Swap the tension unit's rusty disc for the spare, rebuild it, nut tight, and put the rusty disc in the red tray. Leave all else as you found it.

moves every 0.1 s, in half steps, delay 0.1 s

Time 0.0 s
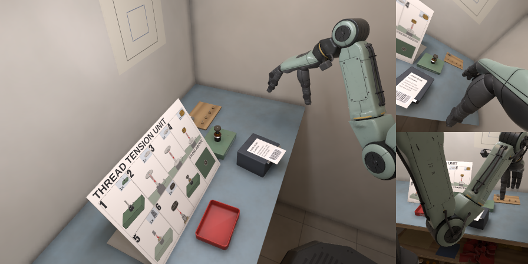C541 R572627441500600500425500566115t519487648i527625649m505626650r484626645e618629366

hold
Rm500498500
Ri497500500m500477498r500488501
Ri495500500m501448482r500451492
Ri493500499m502436455r502430465
Rm502455450r503442438
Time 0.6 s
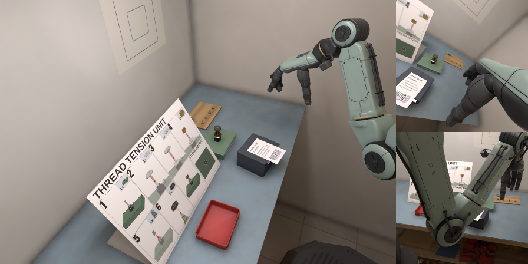C541 R572627441500600500425500566098t519487648i523624649m506584639r483590643e618629366

Rm502481465r503474446
Rm501496487r501495471
Rm500498492
Rm500500494
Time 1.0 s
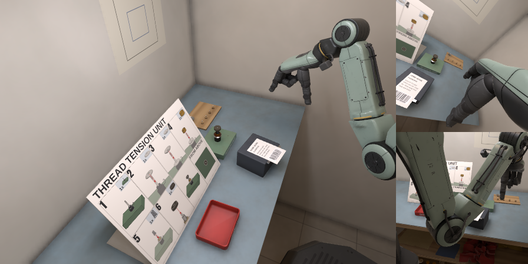C541 R572627441500600500425500566080t520487647i520621650m508553594r487548581e618629366

R500506500m500500496r500500499
R500520500e500518498
R500536500e500536500
R500542500e500544500
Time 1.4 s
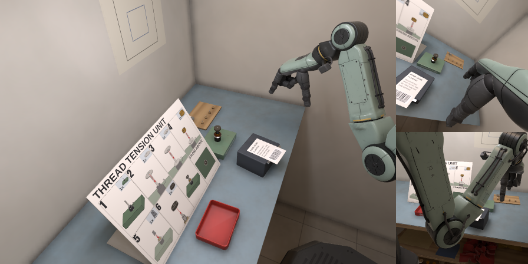C541 R572630441500600500425500566080t520487647i520621650m508553590r487548580e618630365

R500538500e499540504
R500526500e499530504
hold
hold
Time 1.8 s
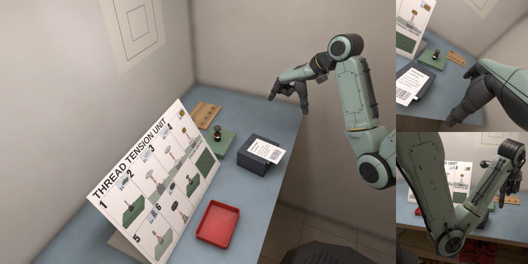C541 R572637441500600500425500566080t520487647i520621650m508553590r487548580e618639366

hold
hold
R490502500t500501500i499500500
R478502499500502500500t500504501i500496500
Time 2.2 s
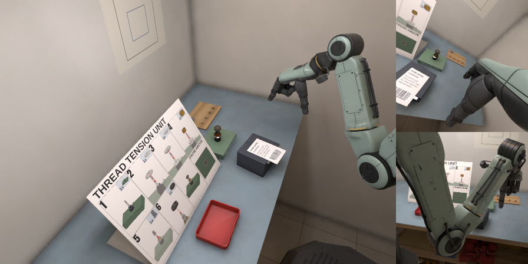C541 R571637441500600500425500566080t520487647i520621650m508553590r487548580e618639366

R465508500500506500500t500507501i500493500
R455514500500512500500t500509501i500491500
R449516498502516500500t500511500i500491500
R447518498501518502500t500511500i500490500
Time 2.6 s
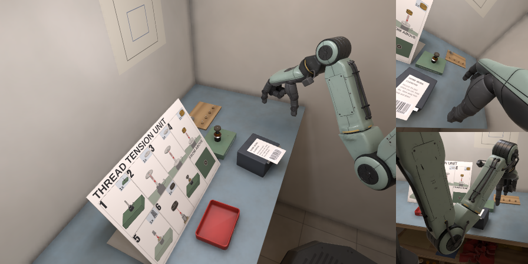C541 R563639441500600500429500571067t520496649i519611650m508553590r487548580e616639366

R449516498501520502500t500511500i500490497
R451514499502520500500t500509499i500490490
R453514499502520500500t500510494i501490486
R453512497501520502500t500511486i502491484
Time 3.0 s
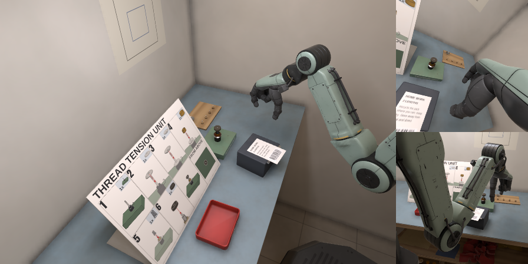C541 R552642440500600501441500581045t520510648i520596643m508553590r487548580e613639364

R455510498501520502500t502511482i503491490
R455510500502520500500t502508486i501496495
R455512500502520500500i500497499
R455510498501520502500t500504498i500499500
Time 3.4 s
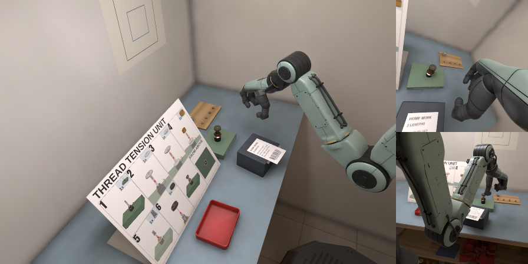C541 R540645440500600502456498590027t522524629i522587630m508553590r487548580e608638365

R455510498501520502500
R455510500502520500500t500500501
R453510499502520500500t500501500
R449510498500520500500
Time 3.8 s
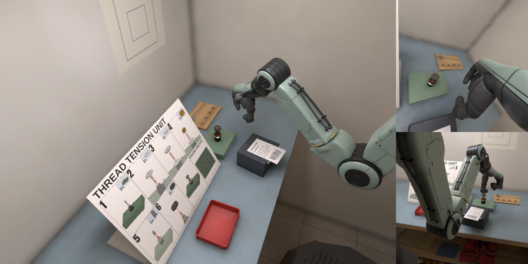C541 R531647440499600503469497595024t522525629i522586630m508553590r487548580e603637366

R445512497500520500500
R445512497502518500500
R447514498502516500500
R451514499502514500500
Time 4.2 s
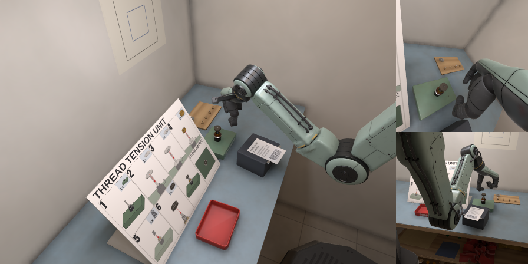C541 R519650439500600503484497599023t522527629i522586630m508553590r487548580e594635368

R459514501
R465514500
R477514501500500502500
R488514499
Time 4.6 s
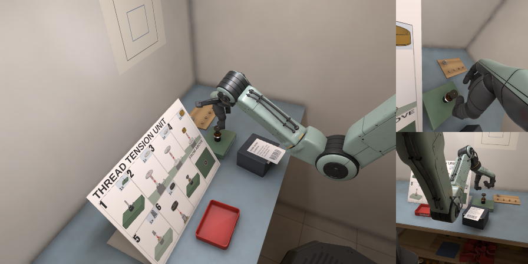C541 R510653439500600504489496599023t522527629i522586630m508553590r487548580e587632369

R494510499
hold
hold
hold
R503500503
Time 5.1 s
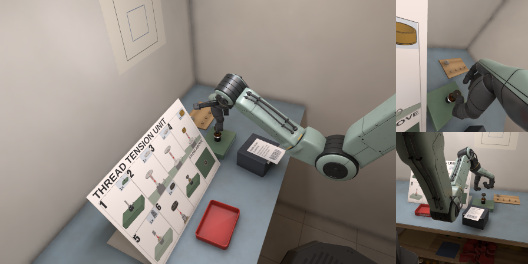C541 R509655439500600503489497599023t522527629i522586630m508553590r487548580e587632369

R507502506
R505512505
R501522502
R500528500
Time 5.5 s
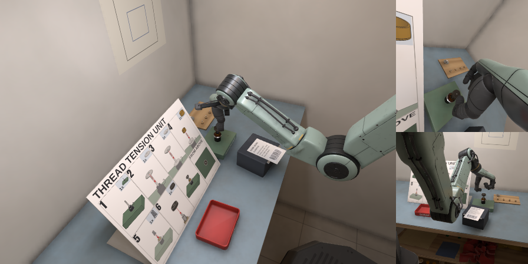C541 R510656440499600503489496599023t522527629i522586630m508553590r487548580e588632369

R500528498
R500528498
R500526500
R500520500
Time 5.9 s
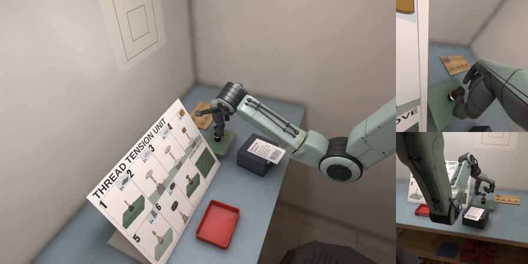C541 R510662440500600503489497599023t522527629i522586630m508553590r487548580e589633368

R500514500
hold
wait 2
Rt500503500i500497500
Rt500505500i500495500
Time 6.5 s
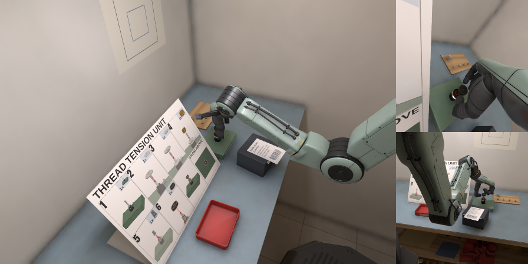C541 R510665440499600503489496599023t522527629i522586630m508553590r487548580e590633368

hold
Ri500495500
Ri500495500
Rt500501500i500495500
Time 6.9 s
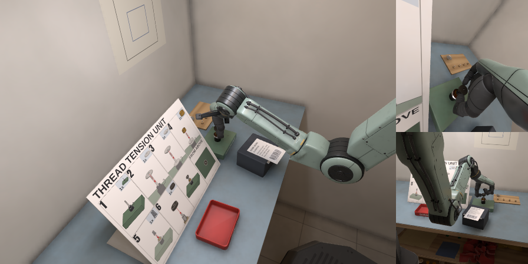C541 R510665440499600503489496599016t522531629i523581631m508553590r487548580e590633368

Rt500502500i500495500
Rt501504500i501495500
Rt500504500i500498500
Rt500502499i500497499m500500499r500500499
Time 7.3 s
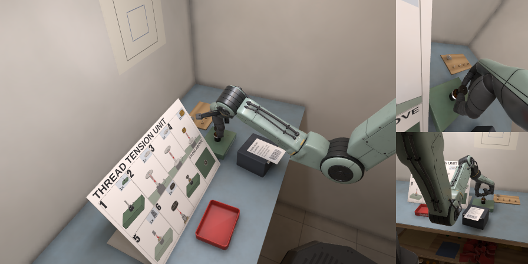C541 R510665440499600503489496599011t522534629i523575631m508553589r487548580e590633368

R500502500t501505498i501494497m500500496r500500497
Rt501507496i502491495r500500496
R500500500500494500500t501507497m500500496
R500500500500486500500t500509497i501491496m500500496r500500497
R500500502500474500500t500508497m500500496r500500497
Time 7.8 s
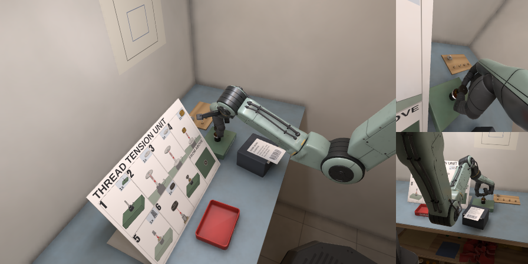C541 R510665440499600503486497599009t523535628i524575630m508553585r487548576e591633368

R500500502500460500500m500500496r500500497
R501500502500454500500m500500496r500501497
R501500502500454500500i502490496m500500496r500501497
R501500502500454500500
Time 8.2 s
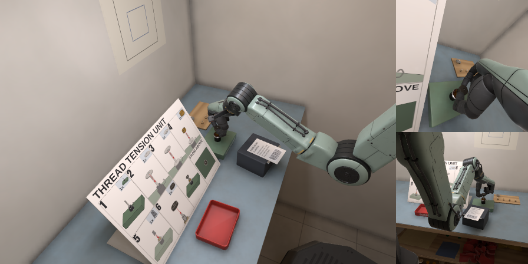C541 R510665440499600503457497590009t525535628i524574630m508553579r487549572e595635368

R501500502500454502500m500501497r500501497
R503500505500454502500
R501500504500454502500
R501500504500454500500t497508497r500502499
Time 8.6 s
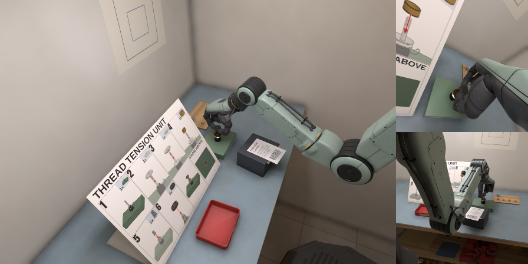C541 R509665440498600503429497570009t525535629i524574630m508554576r486550569e599636369

R501500504500454500500
R501500504498456501500
R501500506498456501500
R501500506500456500500
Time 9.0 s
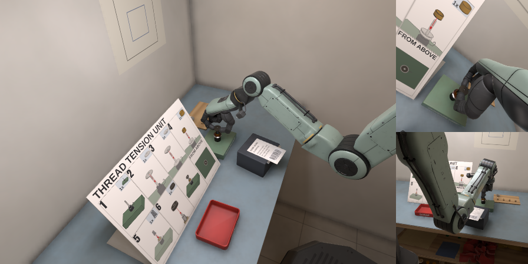C541 R509665440497600502409497541009t523535629i524573630m508554576r486552568e599635373

R501502506500456500500
R501502506498456500500
R501500506498454500500
R500500508498458500500
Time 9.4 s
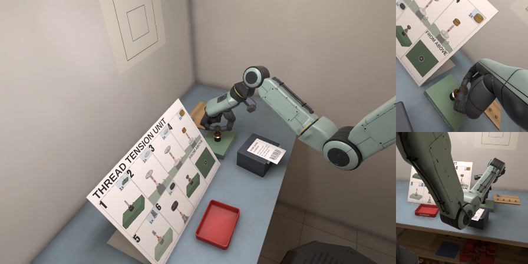C541 R509665440497600501400497508009t523535629i524574630m508554576r486552568e597633379

R498500508498466501500
R499500506498478501500
hold
hold
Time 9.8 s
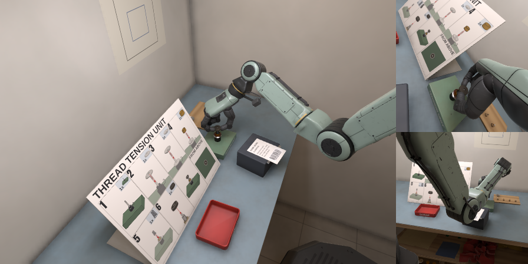C541 R509665439496600500401496486009t523535629i524574630m508554576r486552568e594630385

R501500506t499506497i501494497
R501498506t499502499i500498499
R503496507t500499500i500499500
R503496507i500500499
R505496505t500499500i500500499
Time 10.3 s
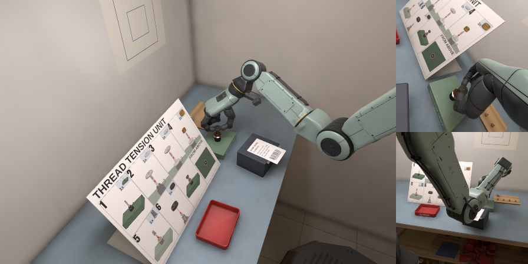C541 R509664440496600500401496486011t524535629i524576631m508554576r486552568e594630385

R507496504t499499500i500500499
R510496502t500497500i500501499
R514496501t499494500i499505499m500499504r500498503
R516494500t499491500i499509498m500498508r500497507
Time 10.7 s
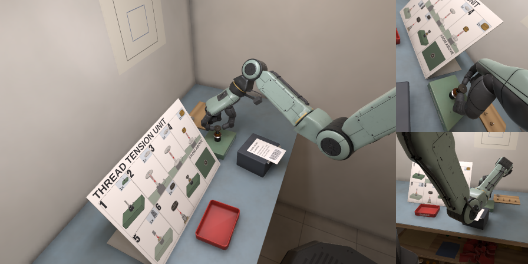C541 R511664440496600499401496486016t523532629i524581632m508554576r486552568e594630385

R516492500t498490502i498511497m500498509r500497508
R516490500t497490508i497512504m500500508r500499507
R515492499t496490514i496514512m500501505r500500505
R512494501t498492515i498509517m500501503r500500503
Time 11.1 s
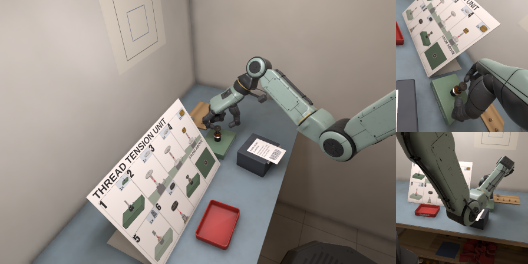C541 R514662440496600499401496486035t521520635i521596634m508552587r487549577e596630385

R513496499500500498500t502491510i500505513m500500502
R511496498t502492506
R508496500t502496502i500500502m500500501r500500501
Rt502498501i500500501
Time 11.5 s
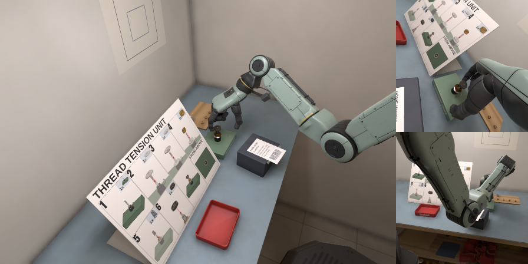C541 R516661440497600500401497486051t521508649i520605649m508552589r487549579e597631384

R502500500t501500500
Rt497500500
Rt497500500
R502500499i500498500
R509500490i500497500
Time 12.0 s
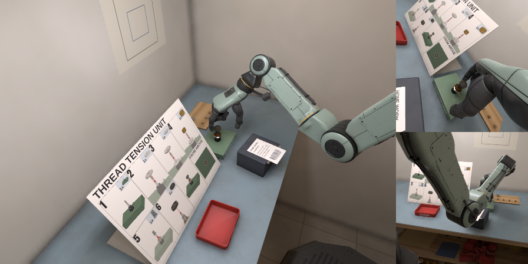C541 R517660440497600500401497486052t520508649i519606650m508552590r487549580e597631384

R515502481
R521502482
R526500488i501495501
R529500499
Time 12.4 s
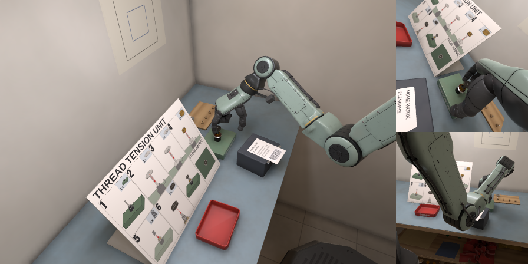C541 R520661437497600500401497486052t520508649i520607650m508552590r487549580e599633381

R527500508i500495500
R521502515i499496500
R515500522
R506500528
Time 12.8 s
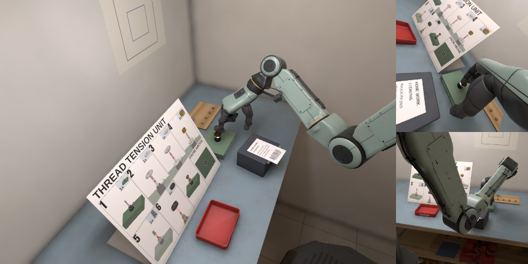C541 R526661438497600500401497486049t520508649i521601650m508552590r487549580e602633381

R497500530i499502500
R488500526
R481500518i499505499
R475500509i499506499
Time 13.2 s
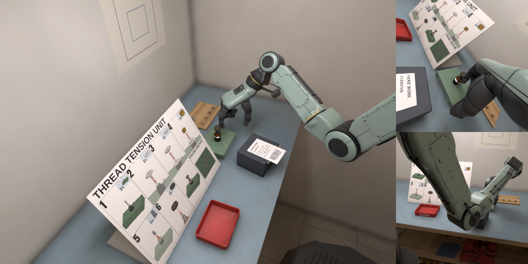C541 R525661444497600499401497486049t520508649i520599651m508552590r487549580e601632385

R471500501i499507499
R471502491i500508500
R474500481i501507500
R482500473
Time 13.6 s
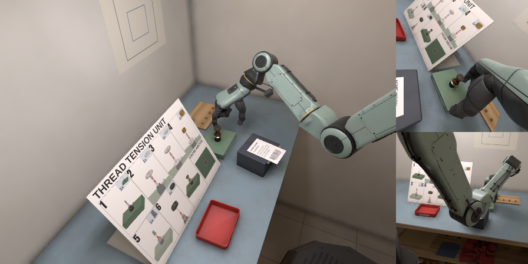C541 R519661445497600500401497487052t520508649i518606650m508552590r487549580e598630387

R492500471i502501500
R498500481
Ri502498500
Ri501497500
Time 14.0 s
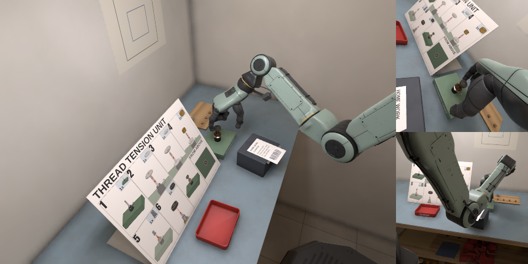C541 R517660440497600500401497486053t520508649i520609650m508552590r487549580e597631384

Ri500496500
R502500499
R508500492i500496501
R514500485i500495501
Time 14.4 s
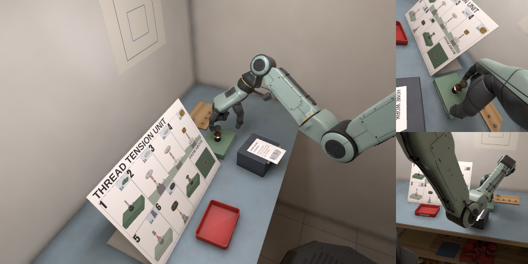C541 R518660440497600500401497486053t519508649i520608649m508552590r487549580e597631384

R520500484
R523500489i500493500
R525500498i500492500
R525500508i499492500
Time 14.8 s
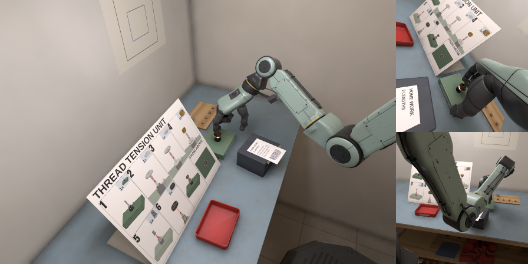C541 R522660437497600500401497486052t519508649i521607650m508552590r487549580e600633381

R521500515i499495500
R515500522
R506500526i498500500
R498500526i499503500
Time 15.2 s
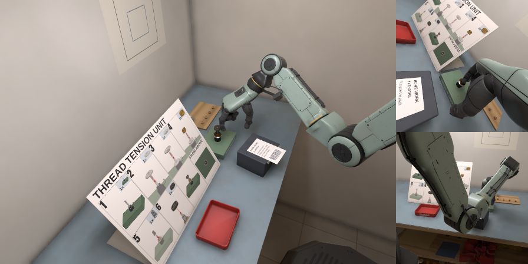C541 R526660440497600500401497486049t520508649i520599650m508552590r487549580e602633382

R488500524i499504500
R481502518i500506500
R475502509i499507500
R473502500i500509500
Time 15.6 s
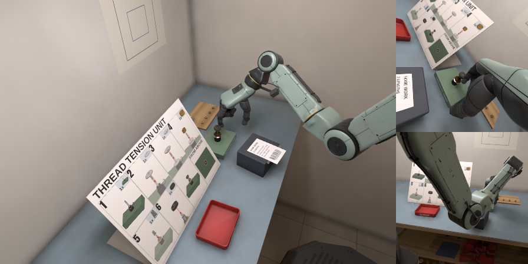C541 R524660445497600500401497487048t520508649i519598650m508552590r487549580e600631386

R474502490i500510500
R476500482
R484500474i502505500
R492500471i503501500
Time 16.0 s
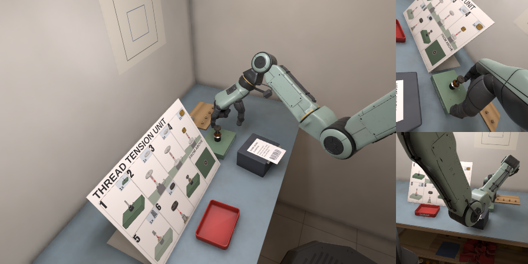C541 R518660443497600500401497487053t520508649i518609650m508552590r487549580e597630386

R503500472i503499500
R512500476i502497500
R518500484i501495500
R521500489i500495500
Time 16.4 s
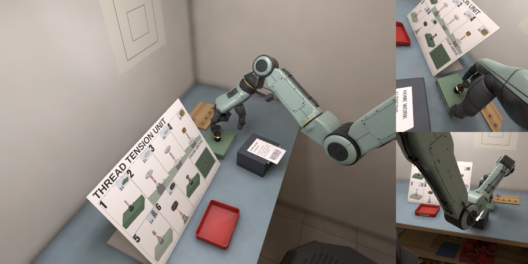C541 R519660438497600500401497486054t519508649i521610650m508552590r487549580e599632382

R523502497i500494500
R525500508i499494500
R521500515
R515500522i498496500
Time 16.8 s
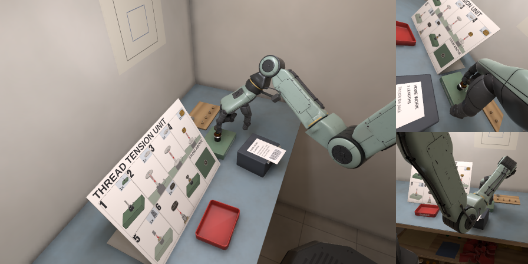C541 R525660437497600500401497486051t520508649i521604650m508552590r487549580e601633381

R506500528
R496500528i498501500
R488500524i498503500
R481502518i498505500
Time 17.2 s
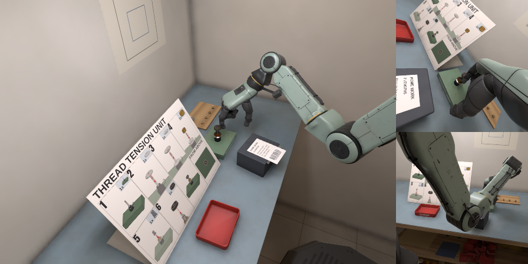C541 R526660443497600499401497486048t520508649i520599650m508552590r487549580e601632384

R475502511i499507500
R473500502i500508500
R474502490i501509500
R476502482i501508500
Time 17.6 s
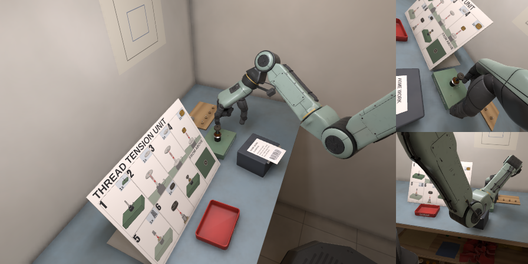C541 R521660445497600500401497487050t520508649i518602650m508552590r487549580e598630387

R482500473i502506500
R492500471
R503500472i502499500
R510500476i502497500
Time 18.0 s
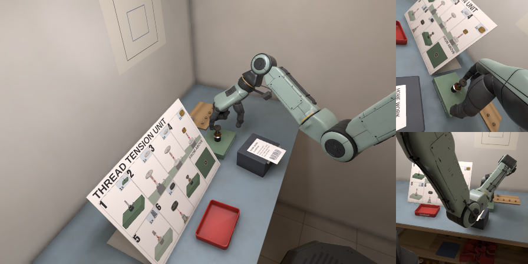C541 R518660440497600500401497487054t520508649i519611650m508552590r487549580e597631385

R516500483i502495500
R523500489i501494501
R525502498i500494501
R525500508i499494501
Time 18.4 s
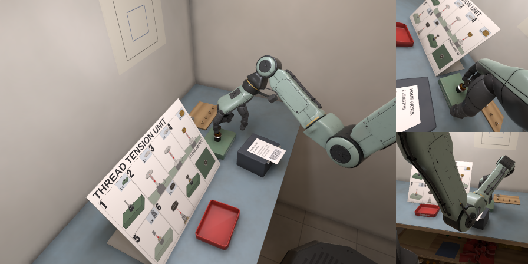C541 R522660437497600500401497486053t520508649i521608650m508552590r487549580e600633381

R521500515i499494500
R513500522
R504500528i498499499
R497500528
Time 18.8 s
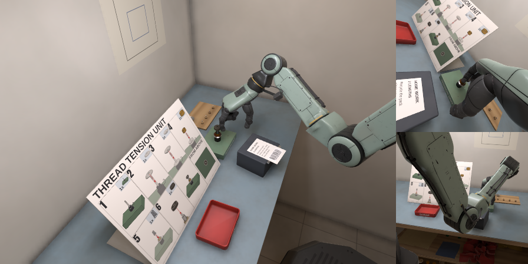C541 R526660440497600500401497486049t520508649i521600650m508552590r487549580e602633382

R488500524i498503500
R481502518i498505500
R475502511i499507500
R473500502i499508500
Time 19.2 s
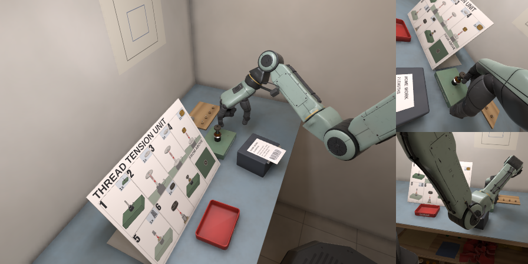C541 R524660445497600499401497486048t520508649i519598650m508552590r487549580e600631386

R474502490i500509500
R476500482i501508500
R482500473i502506499
R492500471
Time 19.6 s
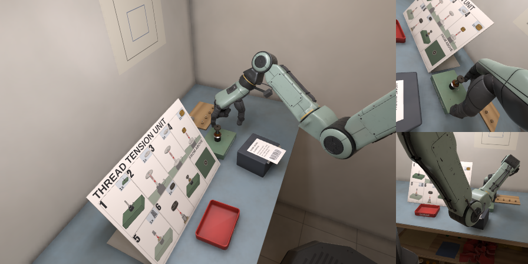C541 R519660443497600500401497487053t520508649i517608650m508552590r487549580e597630386

R498500481i503499500
Ri502497501
Ri502495501
Ri501494501
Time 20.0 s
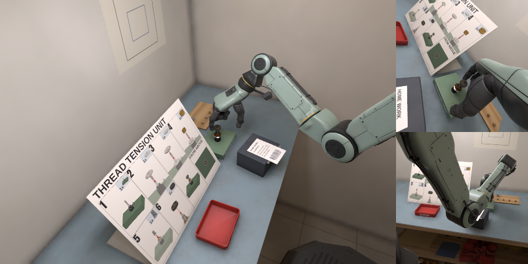C541 R518660440497600500401497486054t519508649i520610649m508552590r487549580e598631384

R500502498i500494500
R505502489i500493500
R512500482i500493500
R518500484i500493501
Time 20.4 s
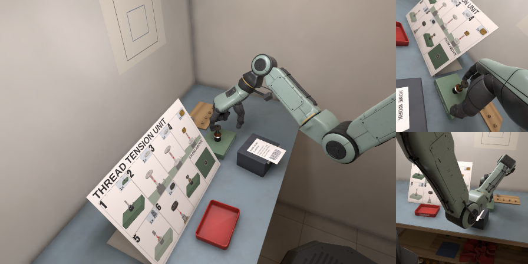C541 R518660439497600500401497486053t519508649i520608649m508552590r487549580e598631383

R523500491i500493501
R525502498i500493501
R525500506i499493500
R520500513
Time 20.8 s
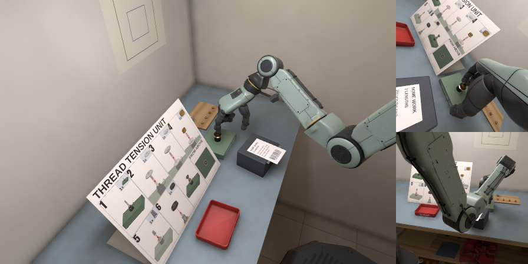C541 R523660437497600500401497486050t520508649i521602650m508552590r487549580e601633381

R516500520i499499500
R509500523i498501500
R501500523i499504500
R493500523i500504500
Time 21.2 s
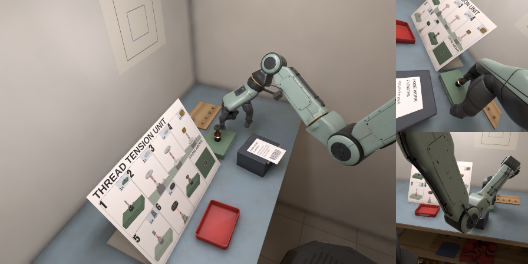C541 R526660441497600499401497486049t520508649i519599650m508552590r487549580e602633382

R487500520i500506500
R480500514i500507499
R474502506i500508499
R472502496i500509499
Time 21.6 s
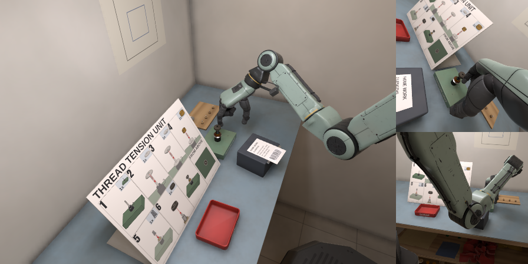C541 R523659445497600500401497487049t520508649i519600650m508552590r487549580e599631386

R474502488i501508500
R480500479
R485500476i502500500
R482502479i502498500
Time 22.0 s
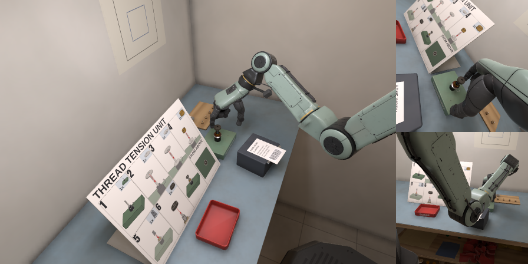C541 R518660443497600500401497487054t520508649i519611649m508552590r487549580e597630386

R477504484i501496500
R473512492i500496501
R470520497
R473518500i499498500
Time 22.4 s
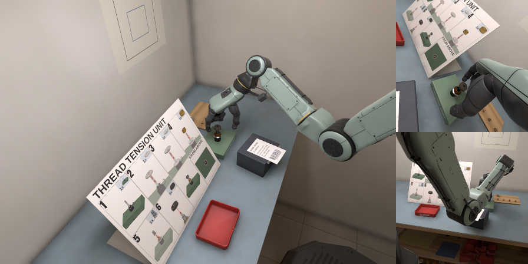C541 R513662440497600500401497486052t520508649i520606650m508552590r487549580e596630385

R482512500
R490506500
hold
hold
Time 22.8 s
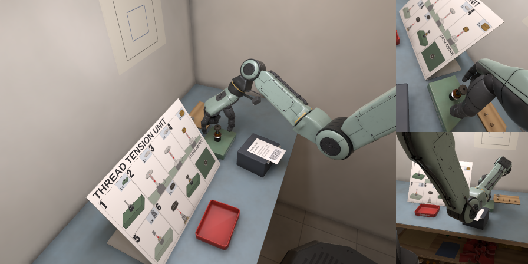C541 R509664440497600500401497486051t520508649i519605650m508552590r487549580e593629385

hold
Rt500503500i500496498
Rt500504498i500494495
Ri500493492
Rt500504494i501495492
Rt500504493i501496492
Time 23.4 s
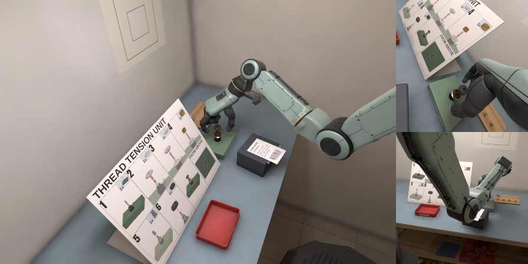C541 R509664440497600500401497486043t520512647i520596643m508552590r487549580e594629385

Rt500503494i502496492
Rt500504493i501496492
Rt501505490i501496494
Rt502505491i501496497
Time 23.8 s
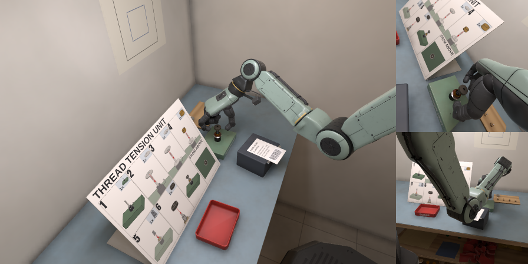C541 R509664440497600500401497486034t520518638i522591632m508552590r487549580e594629385

Rt502504493i501496499
Rt501504497i500495500
Rt500504498i500495500
Rt500503499i500495500
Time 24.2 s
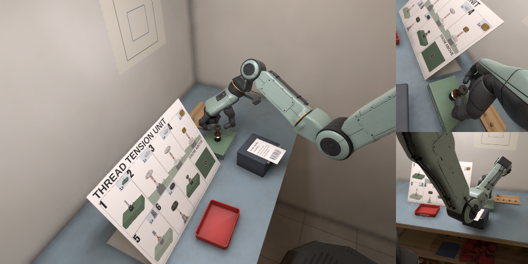C541 R509664440497600500401497486026t522524629i522585630m508552590r487549580e594629385

Ri501495500
Rt501504500i501495500
Rt500505500i500495500
Ri500495500
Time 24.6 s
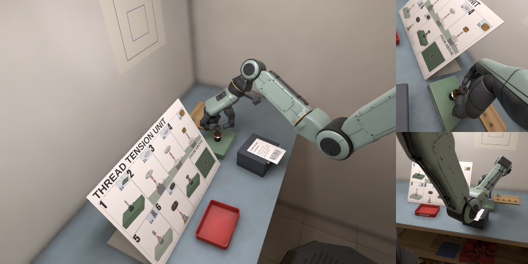C541 R509664440497600500401497486018t522528629i523579631m508552590r487549580e594629385

Rt500504500i501495500
Rt500504500i500499500
Rt500504500i500501500
Rt500501500i500499499
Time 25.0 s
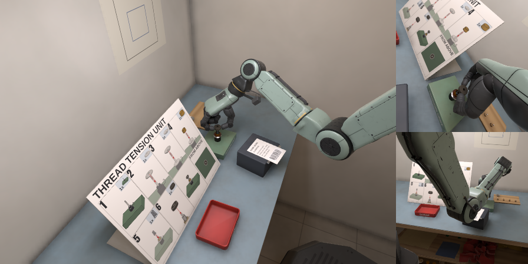C541 R509664440497600500401497486012t522533629i524576631m508552590r487549580e594629385

Rt500500499i501496498m500500499r500500499
Rt500502498i501493497m500500496r500500496
Rt500504498i501493497
Ri501494498m500500496r500500496
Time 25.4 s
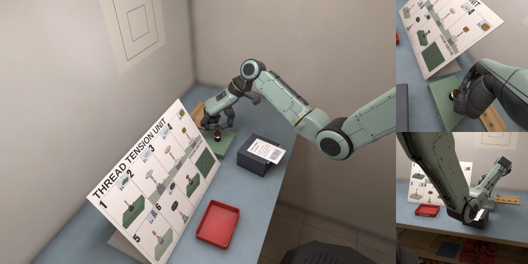C541 R509664440497600500401497486010t522534628i524575630m508552587r487549577e594629385

R502500500t500504499i501493498m500500496r500500497
Rm500500496r500500497
Rm500500496r500500497
R500498500m500500496r500501497
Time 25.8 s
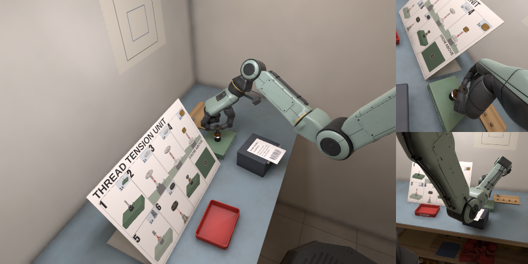C541 R509664440497600500401497486009t522535629i524575631m508553582r487549573e594629385

R500494500
R500488500m500500497r500501497
R500482500
R500482500m500501498r500501497
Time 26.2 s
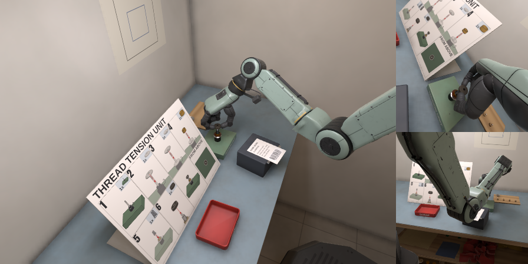C541 R509662440497600500401497486009t522535629i524575631m508553578r487550570e593629385

hold
hold
hold
R495498521500504500500
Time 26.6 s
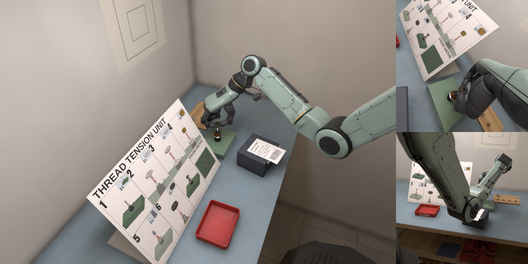C541 R509660440497600500401497486010t522535629i524575631m508554576r487551567e593629386

R490498543500510500500
R486506560500520500500
R484514568500530500500
R484514568500532500500
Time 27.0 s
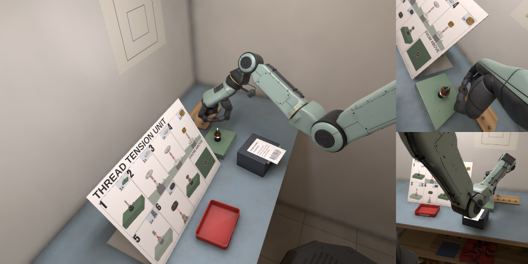C541 R507661450497600499400497498010t522535629i524575631m508554576r487551567e591626390

R485516562502532500500
R484518560504534501500
R484520558502534500500
R484522558501534502500
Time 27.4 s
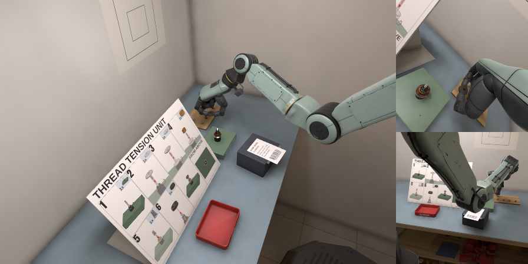C541 R503665464497600500403497523010t522535629i524575631m508554576r487551567e588623395

R486528560504532501500
R485536562504530501500
R484540558502526500500
R490538543502516500500
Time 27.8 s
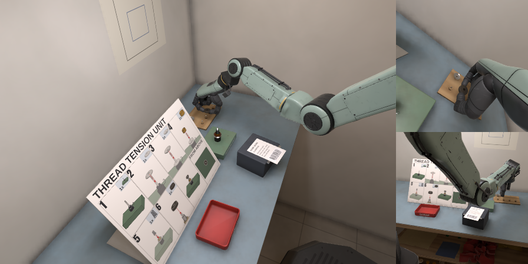C541 R500672478497600500411497545010t522535629i524575631m508554576r487551567e584618400

R494532525
R498520510
hold
hold
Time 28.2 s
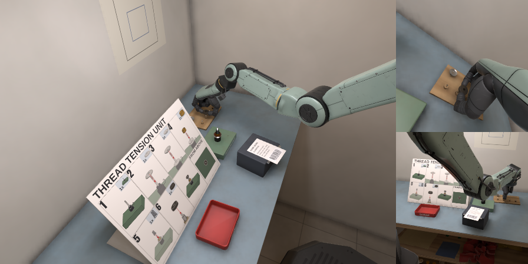C541 R498677483497600501413497549010t522535629i524575631m508554576r487551567e581614404

R500508498
R500516498
R499514498
R498510500
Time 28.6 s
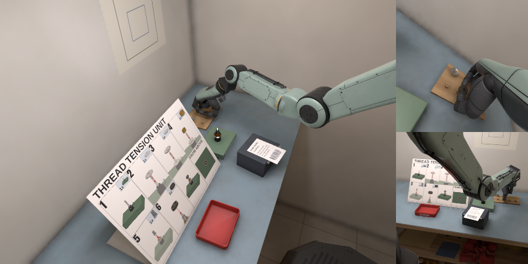C541 R499679482497600501413497549010t522535629i524575631m508554576r487551567e582615403

R500506500
R502506500
R500510500
R500510500
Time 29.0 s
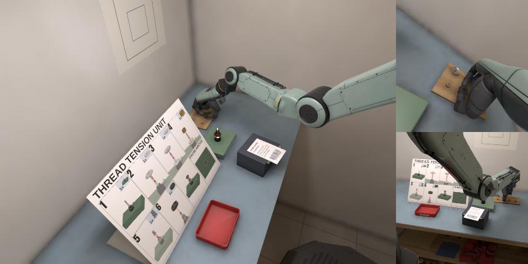C541 R499681482497600502413497549010t522535629i524575631m508554576r487551567e581615403

R500506500
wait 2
Rt500502499i501497499
Rt500499500i500499500
Ri500501500
Rt500499500
Rt500499500i500501500
Rt500498500i500501500
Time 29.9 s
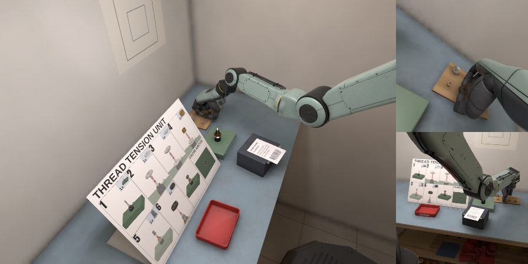C541 R498682482497600502413497549012t522534629i524576631m508554576r487551567e581614404

Rt500494501i499505499m500500501r500500501
Rt500491501i499510499m500499506r500498506
Rt500495500i499508500m500498509r500497507
Rt500499499m500499509r500498508
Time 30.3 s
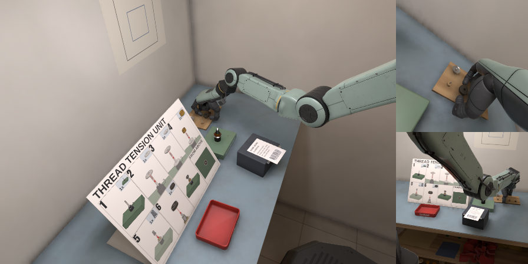C541 R499682482497600502413497549023t522526630i523584630m508553580r487549571e581614404

Rm500500506r500500506
Rm500501504r500500504
R501488496t500501500r500500503
R502466490500498500500i500499500
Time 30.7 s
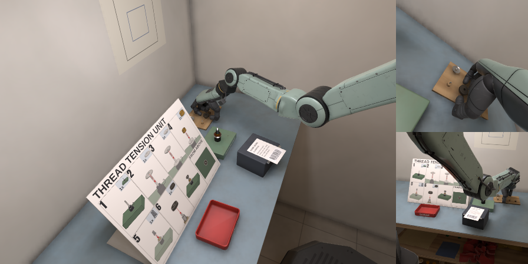C541 R499682482497600502413497549023t522526629i522586631m508552588r487548579e581614404

R506454473500490500500m500500501
R512454447498478501500
R518460434496468501500
R517466436494466501500
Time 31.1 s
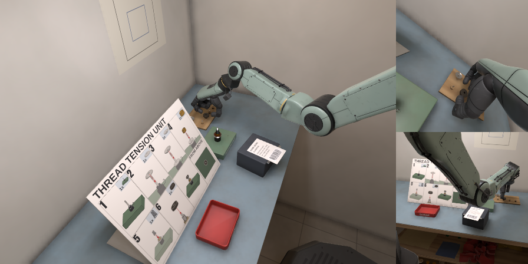C541 R501671472496600501406496535022t522527629i522585631m508552590r487548580e586621398

R516472440492464500500
R515476444492464500500
R513474444494464501500
R514472440492466500500
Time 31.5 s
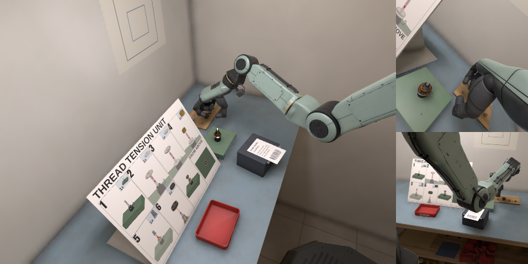C541 R504664459496600496401496509022t522527629i522585631m508552590r487548580e589623395

R518474434492466498500
R518474430494468499500
R515482436494476499500
R512496449
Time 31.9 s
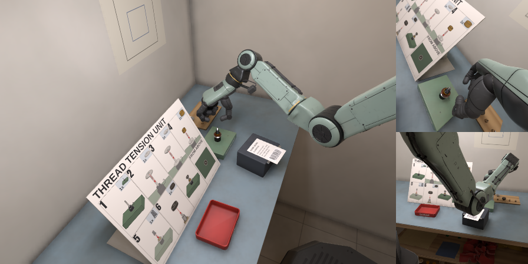C541 R508659446497600493401496489022t522527629i522585631m508552590r487548580e590625393

R507504469
hold
R500502498
hold
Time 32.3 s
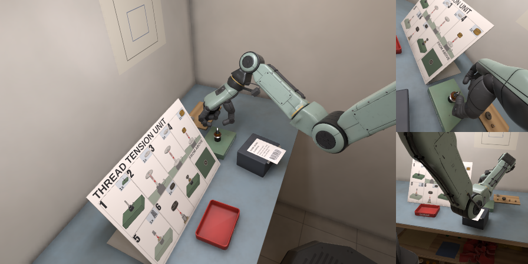C541 R509659440498600491401497486022t522527629i522585631m508552590r487548580e591627389

hold
R500512500
R500524500
R500532500
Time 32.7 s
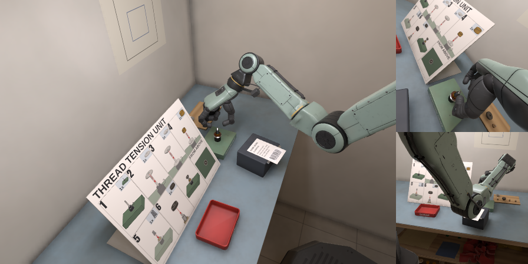C541 R509661440498600491401497486022t522527629i522585631m508552590r487548580e591627390

R500534500
R500538500
R500536500
R500526498
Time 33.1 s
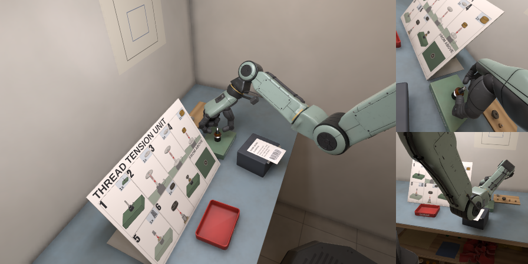C541 R509669440498600490401497486022t522527629i522585631m508552590r487548580e592628389

R500514500
R500506500
hold
hold
Rt500503500i501496500
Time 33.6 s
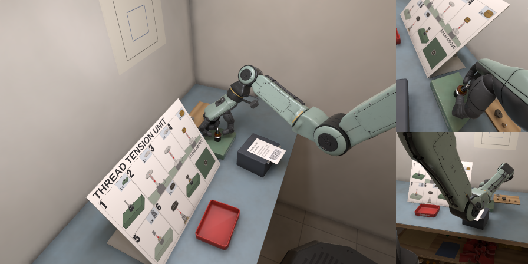C541 R509672440498600491401497486022t522527629i522585631m508552590r487548580e593628388

Rt500505500i501495500
Ri501495500
Rt500503500i500495500
Rt500502500i500495500
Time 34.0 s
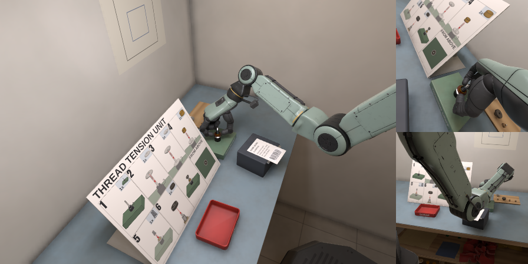C541 R509672440498600491401497486015t522532629i523580631m508552590r487548580e593628388

Rt500502500i501495500
Rt500498500i500499500
Rt500500499i500498499m500500499r500500499
Rt500502498i500497498m500499496r500500496
hold
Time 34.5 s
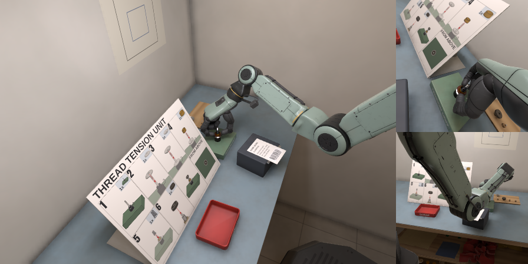C541 R509672440498600491401497486013t522531629i523576631m508552589r487548580e593628388

R500498500t500504499i500497499m500500496r500500496
R500496500m500500496r500500497
R500488500i500496499m500500496r500500497
R500480500m500500496r500501497
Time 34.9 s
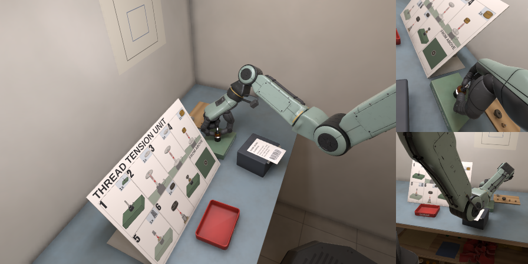C541 R509671440498600491401497486010t523534628i524576630m508552584r487548575e593628388

R500476500
R500476500m500501497r500501497
R500476500
R500476500
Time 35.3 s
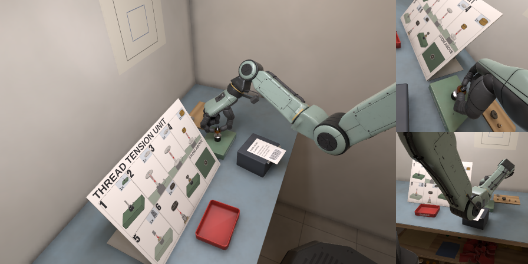C541 R509666440498600491401497486010t523535628i523576631m508552580r487549571e592628388

R500476500i501496498m500501499r500502499
R500476500
R500482500
R500492500
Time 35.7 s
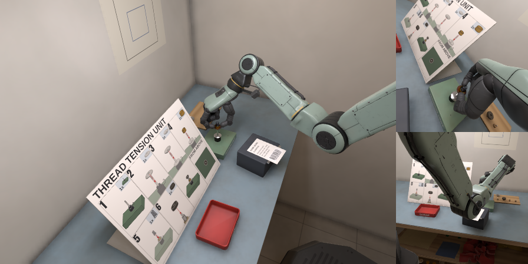C541 R509661440498600491401497486010t523535628i524576631m508554578r487551569e591627389

hold
R500500500
hold
R499500514500502500500
R496500536500508500500
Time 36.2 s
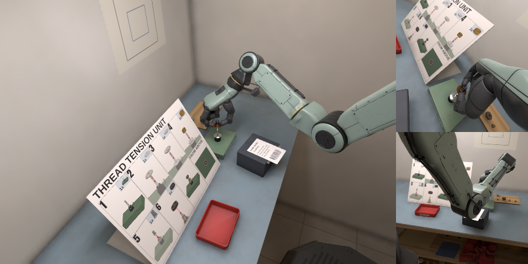C541 R509660440498600491401497486011t523535628i524576631m508554578r487551569e591627390

R494504558500516500500
R493514574500526500500
R492520578500534500500
R491520574502536500500
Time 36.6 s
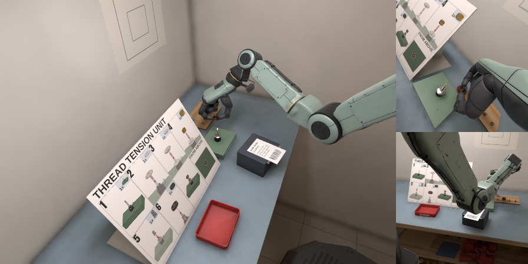C541 R508662454497599490400497502011t523535628i524576631m508554578r487551569e590623395

R492522570502536500500
R492522568502536500500
R494522568504536501500
R493524572504536501500
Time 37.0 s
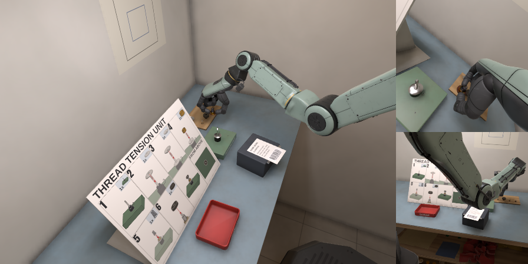C541 R506666469495599491404498528011t523535628i524576631m508554578r487551569e588620400

R491528574502534500500
R490530578502532500500
R492532568504524501500
R495532548
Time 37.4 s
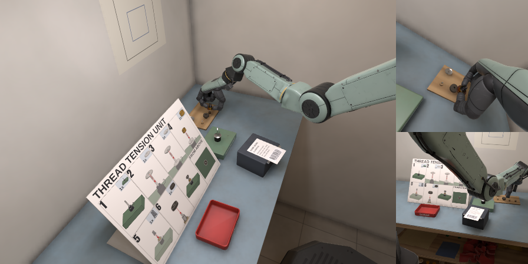C541 R504673486493599492414498551011t523535628i524576631m508554578r487551569e584613407

R498524526
R498510510
hold
hold
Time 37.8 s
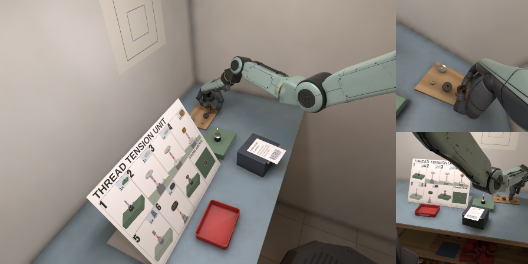C541 R503677491493600494415497553011t523535628i524576631m508554578r487551569e582608412

hold
hold
R502508500
R502514500
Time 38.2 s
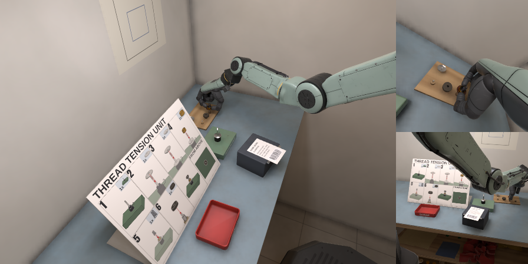C541 R503677491493600494415497553011t523535628i524576631m508554578r487551569e582608412

R500514500
R500510500
R500508500
R500506500
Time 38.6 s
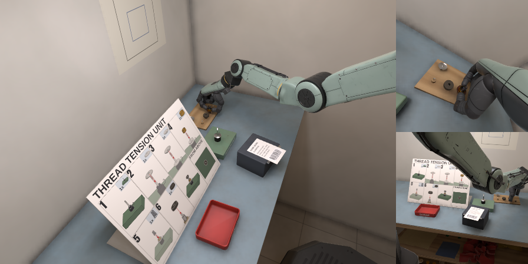C541 R503680491493600494415497553011t523535628i524576631m508554578r487551569e582608412

R500506500
R500508500
R500506500
hold
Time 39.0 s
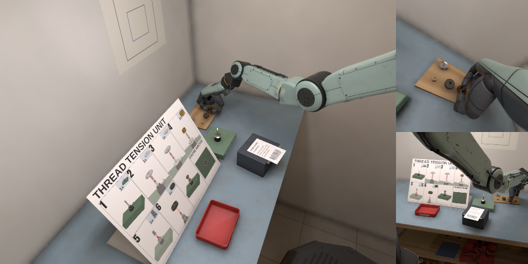C541 R503681491493600494415497553011t523535628i524576631m508554578r487551569e582607413

hold
Rt500501500
Ri500499500
Rt500499500i500501500
hold
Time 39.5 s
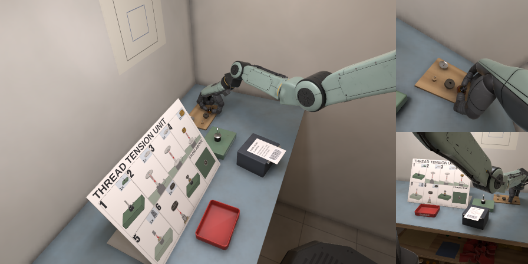C541 R503681491493600494415497553011t523535629i524575631m508554578r487551569e582607413

R500502500t500498500i500502500
hold
R500500500t500496500i499506500m500499502r500499502
Rt500496500i499506500m500499506r500498506
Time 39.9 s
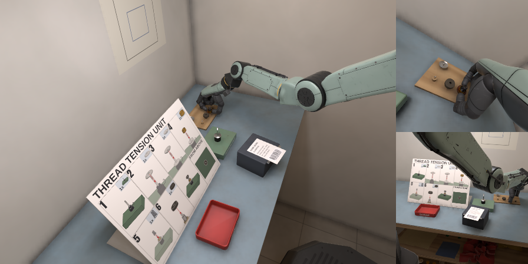C541 R503682491493600494415497553013t523533629i524577631m508554578r487551569e582607413

Rm500500507r500498508
Rm500500507
Rm500500505r500499504
R498496500507500496500m500499504
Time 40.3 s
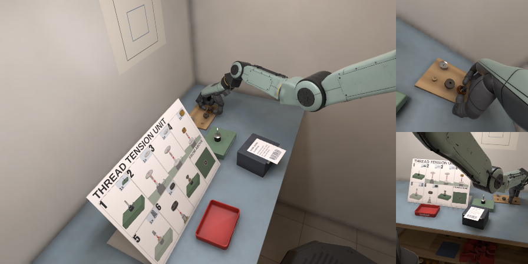C541 R503681491493600494415497553020t523529629i523583631m508553585r487549577e582607413

R497492497514500491500m500500502r500500502
R497492497512500493500r500500501
hold
R500498502
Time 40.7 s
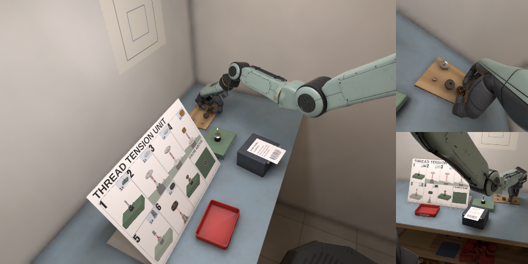C541 R503680491497600501415497553020t523529629i523583631m508552589r487549579e581610409

hold
hold
hold
Rt499502500i500498500
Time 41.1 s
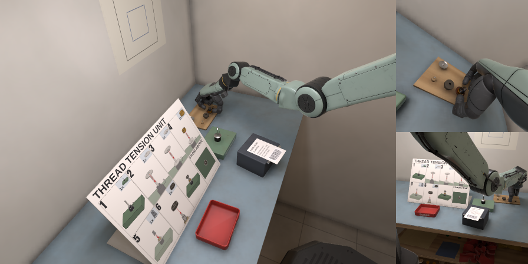C541 R503680492497600502415497553020t523529629i523583631m508553589r487548579e581610409

Rt500505500i501494500
Rt500505500
Ri501494500
Ri501494500
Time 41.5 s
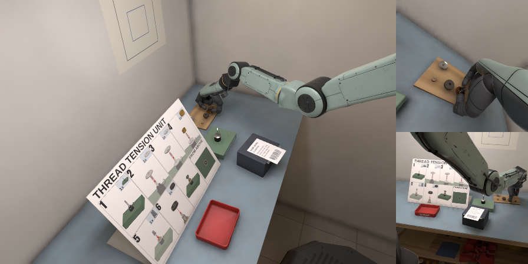C541 R503680492497600502415497553013t522533629i524578631m508553589r487548579e581610409

Rt499501500i500495500
Rt499502500i500495500
Rt500504500i500495500
Rt500504500i500494500
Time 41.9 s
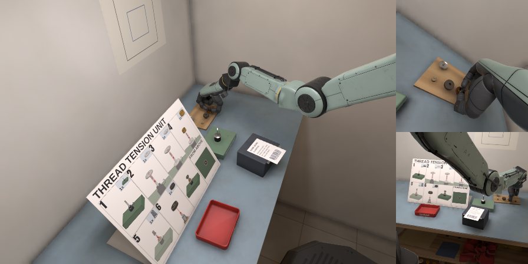C541 R503680492497600502415497553007t522536629i524571631m508553589r487548579e581610409

Rt500500499i500499499
Rt501502499i501498498m500500499r500500499
Rt501502498i501498498m500500496r500500496
Rt500503499i500497499
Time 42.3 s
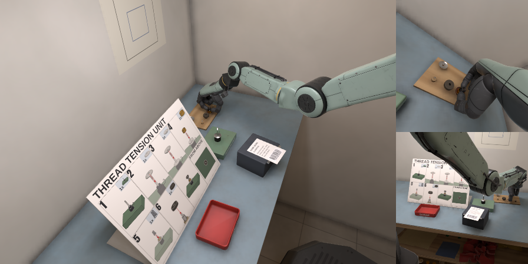C541 R503680492497600502415497553005t522536629i524570631m508553589r487548579e581610409

R500496498i500497499m500500496r500500496
R500490498t500501499m500500496r500501497
R500484500
R500482500
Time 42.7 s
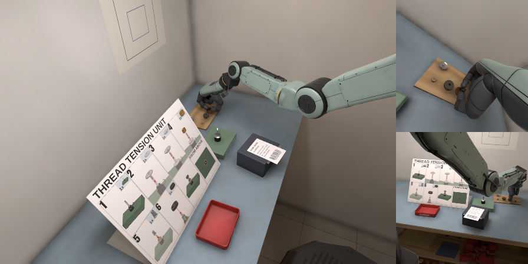C541 R503679491497600502415497553005t522537629i524570631m508553584r487549574e582611409

R500488500
hold
hold
hold
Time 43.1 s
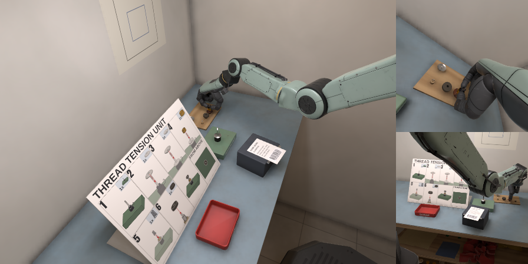C541 R503676491497600502415497553005t523537629i524570631m508553582r487549573e582611409

R485490492500506500500
R467480482500512500500
R450482470500520500500
R437490463500526500500
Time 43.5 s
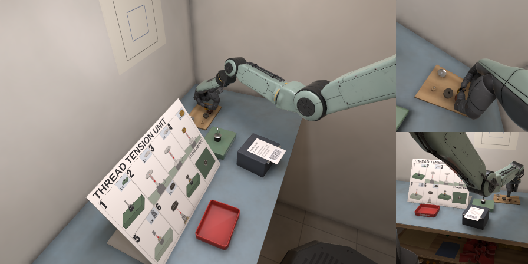C541 R498673489497600502419497558005t523537629i524570631m508553582r487549573e580611407

R433496460500528500500
R438502465502524500500
R455512475502516500500t499502499
R473518483r500500499
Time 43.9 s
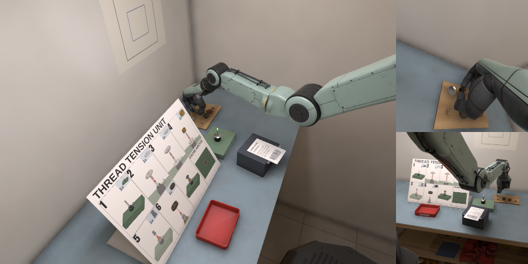C541 R484673481497600502431496573005t523537628i524570631m508553582r487549573e572611401

R488512491500502500500m500500499
hold
Rt500501499
R500500500m500500501
hold
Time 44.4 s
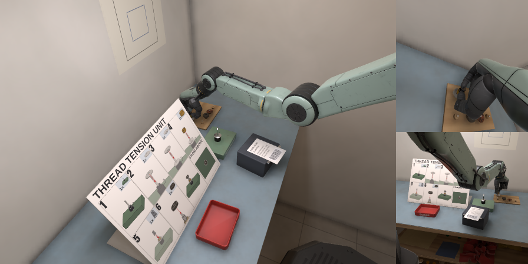C541 R482675479498600502433497574005t522537629i524570631m508553581r487549572e569609400

R498508501
R497514503
R498514501
R500510500
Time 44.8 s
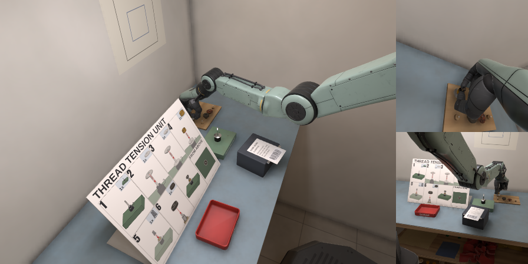C541 R481677480498600502433497574005t522537629i524570631m508553582r487549572e569608401

R500508500
R500506500
R500506500
R500508500
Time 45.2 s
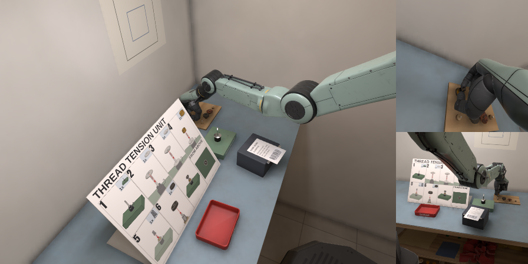C541 R481679480498600502433497574005t522537629i524570631m508553582r487549572e568608401

hold
hold
hold
Ri501498499
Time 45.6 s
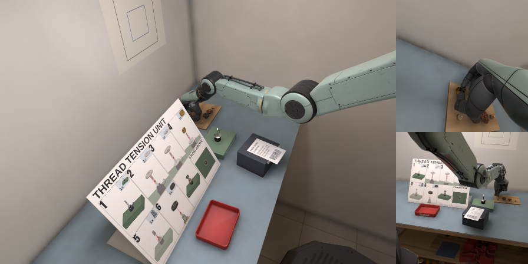C541 R481679480498600502433497574005t522537629i524570631m508553582r487549572e568607401

Rt500501500i500499500
Rt500499500i500501500
hold
Rt500498500i500502500
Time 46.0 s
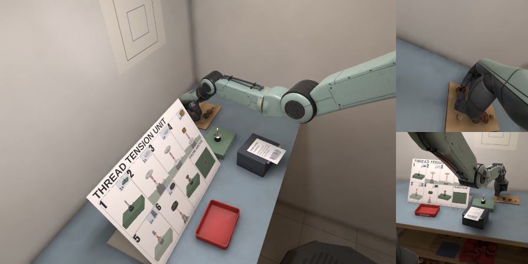C541 R481679480498600502433496574005t522536629i524570631m508553582r487549572e568608401

Rt500497500i499506500m500500503r500499503
Rt500494501i499509500m500500505r500499505
Rt500492500i498511499m500500505r500499505
Rt500491501i499509499m500500504r500500504
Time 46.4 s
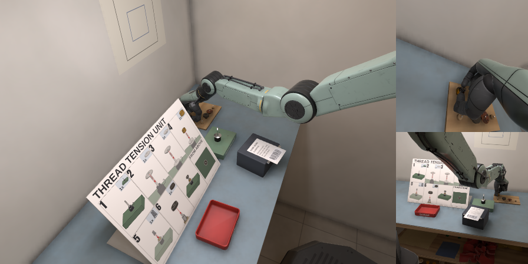C541 R481680480498600502433497574012t522533629i524576631m508553585r487549575e568608401

Rt500495500
Rt500499500
Rt500502499i500501500m500500501r500500501
hold
R502506500494500507500
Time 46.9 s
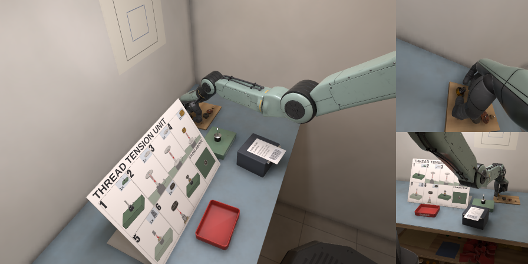C541 R481680480498600502433497574023t522526629i523585630m508553589r487548579e568608401

R504512501489500514500
R506512501491500510500
R504510501
hold
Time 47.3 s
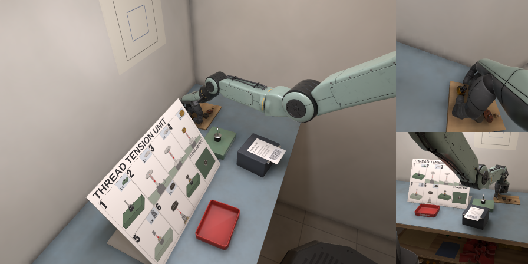C541 R482681480491600497433496574023t522527628i523585630m508552589r487548580e570608402

hold
hold
hold
Rt500501500i500499500
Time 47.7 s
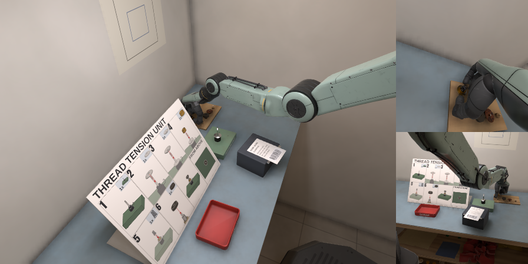C541 R482682479491600497433496574023t522527628i523585630m508552589r487548580e570608403

Rt500505500i500495500
hold
Ri500495500
Rt500502500i500495500
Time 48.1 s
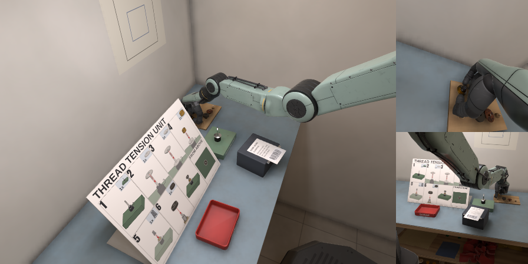C541 R482682479491600497433496574017t522531628i523581630m508552589r487548580e570608402

hold
Rt500502500i500495500
Rt500503500i500500501
Rt500499500i500499500
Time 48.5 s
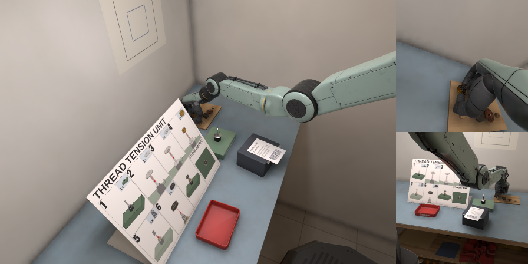C541 R482682479491600497433496574013t522533629i523577630m508552589r487548580e570608402

Rt500501499i500497498m500500498r500500498
Rt501502499i501496498m500499496r500500496
R500496500t501504499i501496499
R500490500t500503499m500500496r500500496
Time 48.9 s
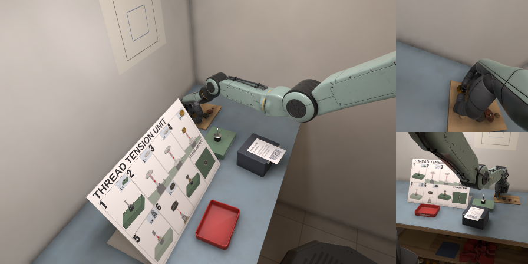C541 R482682479491600497433496574011t522533628i524576630m508552587r487548578e570608402

R500482500t500503499m500500496r500500497
R498476500i500496499m500500496r500500497
R500484500m500500496r500501497
hold
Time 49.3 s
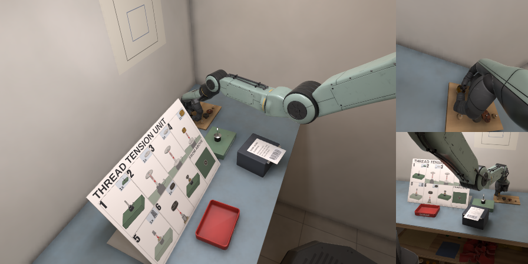C541 R482678479491600497433496574009t523535629i524576631m508552582r487548573e571609402

Ri501496498m500501497r500501498
hold
R500498498498498500500r500501498
R510486486498492500500
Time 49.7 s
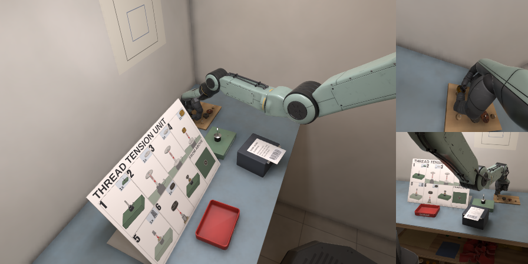C541 R482678479491600497433496574010t523535629i524576631m508553578r487550570e571609402

R519472472500486500500
R528470459500476500500
R531472456500468500500
R530478460500466500500
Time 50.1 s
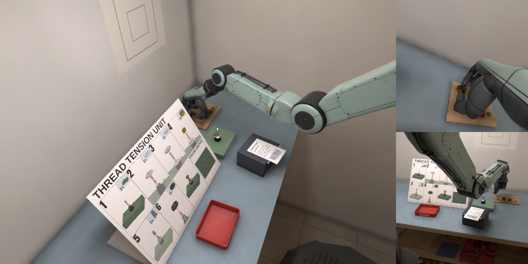C541 R486672472492600496423496564010t523535629i524575631m508553578r487551569e576615398

R527482463498466500500
R525482463496466499500
R525484463498464500500
R525484465498464500500
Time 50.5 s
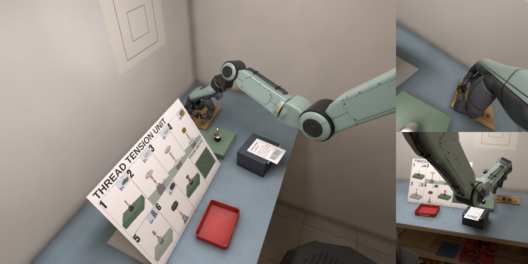C541 R492667464493600494409496542010t523535629i524575631m508553578r487551569e582620395

R525484465498466500500
R525484465498466500500
R527484463498464500500
R528482459498464500500
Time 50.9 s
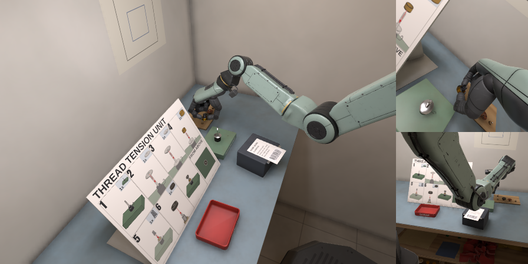C541 R498664456495600493401496516010t523535629i524575631m508553578r487551569e586622395

R529482455496466499500
R532484452497468497500
R534486451499470498500
R531494456498482500500
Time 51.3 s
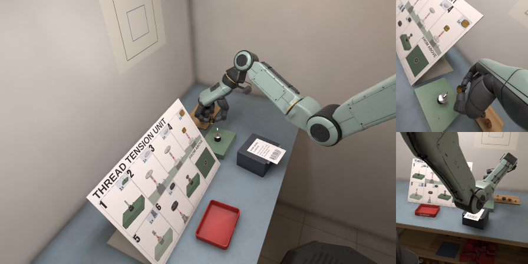C541 R505660446497600492400497491010t523535629i524575631m508553578r487551569e588624393

R524502467
R512504482
hold
R500502500
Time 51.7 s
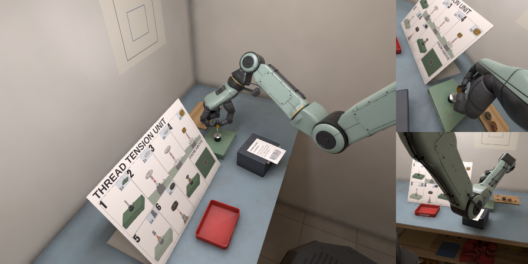C541 R509659440497600491401496486010t523535629i524575631m508553578r487551569e592627389

hold
hold
hold
R500504502
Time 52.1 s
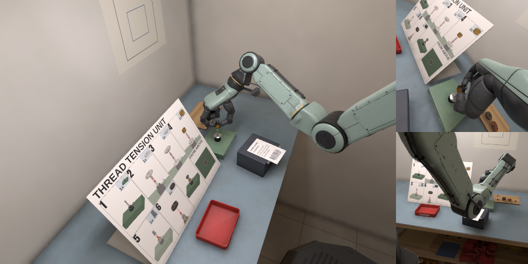C541 R509659440498600491401496486010t523535629i524575631m508553578r487551569e591627390

R500510502
R500510502
R500508500
R500506500
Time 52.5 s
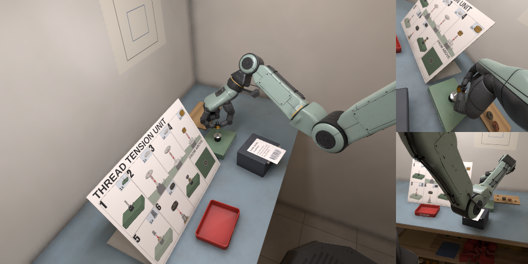C541 R509661440498600490401497486010t523535629i524575631m508553578r487551569e591627390

R500506500
R500506500
R500506500
Rt499502499i501495497
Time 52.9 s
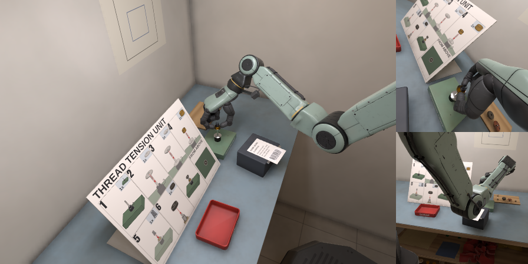C541 R509662440498600491401496486010t523535629i524575631m508553578r487551569e592627389

hold
hold
R500510500
R500522500
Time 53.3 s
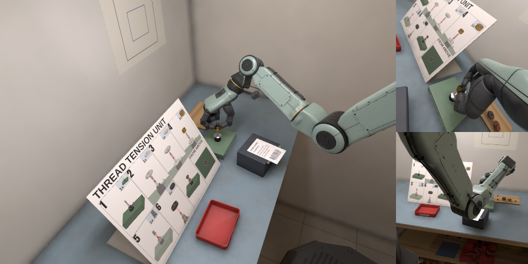C541 R509663440498600491401496486010t522535629i524575630m508553578r487551569e592627389

R500524498
R500522500
R500522500
R500522500
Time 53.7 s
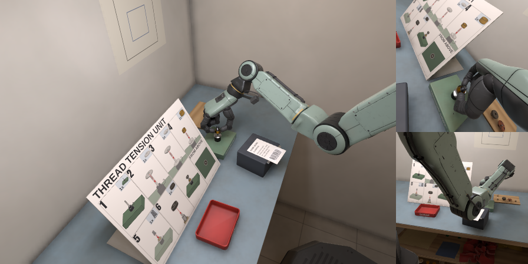C541 R509668440498600490401497486010t522535629i524575630m508553578r487551569e592628389

R500516500
R500512498
hold
hold
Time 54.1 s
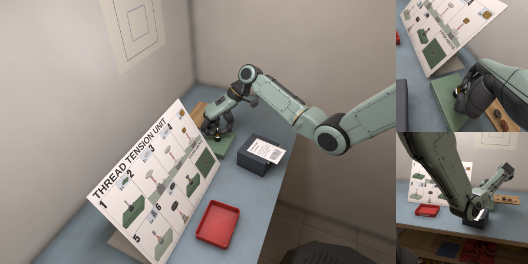C541 R509671440498600491401496486010t522535629i524575630m508553578r487551569e593628388

hold
Ri500497499
Rt500501500i500499500
Rt500499500i500501500
hold
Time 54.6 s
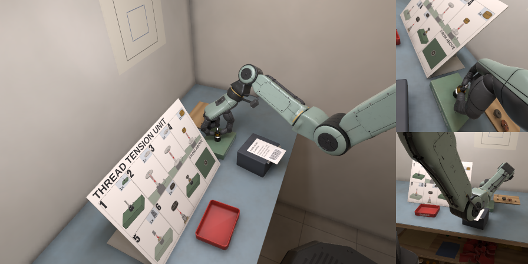C541 R509671440498600491401496486010t522535629i524576631m508553578r487551569e593628388

Rt500498500i500501500
Rt500498500i500501500
Rt500496501i500504500
Rt500494501i499508500m500500503r500499503
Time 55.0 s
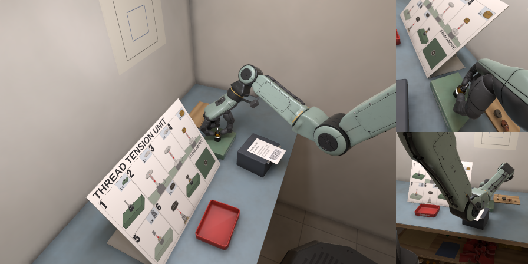C541 R509671440498600491401497486013t522533629i524577630m508553578r487551569e593628388

Rt500495500i499508500m500500507r500499506
Ri499505500m500500507r500499507
Rm500500507r500499506
Rr500499504
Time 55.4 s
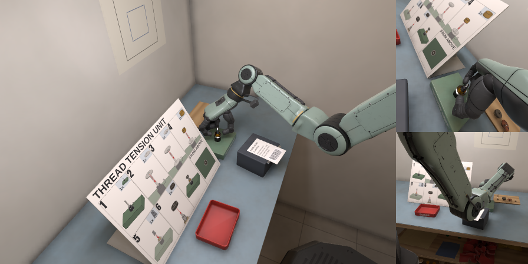C541 R509671440498600491401497486023t522527629i523585630m508553584r487549575e593628388

Rm500500503r500499503
Rr500500502
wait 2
Rt500504500i500496500
Rt500505500i500495500
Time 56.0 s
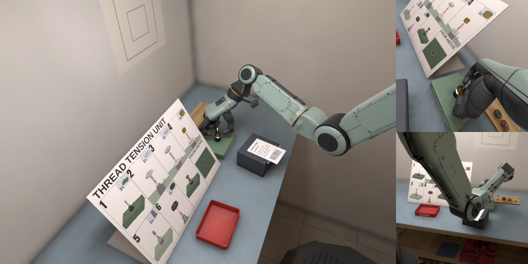C541 R509671440498600491401496486023t522527629i523586630m508553589r487548580e593628388

Ri501495500
Rt500503500i501495500
Ri501495500
Rt500502500i500495500
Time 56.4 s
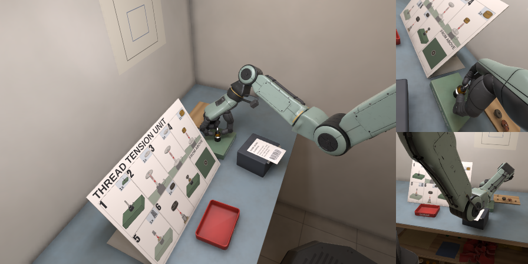C541 R509671440498600491401496486015t522532629i523579630m508553589r487548580e593628388

Rt500503499i500495500
Rt500500499i500499500
Rt500501499i500498499r500500499
Rt500502499i500497498m500500496r500500496
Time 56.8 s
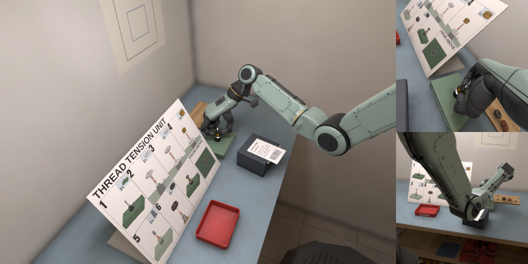C541 R509671440498600491401496486011t522534629i524575631m508553589r487548580e593628388

R501500502
R501498502t500503499i500496498m500500496r500500496
Ri501496498m500500496r500500497
R500500500m500500496r500500497
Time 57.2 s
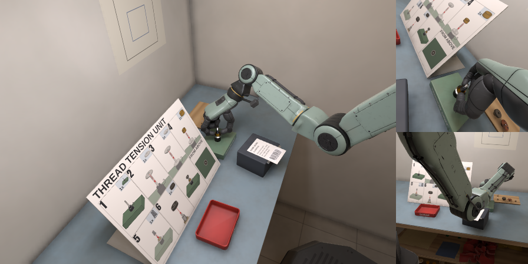C541 R509671440498600491401497486010t523534629i524576631m508553585r487549576e593628388

R500502500m500500496r500500497
hold
R500502500m500501497r500501497
hold
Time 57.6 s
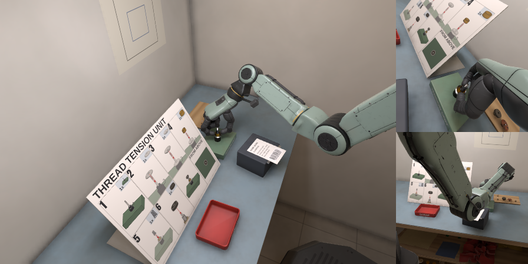C541 R509671440498600491401496486010t523535629i524576631m508553580r487549572e593628388

hold
R500500500r500502499
R498498500
R498500500
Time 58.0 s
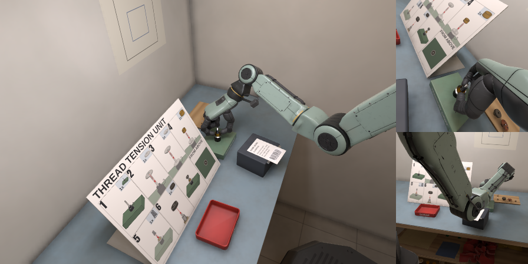C541 R509671440498600491401497486011t523535629i524576631m508554578r487550570e593628388

R500502500
hold
hold
R500502500t500501499i500498499
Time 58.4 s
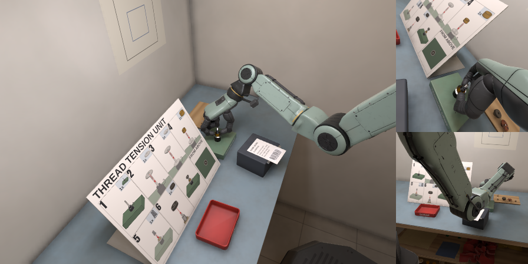C541 R509671440498600491401496486011t523535629i524576631m508554578r487551569e593628388

Rt500499500i500499500
Ri500501500
hold
Rt500499500i500502500
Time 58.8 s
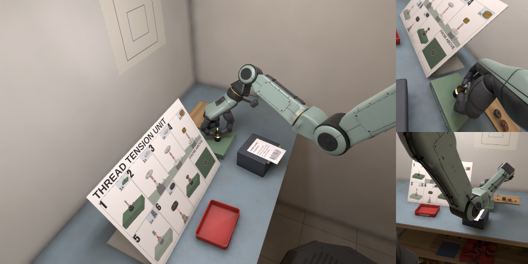C541 R509671440498600491401496486011t523534629i524576631m508554578r487551569e593628388

Rt500498500i500502500
Rt500495500i499505500m500500501
Rt500493501i499508500m500499505r500498505
Rt500495500m500500507r500499506
Rt500498500m500500507r500499507
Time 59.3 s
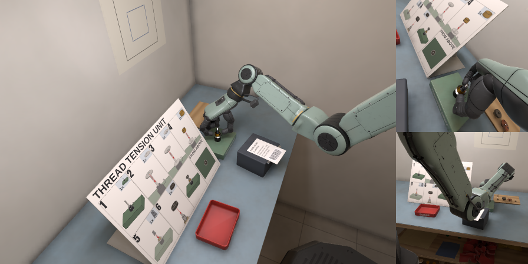C541 R509671440498600491401497486019t523529629i523582631m508553580r487551570e593628388

Rm500499506r500499506
hold
hold
Rm500500501
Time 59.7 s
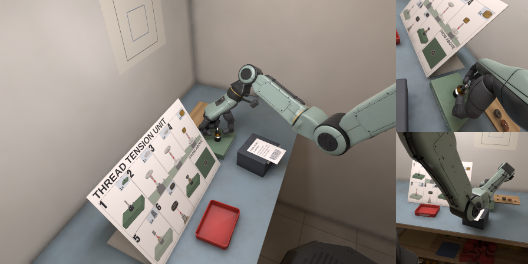C541 R509671440498600491401496486023t522527629i523586631m508552588r487549579e593628388

hold
Rr500500501
hold
R500488500
R500464500
R497456512500502500500
R491468537502508500500
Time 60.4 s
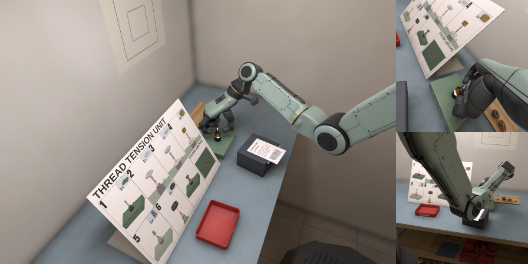C541 R509667440498600491401496486023t522527629i523586631m508552589r487549580e592628389

R486490558502518499500
R483512570504528499500
R481522572506532501500
R484524568506534501500
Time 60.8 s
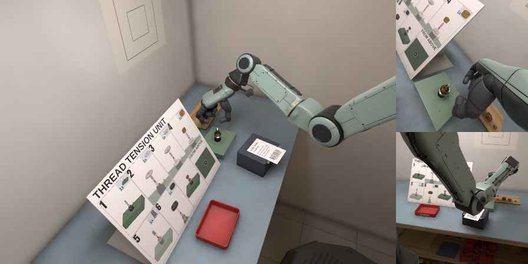C541 R506665452497600493400497499023t523527629i523586631m508552589r487549580e589624394

R483520570508534500500
R483520570509534498500
R481520572508532500500
R481524574506530499500
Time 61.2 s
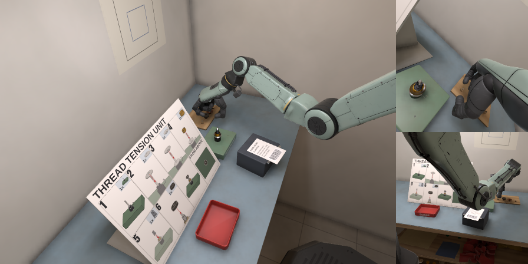C541 R502669468497600497403497525023t523527629i523586631m508552589r487549580e586620398

R485526564506522499500
R489528545
R494522525
R498510510502502500500
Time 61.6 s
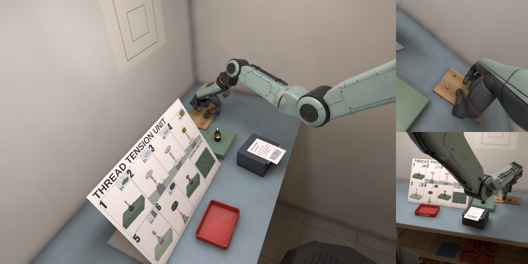C541 R499675481497600500408497539023t523527629i523586631m508552589r487549580e582614405

hold
hold
hold
R500512500
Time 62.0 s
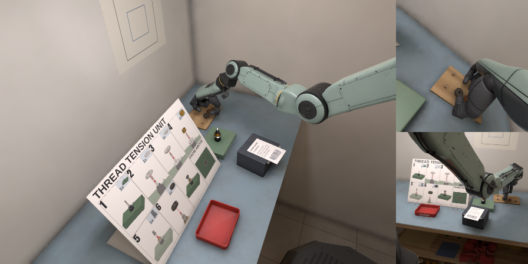C541 R499676482497600501408497540023t523527629i523586631m508552589r487549580e581613406

R500522500
R500522500
R500516500
R500514500
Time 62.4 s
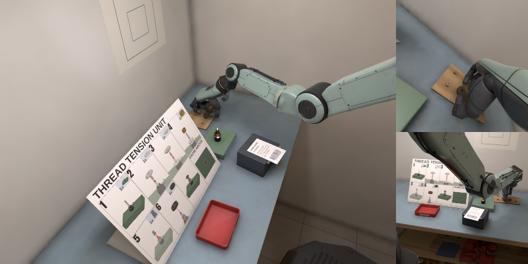C541 R498680482497600501408497540023t523527629i523586631m508552589r487549580e581613406

R500510502
R500506500
hold
hold
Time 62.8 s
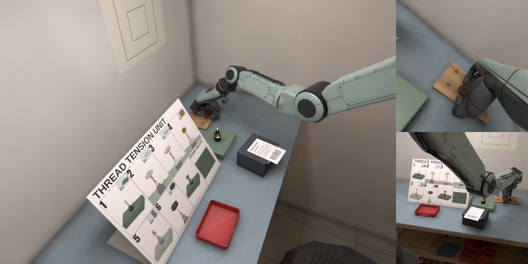C541 R498682482497600501408497540023t523527629i523586631m508552589r487549580e581612406

hold
Rt500504500i500496500
Rt500505500i501495500
Ri501495500
Ri501495500
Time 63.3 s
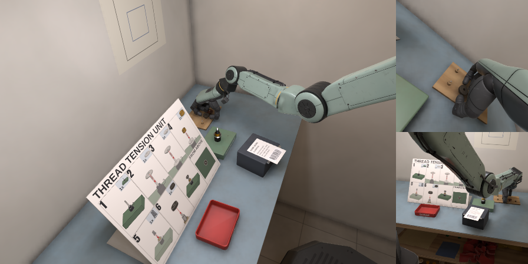C541 R498682482497600501408497540018t523530629i523582631m508552589r487549580e581612406

Rt500502500i500495500
Ri500495500
Rt499503500i500495500
Rt500503500i501495500
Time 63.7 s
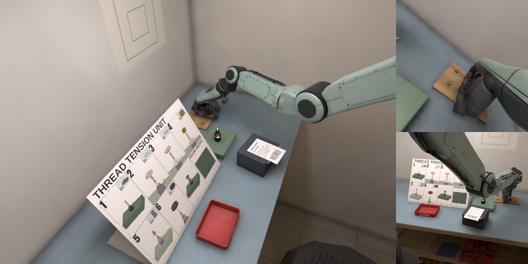C541 R498682482497600501408497540012t523533629i524576631m508552589r487549580e581612406

Rt500500499i500499499r500500499
Rt500502498i500497498m500500498r500500497
Rt501505498i501495497m500500496r500500496
hold
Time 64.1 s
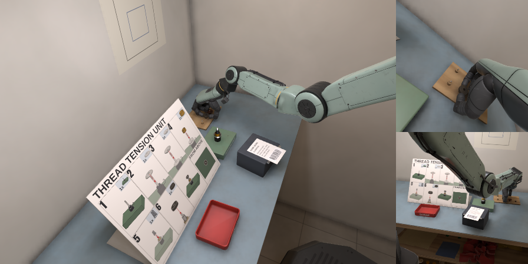C541 R498682482497600501408497540010t522534628i524575630m508552588r487549578e581612406

R500498500t500505499i501494498m500500496r500500497
R500494500t500505498i501493498m500500496r500500497
R500488500m500500496r500500497
R502480500t500505498m500500496r500500497
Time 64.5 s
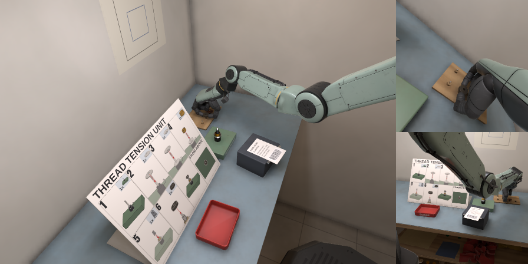C541 R498681482497600501408497540009t523535629i524574631m508552583r487549574e581612406

R502482500m500500496r500501497
R500492500
Ri501493497m500501497r500501497
hold
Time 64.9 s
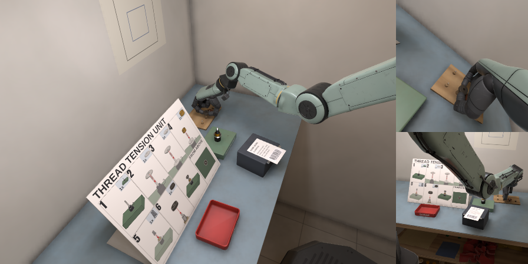C541 R499678482497600501408497540009t523535629i524574631m508553578r487550570e581613406

hold
R505484481500494500500m500501499r499501498
R510468459500488500500
R514462440500480500500
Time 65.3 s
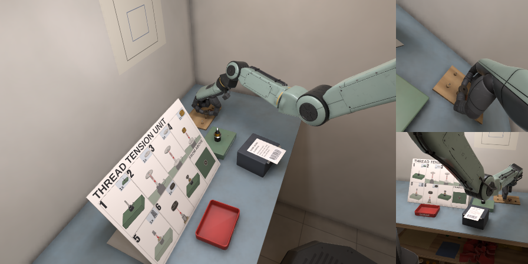C541 R500675478497600501407497536010t523535629i524574631m508554576r486551567e583616403

R517460428500470500500
R519464426498466500500
R517468428498464500500
R517470428498464500500
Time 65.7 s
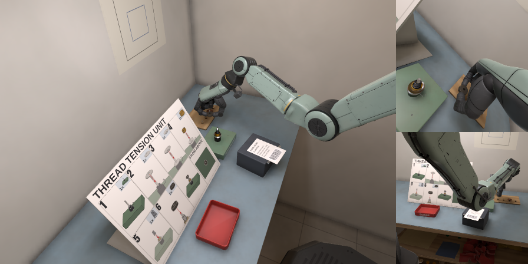C541 R503667464496600502401496516010t523535629i524574631m508554576r486551567e587622397

R518470424496464499500
R518472422497468497500
R518476424499474498500
R515488438498484500500
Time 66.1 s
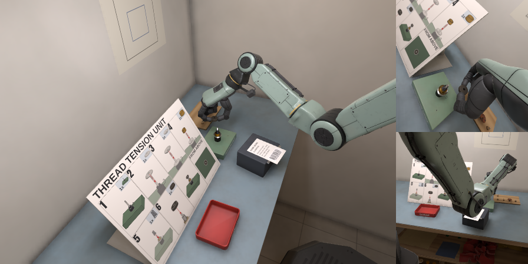C541 R507660448496600501400496491010t523535629i524574631m508554576r486551567e590626391

R510502457
R506506477
hold
hold
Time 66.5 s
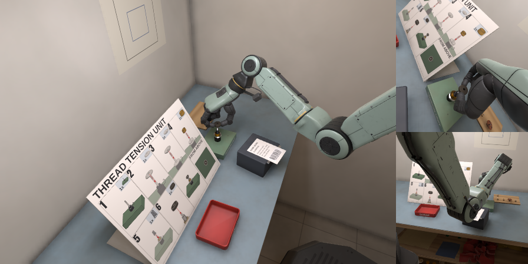C541 R509660440496600500401496486010t523535629i524574631m508554576r486551567e593629386

hold
R500504500
R500508500
R500510500
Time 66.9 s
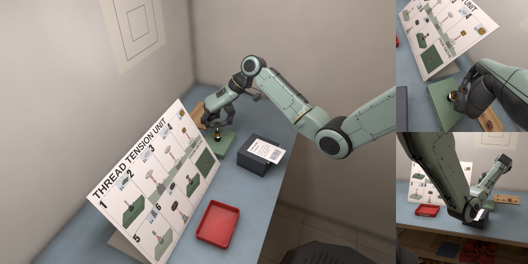C541 R509661440497600500401497486010t523535629i524574631m508554576r486551567e593629386

R500510500
R500508500
R500506500
R500508500
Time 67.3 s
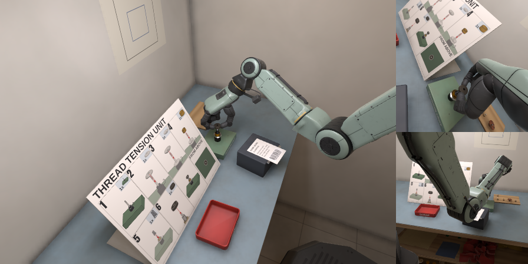C541 R509662440497600500401497486010t523535629i524574631m508554576r486551567e593629386

R500510500
R500508500
hold
hold
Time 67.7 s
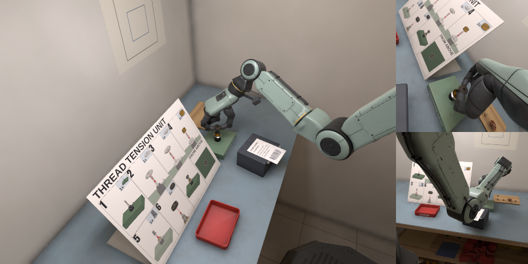C541 R509664440496600500401496486010t523535629i524574631m508554576r486551567e594629385

R500500500t500502499i501496498
R502498500t500499500i500499500
R504496501i500501500
Rt500499500
R506496499t500499500i500500499
R508496500t500498500i500500499
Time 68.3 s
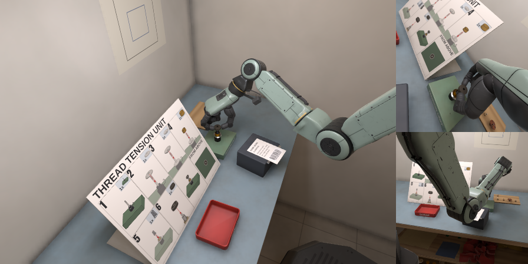C541 R509663440497600500401497486012t523534629i523577632m508554576r486551567e594630385

R510496500t500495500i500503499m500500501r500500501
R512496501t499492500i499508498m500499506r500498506
R514494501t499491500i499511497m500498509
R514492501t498490506i498513501m500498509r501499506
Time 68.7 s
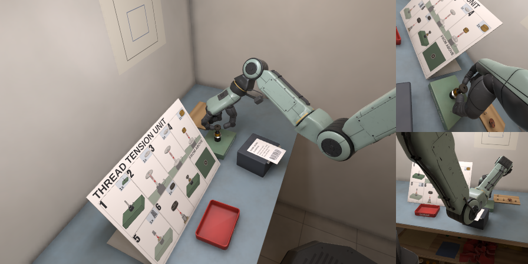C541 R511663440497600500401497486021t523529629i523584632m508554578r486550569e595630385

R514490501t497490512i497514508m499500507r501499507
R512492501t497490516i497509514
R513494499t499492513i499505516m500501503
R513494499t502491507i501500510r500500502
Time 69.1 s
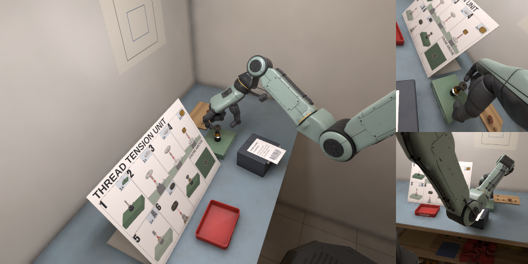C541 R514661440496600500401496486042t520515641i519601639m508552588r487548578e596630385

R510494500t502495503i501502505m500500501
R508496502
R509500512
R513502522t499500500
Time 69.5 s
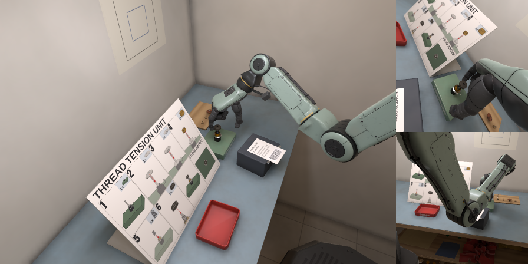C541 R517659440496600500401496486052t521508649i520605650m508553590r487548580e597631384

R517502523t498500500
R521502517i500495500
R525500508i500493500
R527500498i501492501
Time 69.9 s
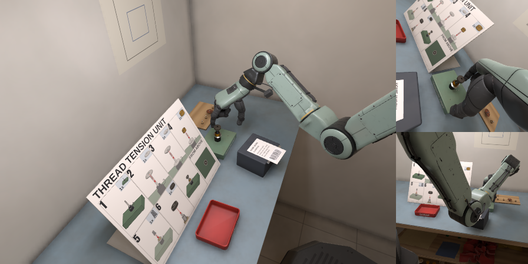C541 R520660445496600500401496487054t519508649i519610650m508553590r487548580e598630387

R526500488i502492501
R521502480i503493501
R512504474i503497500
R503504470i503500500
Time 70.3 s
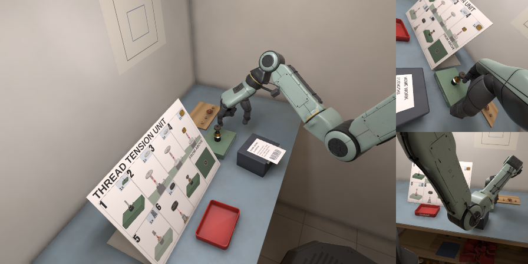C541 R525659444496600500401496488049t519508649i518600650m508553590r487548580e601632384

R494502474i501503500
R487500478i501505500
R481502485i500506500
R476502490i500507500
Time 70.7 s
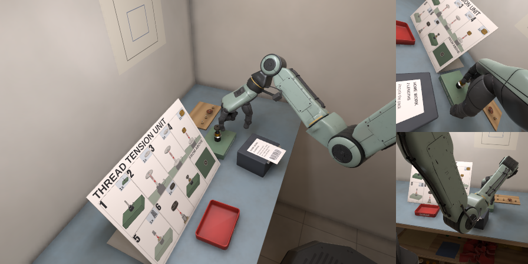C541 R525660438496600500401497487048t519508649i521598650m508553590r487548580e602633381

R473500500i499508500
R473500510i498507500
R479500518500500500500i498505499
R488500524
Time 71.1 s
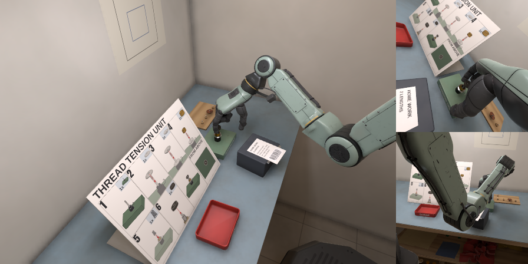C541 R519660437497600500401497486052t519508649i521606650m508553590r487548580e599632382

R496500526i498500500
R504500526i498498500
R513500522i499497500
R519500517i499495500
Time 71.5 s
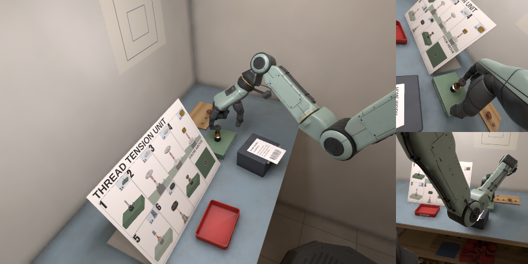C541 R518660443497600500401497486054t519508649i519610650m508553590r487548580e597630386

R523500507i500494501
R527500498i501493501
R525500489i502493501
R521502480i503493501
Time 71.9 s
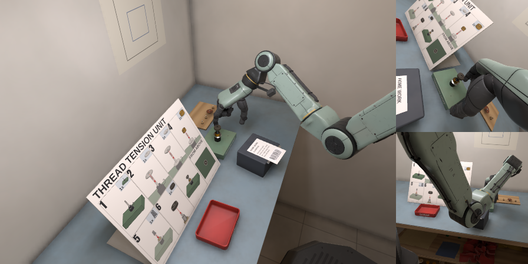C541 R523660445496600500401496487052t519508649i517606650m508553590r487548580e600631386

R513504472
R503502470i503500500
R494502472i502503500
R487502476i501505499
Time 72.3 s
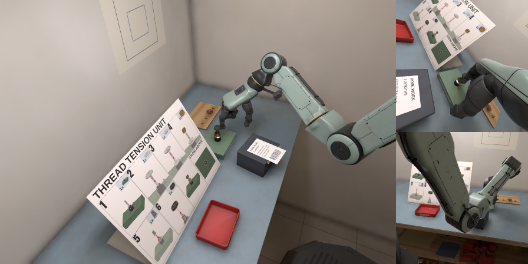C541 R526660441496600500401496487049t519508649i520598650m508553590r487548580e602633382

R479502483i500506499
R476502490i499508499
R473502500i499508500
R473500510i498507500
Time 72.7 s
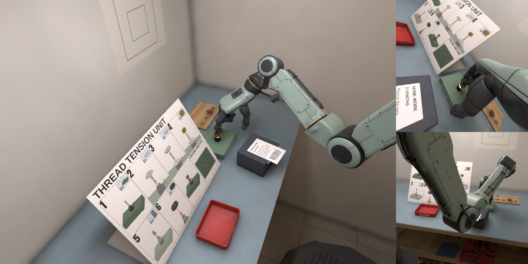C541 R522660437497600500401497486049t519508649i521601650m508553590r487548580e601633381

R479500518i498505500
R488500524
R496500526
R504500526i498498500
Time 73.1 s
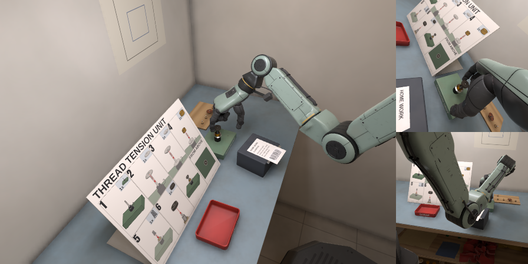C541 R518660440497600499401497486053t519508649i520609650m508553590r487548580e598631384

R514500520i499497500
R519500515i499495500
R523500507i500494500
R525500500i501492501
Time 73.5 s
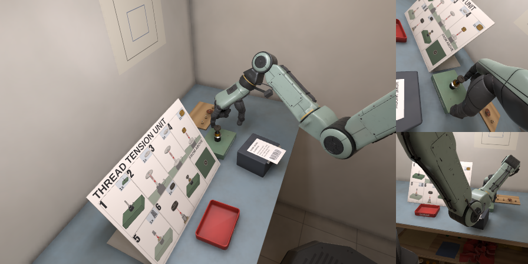C541 R520660445497600500401497486054t519508649i518610649m508553590r487548580e598630387

R525500489
R521502480i503493501
R513502472
R503504468i503500500
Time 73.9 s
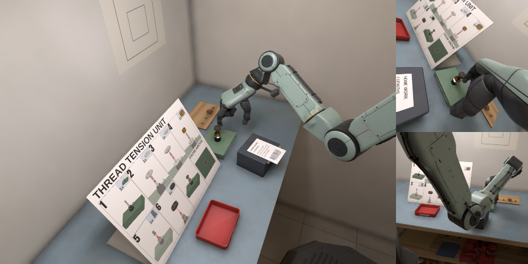C541 R525660444496600500401496487050t519508649i518601650m508553590r487548580e601632385

R495504470
R487502476i501505500
R479500483i501506500
R474502490i500508500
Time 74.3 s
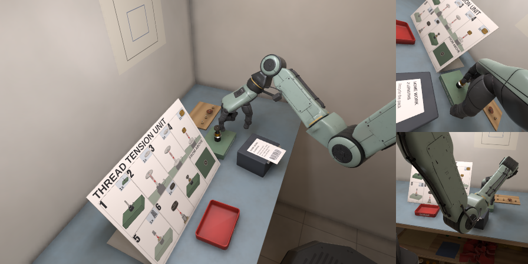C541 R525660438497600500401497486048t519508649i521598650m508553590r487548580e602633381

R473502500i499508500
R475500509i498507500
R479500518
R487500522i497502499
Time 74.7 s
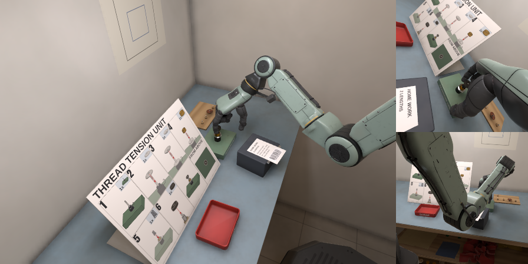C541 R519660437497600500401497486052t519508649i521606650m508553590r487548580e599632382

R494500515
Ri498499500
Ri499497500
Ri500496500
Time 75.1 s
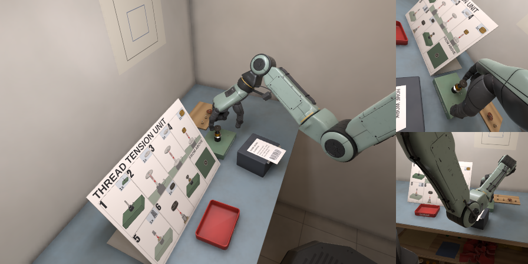C541 R517660440497600500401497486054t519508649i519609650m508553590r487548580e597631384

R500502502i500495500
R502502511
R505500522i500495501
R511500523i500494501
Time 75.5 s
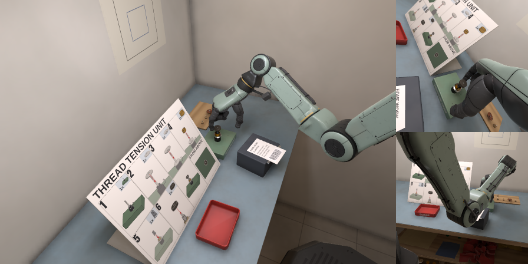C541 R517660441497600500401497486053t519508649i519608649m508553590r487548580e597631385

R518500519i501494501
R525502508i501494500
R529502499i502494500
R527500490
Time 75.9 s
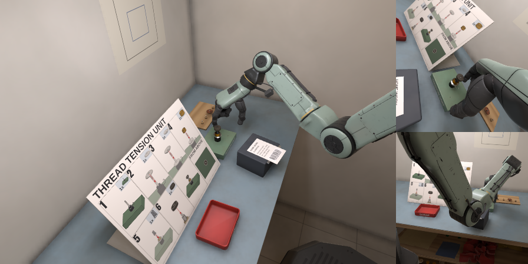C541 R521661445497600500401497487052t519508649i518605650m508553590r487548580e598630387

R521500480
R514502475i502500500
R506502473i501503500
R496502472i501504500
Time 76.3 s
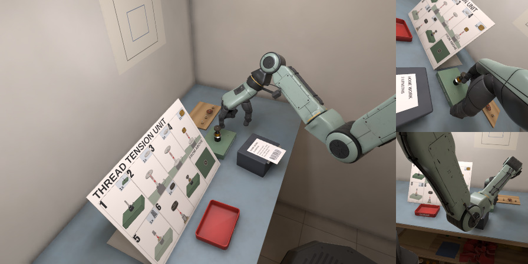C541 R526660443496600500401496487049t519508649i520599650m508553590r487548580e601632383

R487502476i500505500
R480500481i500505500
R474502488i499507500
R472502497i499507500
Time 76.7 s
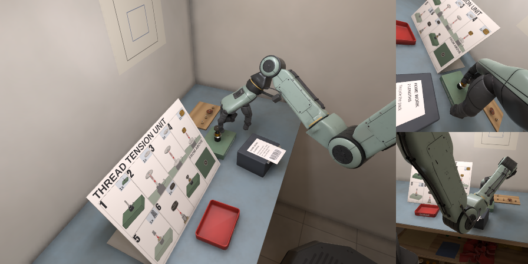C541 R524661437497600500401497486049t519508649i521600650m508553590r487548580e602633380

R473500508
R477500517i499504500
R484500523
R494500525i498500500
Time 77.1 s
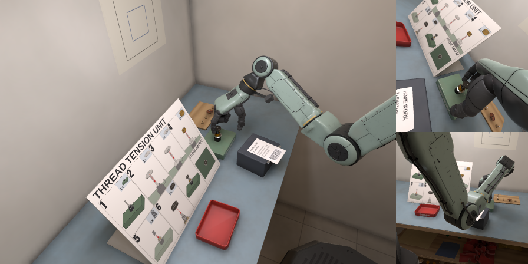C541 R518661438497600500401497486053t519508649i520607650m508553590r487548580e598632383

R502500525i499497500
R511502521
R516500520i500496500
R508500520i501495500
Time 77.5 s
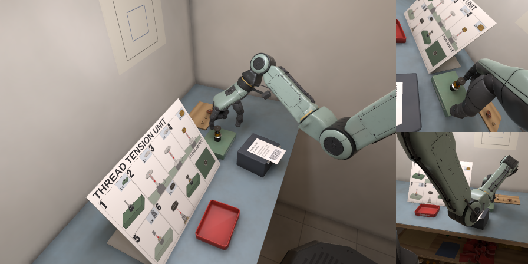C541 R518661443497600500401497486053t519508649i519608650m508553590r487548580e597630386

R494502515
R476502490
R461504466i500501500
R463510467
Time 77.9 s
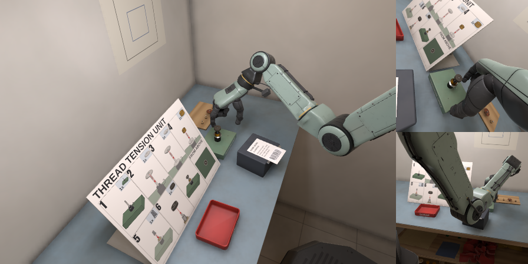C541 R517661445497600499401497486051t519508649i519603650m508553590r487548580e596629388

R472518481
R480518491
R487512495
R493506496
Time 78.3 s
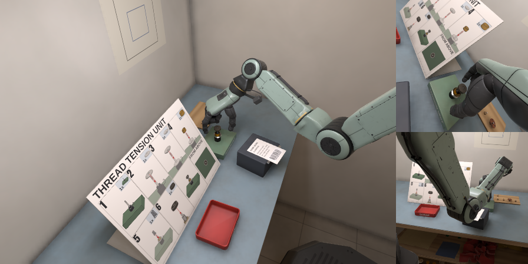C541 R510664440497600500401497486051t519508649i519604650m508553590r487548580e594629386

hold
hold
hold
Rt500501500i500498500
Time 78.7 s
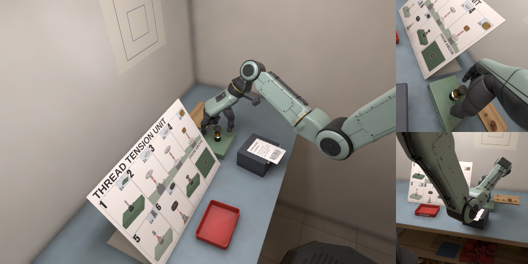C541 R509665440497600500401497486051t519508649i519604650m508553590r487548580e594629385

Rt500503499i500495496
Rt500504498
Rt500505495i500495492
Rt500505492i500496492
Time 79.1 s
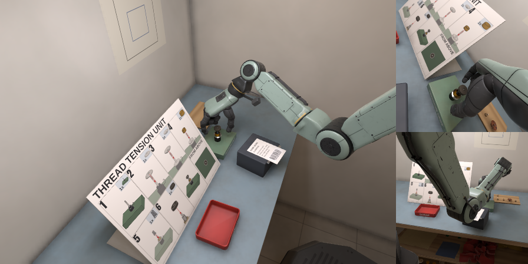C541 R509665440497600500401497486046t519511648i520599647m508553590r487548580e594629385

Ri501496492
R500502500t500503494i501496492
Rt502505491i502496492
Rt502505490i502496494
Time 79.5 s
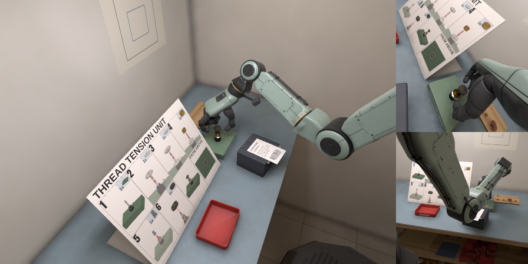C541 R509665440497600500401497486037t520516640i521593636m508553590r487548580e594629385

Rt502505492i501495497
Rt501504496i501495499
Rt500504498i500495500
R500500500t500503499i500495500
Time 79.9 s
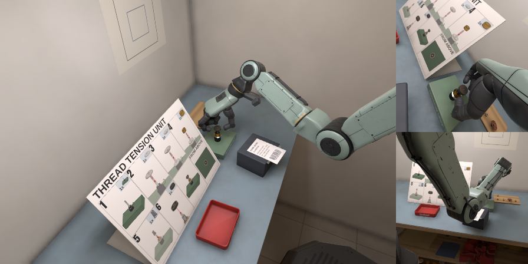C541 R509665440497600500401497486027t522523629i522587630m508553590r487548580e594629385

Ri500495500
Rt501503500i501495500
Rt500505500i500495500
Ri501495500
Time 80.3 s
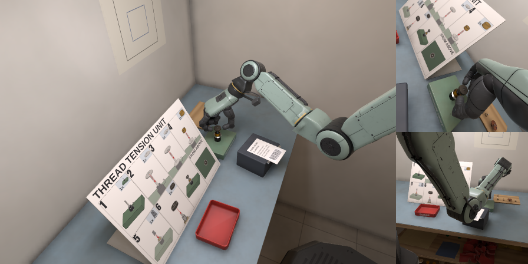C541 R509665440497600500401497486021t522527628i523581630m508553590r487548580e594629385

Rt500504500i501495500
Rt500503500i501495500
Rt500503500i500495500
Rt500504500i499500500
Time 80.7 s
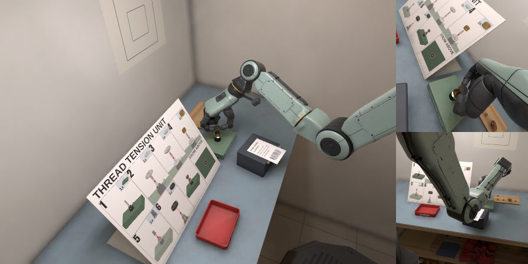C541 R509665440497600500401497486013t522532629i524575631m508553589r487548580e594629385

Rt500501500i500499499
Rt500501499i501497498m500500499r500500499
Rt500503499i501494498m500500496r500500496
Rt500503499
Rm500500496r500500496
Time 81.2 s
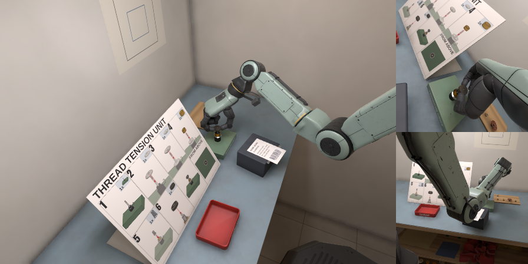C541 R509665440497600500401497486010t522534629i524574631m508553587r487548577e594629385

Rm500500496r500500497
Rm500500496r500500497
R500500500500502500500m500500496r500500497
R500500500500510500500m500500496r500501497
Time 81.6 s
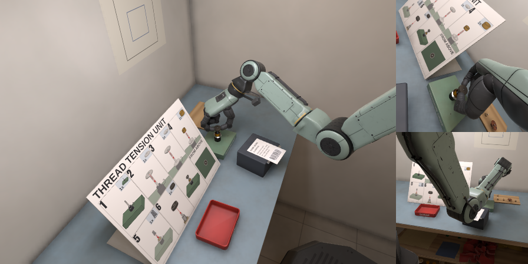C541 R509665440497600500401497486009t522535629i524574631m508553582r487548573e594629385

R502500500500520500500
R502500500500532500500m500501497r500501497
R502500500500544500500
R502500499500548500500
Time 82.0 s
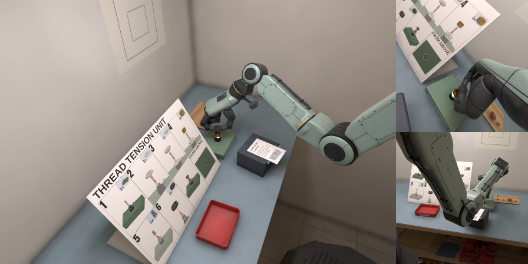C541 R509665440497600500400497506009t522535629i524574631m508554578r487550570e595631382

R502500499502546500500r499502499
R502500500502544500500
R502500499502544500500
R502500499502544500500
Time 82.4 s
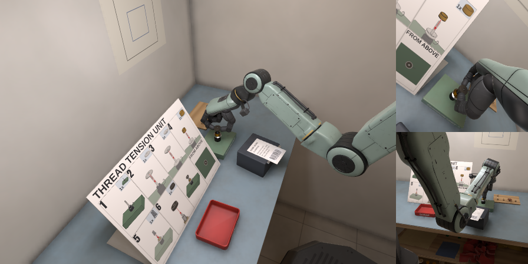C541 R509665440497600501409497540010t522535629i524575631m508554577r486551568e599634375

R502500499500544500500
R502500499500544500500
R502502499500546500500
R502500499500546498500
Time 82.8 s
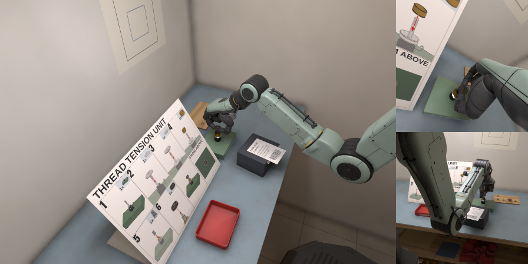C541 R510665440497600502428497569010t522535629i524575631m508554577r486552568e599636370

R502500499502544499500
R502500499502544500500
R502500499500546500500
R502502499500546498500
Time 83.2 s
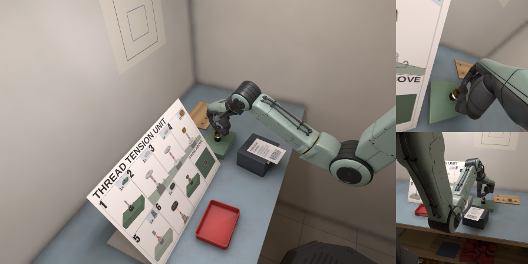C541 R510665440498600503455496589010t519535629i524575631m508554577r486552568e597636367

R502502499500544498500
R504500499500538498500
R507500497500530498500
R507500497498516500500
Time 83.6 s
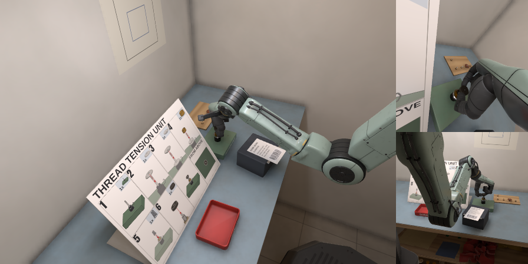C541 R509665440499600504484496599009t522535629i524575631m508554577r486552568e592634368

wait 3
Rt500501499i500497499
Rt500500501i500499500
Rt500499500i500501500
R502502499
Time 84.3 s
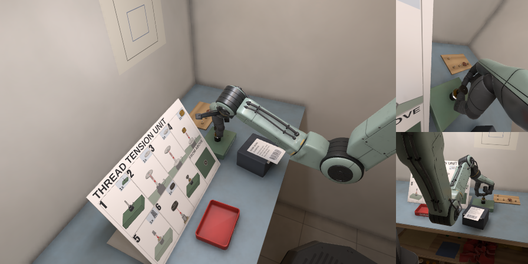C541 R510665440499600503489497599010t522535629i523575632m508554577r486552568e590633368

R502502499t500499499i500501499
Rt500498500
Rt500495500i500505499m500500501r500500501
Rt500492501i499510499m500499506r500498505
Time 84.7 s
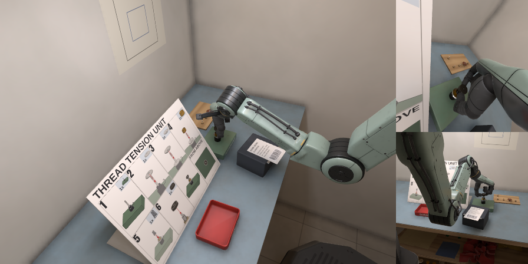C541 R510665439499600503489497599013t522533629i523577631m508554577r486552568e590633368

Ri499510499m500498509r500499506
Rt500497500i499505500m500499509r500499507
Rt500500499i499500500m500500506r501499506
Ri500499500r501498505
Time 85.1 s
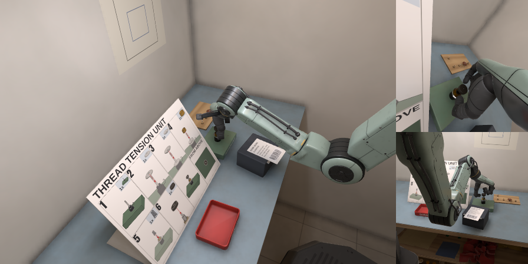C541 R510665439499600503489497599024t522526629i522587630m508552586r486550574e590633368

Ri500499500m500500502
hold
hold
R499478506t500501500i500499500
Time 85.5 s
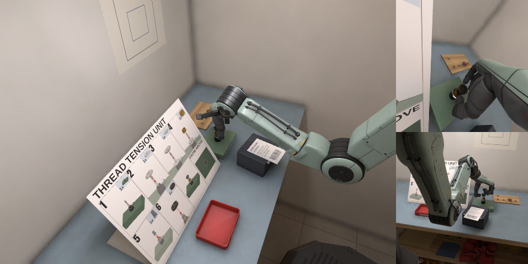C541 R510665439499600503489497599023t522526628i522586630m508552589r487548579e590633368

R498456518500498500500
R493458546500486500500
R491472572500474500500
R490486578500468500500
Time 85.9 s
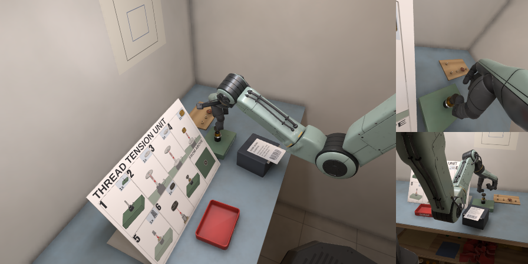C541 R509657446499600503481497598022t522527629i522585630m508552589r487548579e588632371

R491494574500466500500
R493500566502464500500
R494504562502464500500
R492508562501466502500
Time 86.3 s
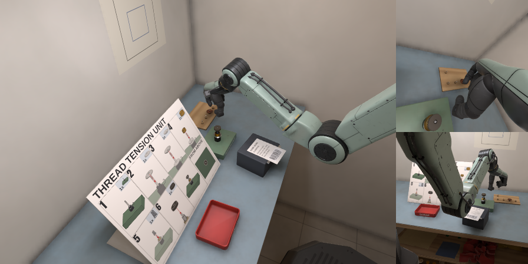C541 R507656462499600503456497590022t522527628i522585630m508552589r487548579e586628381

R492514562500466502500
R492520560500464502500
R492524560501464502500
R494532560501466502500
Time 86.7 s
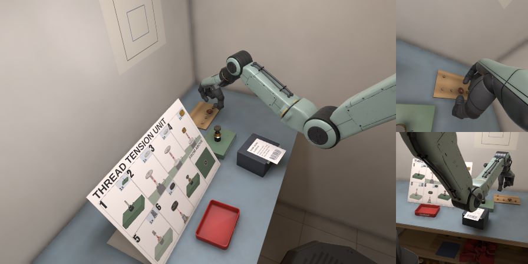C541 R505659476499600502433498575022t522527628i522585630m508552589r487548579e585624391

R494540558501466502500
R494548552501472502500
R494554544500478500500
R497554530500484500500
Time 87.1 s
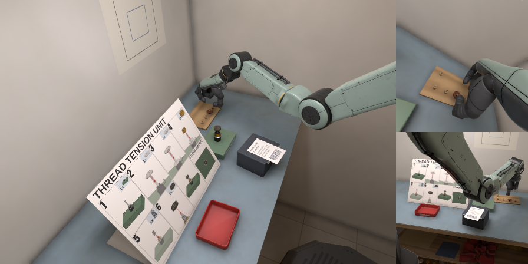C541 R503669488498600502418497557022t522527628i522585630m508552589r487548579e583616403

R498548516
R501534506
hold
R500504498
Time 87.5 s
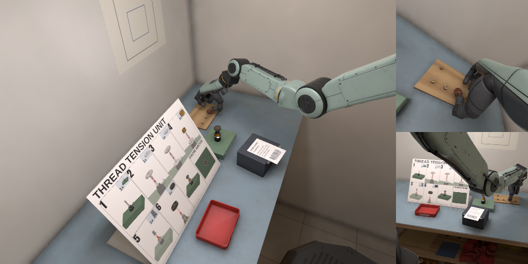C541 R503677491498600501415497553022t522527628i522585630m508552589r487548579e581610409

hold
hold
hold
R500510500
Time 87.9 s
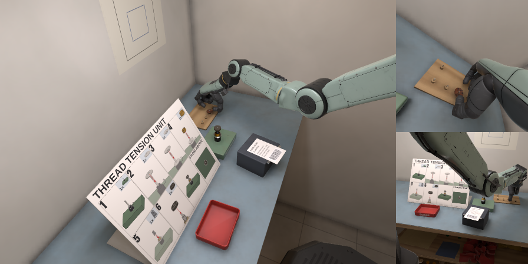C541 R503677491498600502415497553022t522527628i522585630m508552589r487548579e582611409

R500518502
R500518502
R500512500
R500510500
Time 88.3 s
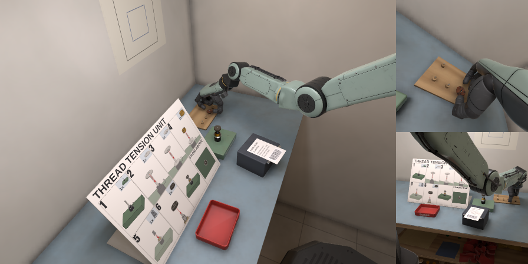C541 R503681491498600501415497553022t522527628i522585630m508552589r487548579e581610409

R500510500
hold
R500502500
hold
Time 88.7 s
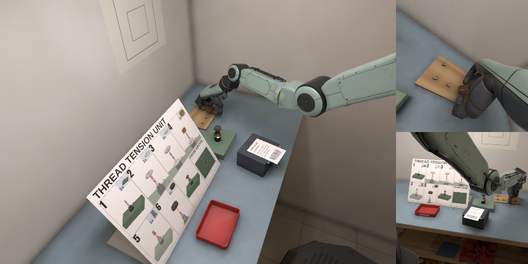C541 R503682491498600501415497553022t522527628i522585630m508552589r487548579e581610410

hold
Rt500501500i500498500
Rt500505500i501495500
hold
Ri501495500
Rt500502500i500495500
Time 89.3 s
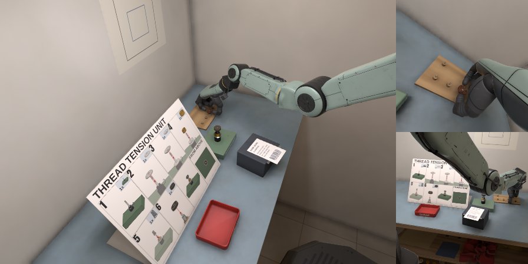C541 R503682491498600502415497553016t522531629i523581630m508552589r487548579e581610409

Ri500495500
Rt500502500i501495500
Rt500499500i500499500
Rt500502499i500498499m500500498r500501498
Rm500500496r500500496
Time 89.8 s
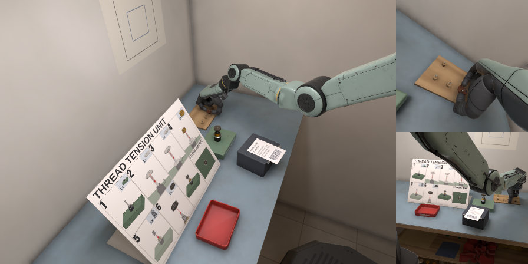C541 R503682491497600502415497553012t522532629i524576631m508552589r487548579e581610409

Rt500504499i500496499
R500496500m500500496r500500497
R500492500t500503499m500500496r500500497
R500484500m500500496r500500497
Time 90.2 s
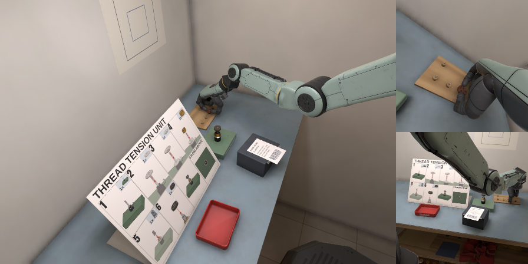C541 R503681491497600502415497553010t522534628i524575630m508552585r487548575e581610409

R500476500m500500496r500500497
R500482500i501496498m500500496r500501497
Rm500501497
hold
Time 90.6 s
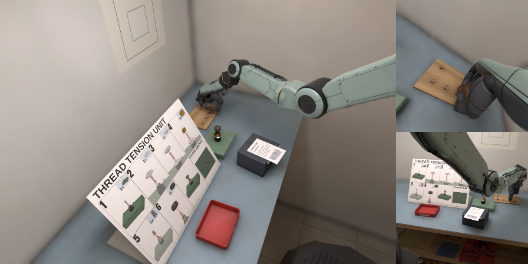C541 R503677491497600502415497553009t523535628i523576631m508552580r487549571e582611409

Rr499502499
R501496496
R507480481
R513464462500502500500
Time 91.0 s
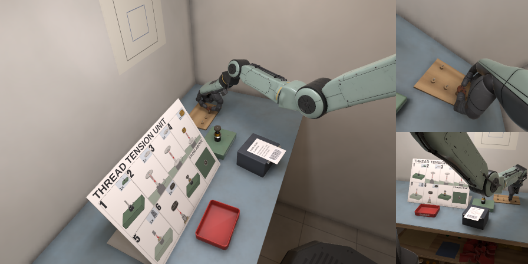C541 R503677491497600502415497553010t523535629i524576631m508553578r486551570e582611408

R516458448500506500500
R516458440500508502500
R516460434498510501500
R516462424496512499500
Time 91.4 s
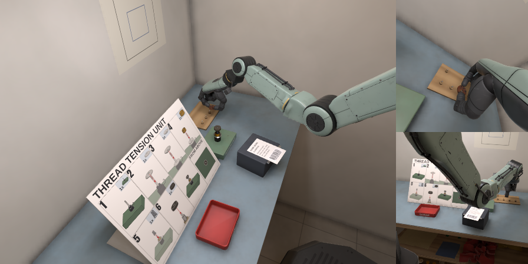C541 R506668481496600502417496556010t523535629i524576631m508553578r486551570e587621398

R516462413496514499500
R514464405496516501500
R514468398496518501500
R512472396496520501500
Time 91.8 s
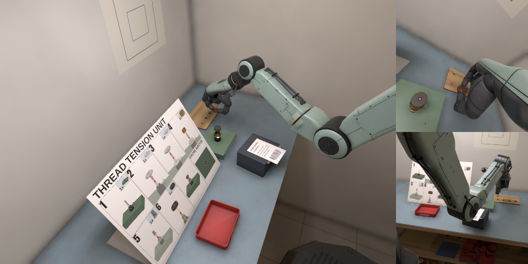C541 R510660462495600501424496565010t523535629i524576631m508553578r486551570e593630384

R510476396496522501500
R509482393496522501500
R507488393496522501500
R503492392496522501500
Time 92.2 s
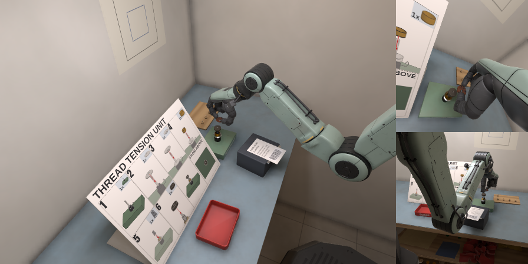C541 R513654439493600500436495577010t523535629i524576631m508553578r486551570e599636369

R501496391496522501500
R501500391496522501500
R499504391498522501500
R495510390498522501500
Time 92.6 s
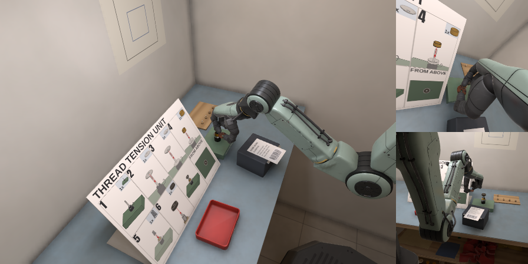C541 R514653415491600500450496587010t523535629i524576631m508553578r486551570e605639358

R495514392496522501500
R492520393496520501500
R490524393498518501500
R488530394498518501500
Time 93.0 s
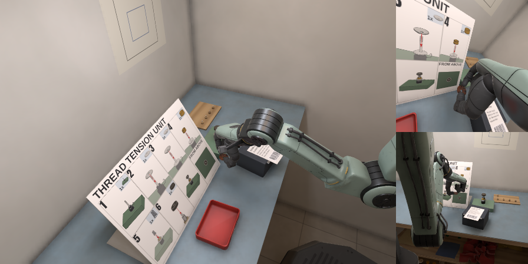C541 R513655391490599501466496594010t523535629i524576631m508553578r486551570e609639352

R486534396498516501500
R481540397498514501500
R480544403498512501500
R480550411496508499500
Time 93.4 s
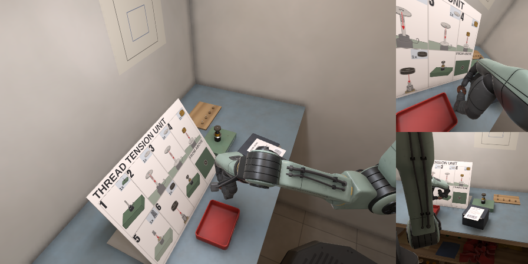C541 R510663368488599502478495598010t523535629i524576631m508553578r486551570e607639348

R480552421
R485546441498500500500
R490536463
R494520482
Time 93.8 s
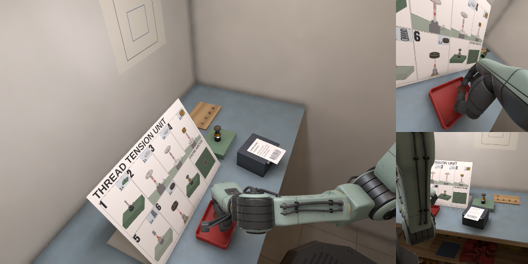C541 R506674351488599502482496598010t523535629i524576631m508553578r486551570e603638344

hold
hold
hold
R499512504
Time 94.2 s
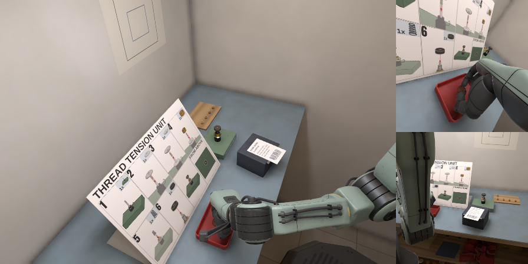C541 R505676349488599501482496598010t523535629i524576631m508553578r486551570e602638343

R497524505
R497532503
R500534500
R502526500
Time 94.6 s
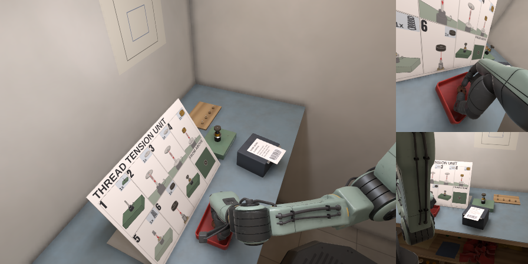C541 R505680350488599501482497598010t523535629i524576631m508553578r486551570e603638344

R500514500
R500506500
hold
hold
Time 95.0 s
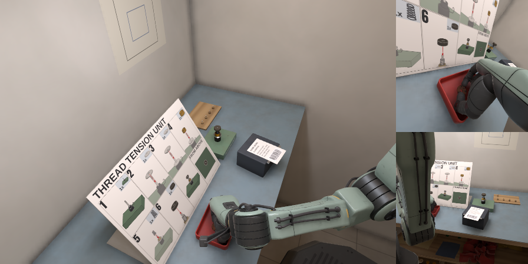C541 R505684350488599501482497598010t523535629i524576631m508553578r486551570e604638344

hold
Rt500501500i500498499
Rt500499500i500500501
Ri500501500
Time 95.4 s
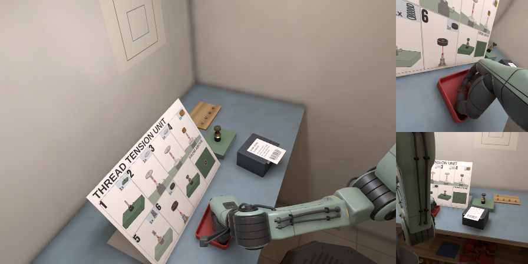C541 R505684350488599501482497598010t523535629i524575631m508553578r486551570e604638344

Rt500499500
Rt500499500i500502500m500500501
Rt500496500i499505500m500499505r500498505
Rt500497500m500500507r501498507
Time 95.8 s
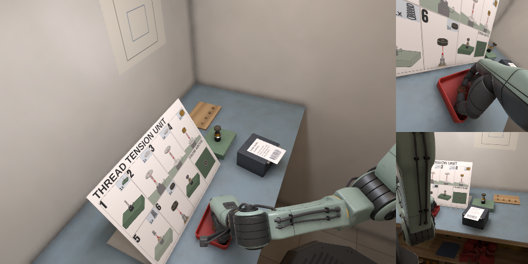C541 R505684350488599501482497598012t523534629i524577631m508553578r486551570e604638344

Rm500500507r501498507
Rm500500506r500499505
hold
R500488500m500500503r500500502
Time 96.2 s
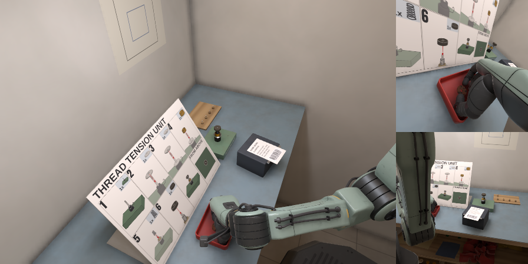C541 R505684350488599501482497598016t523531629i523581631m508553587r487549578e604638344

R500464500
R490442500
R473426500
R463420501500502500500
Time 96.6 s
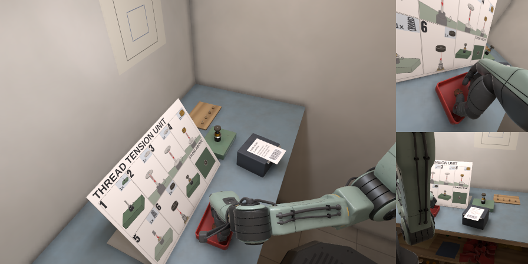C541 R504677350488599501482497598016t523531629i523581631m508553590r487548579e602638343

R461422501
R469436501
R480454499
R488474499
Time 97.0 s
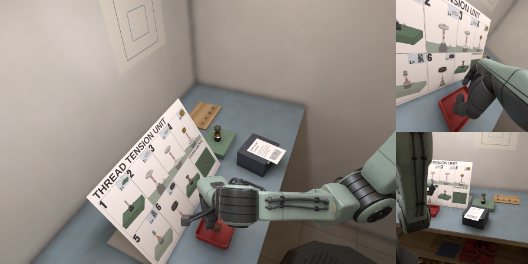C541 R496660350488599501483497598016t523531629i523581631m508553590r487549580e591635341

hold
hold
hold
hold
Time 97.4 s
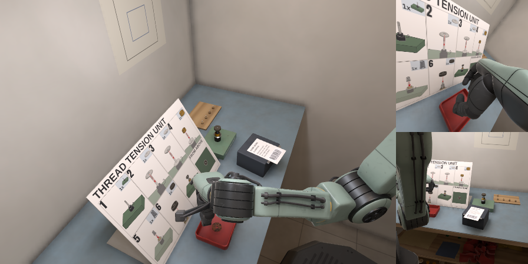C541 R495657350488599501483497598016t523531629i523581631m508553590r487549580e588634340

hold
hold
hold
hold
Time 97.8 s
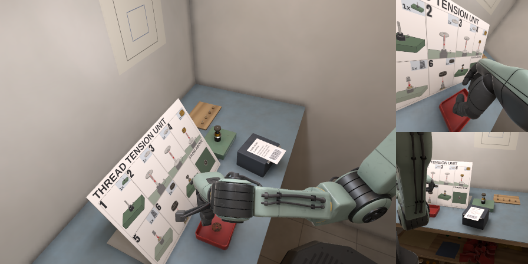C541 R495657350488599501483497598016t523531629i523581631m508553590r487549580e588634340

hold
hold
hold
hold
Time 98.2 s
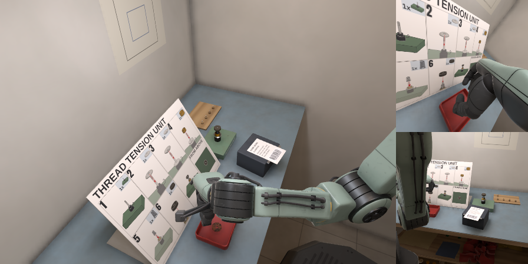C541 R495657350488599501483497598016t523531629i523581631m508553590r487549580e588634340

done
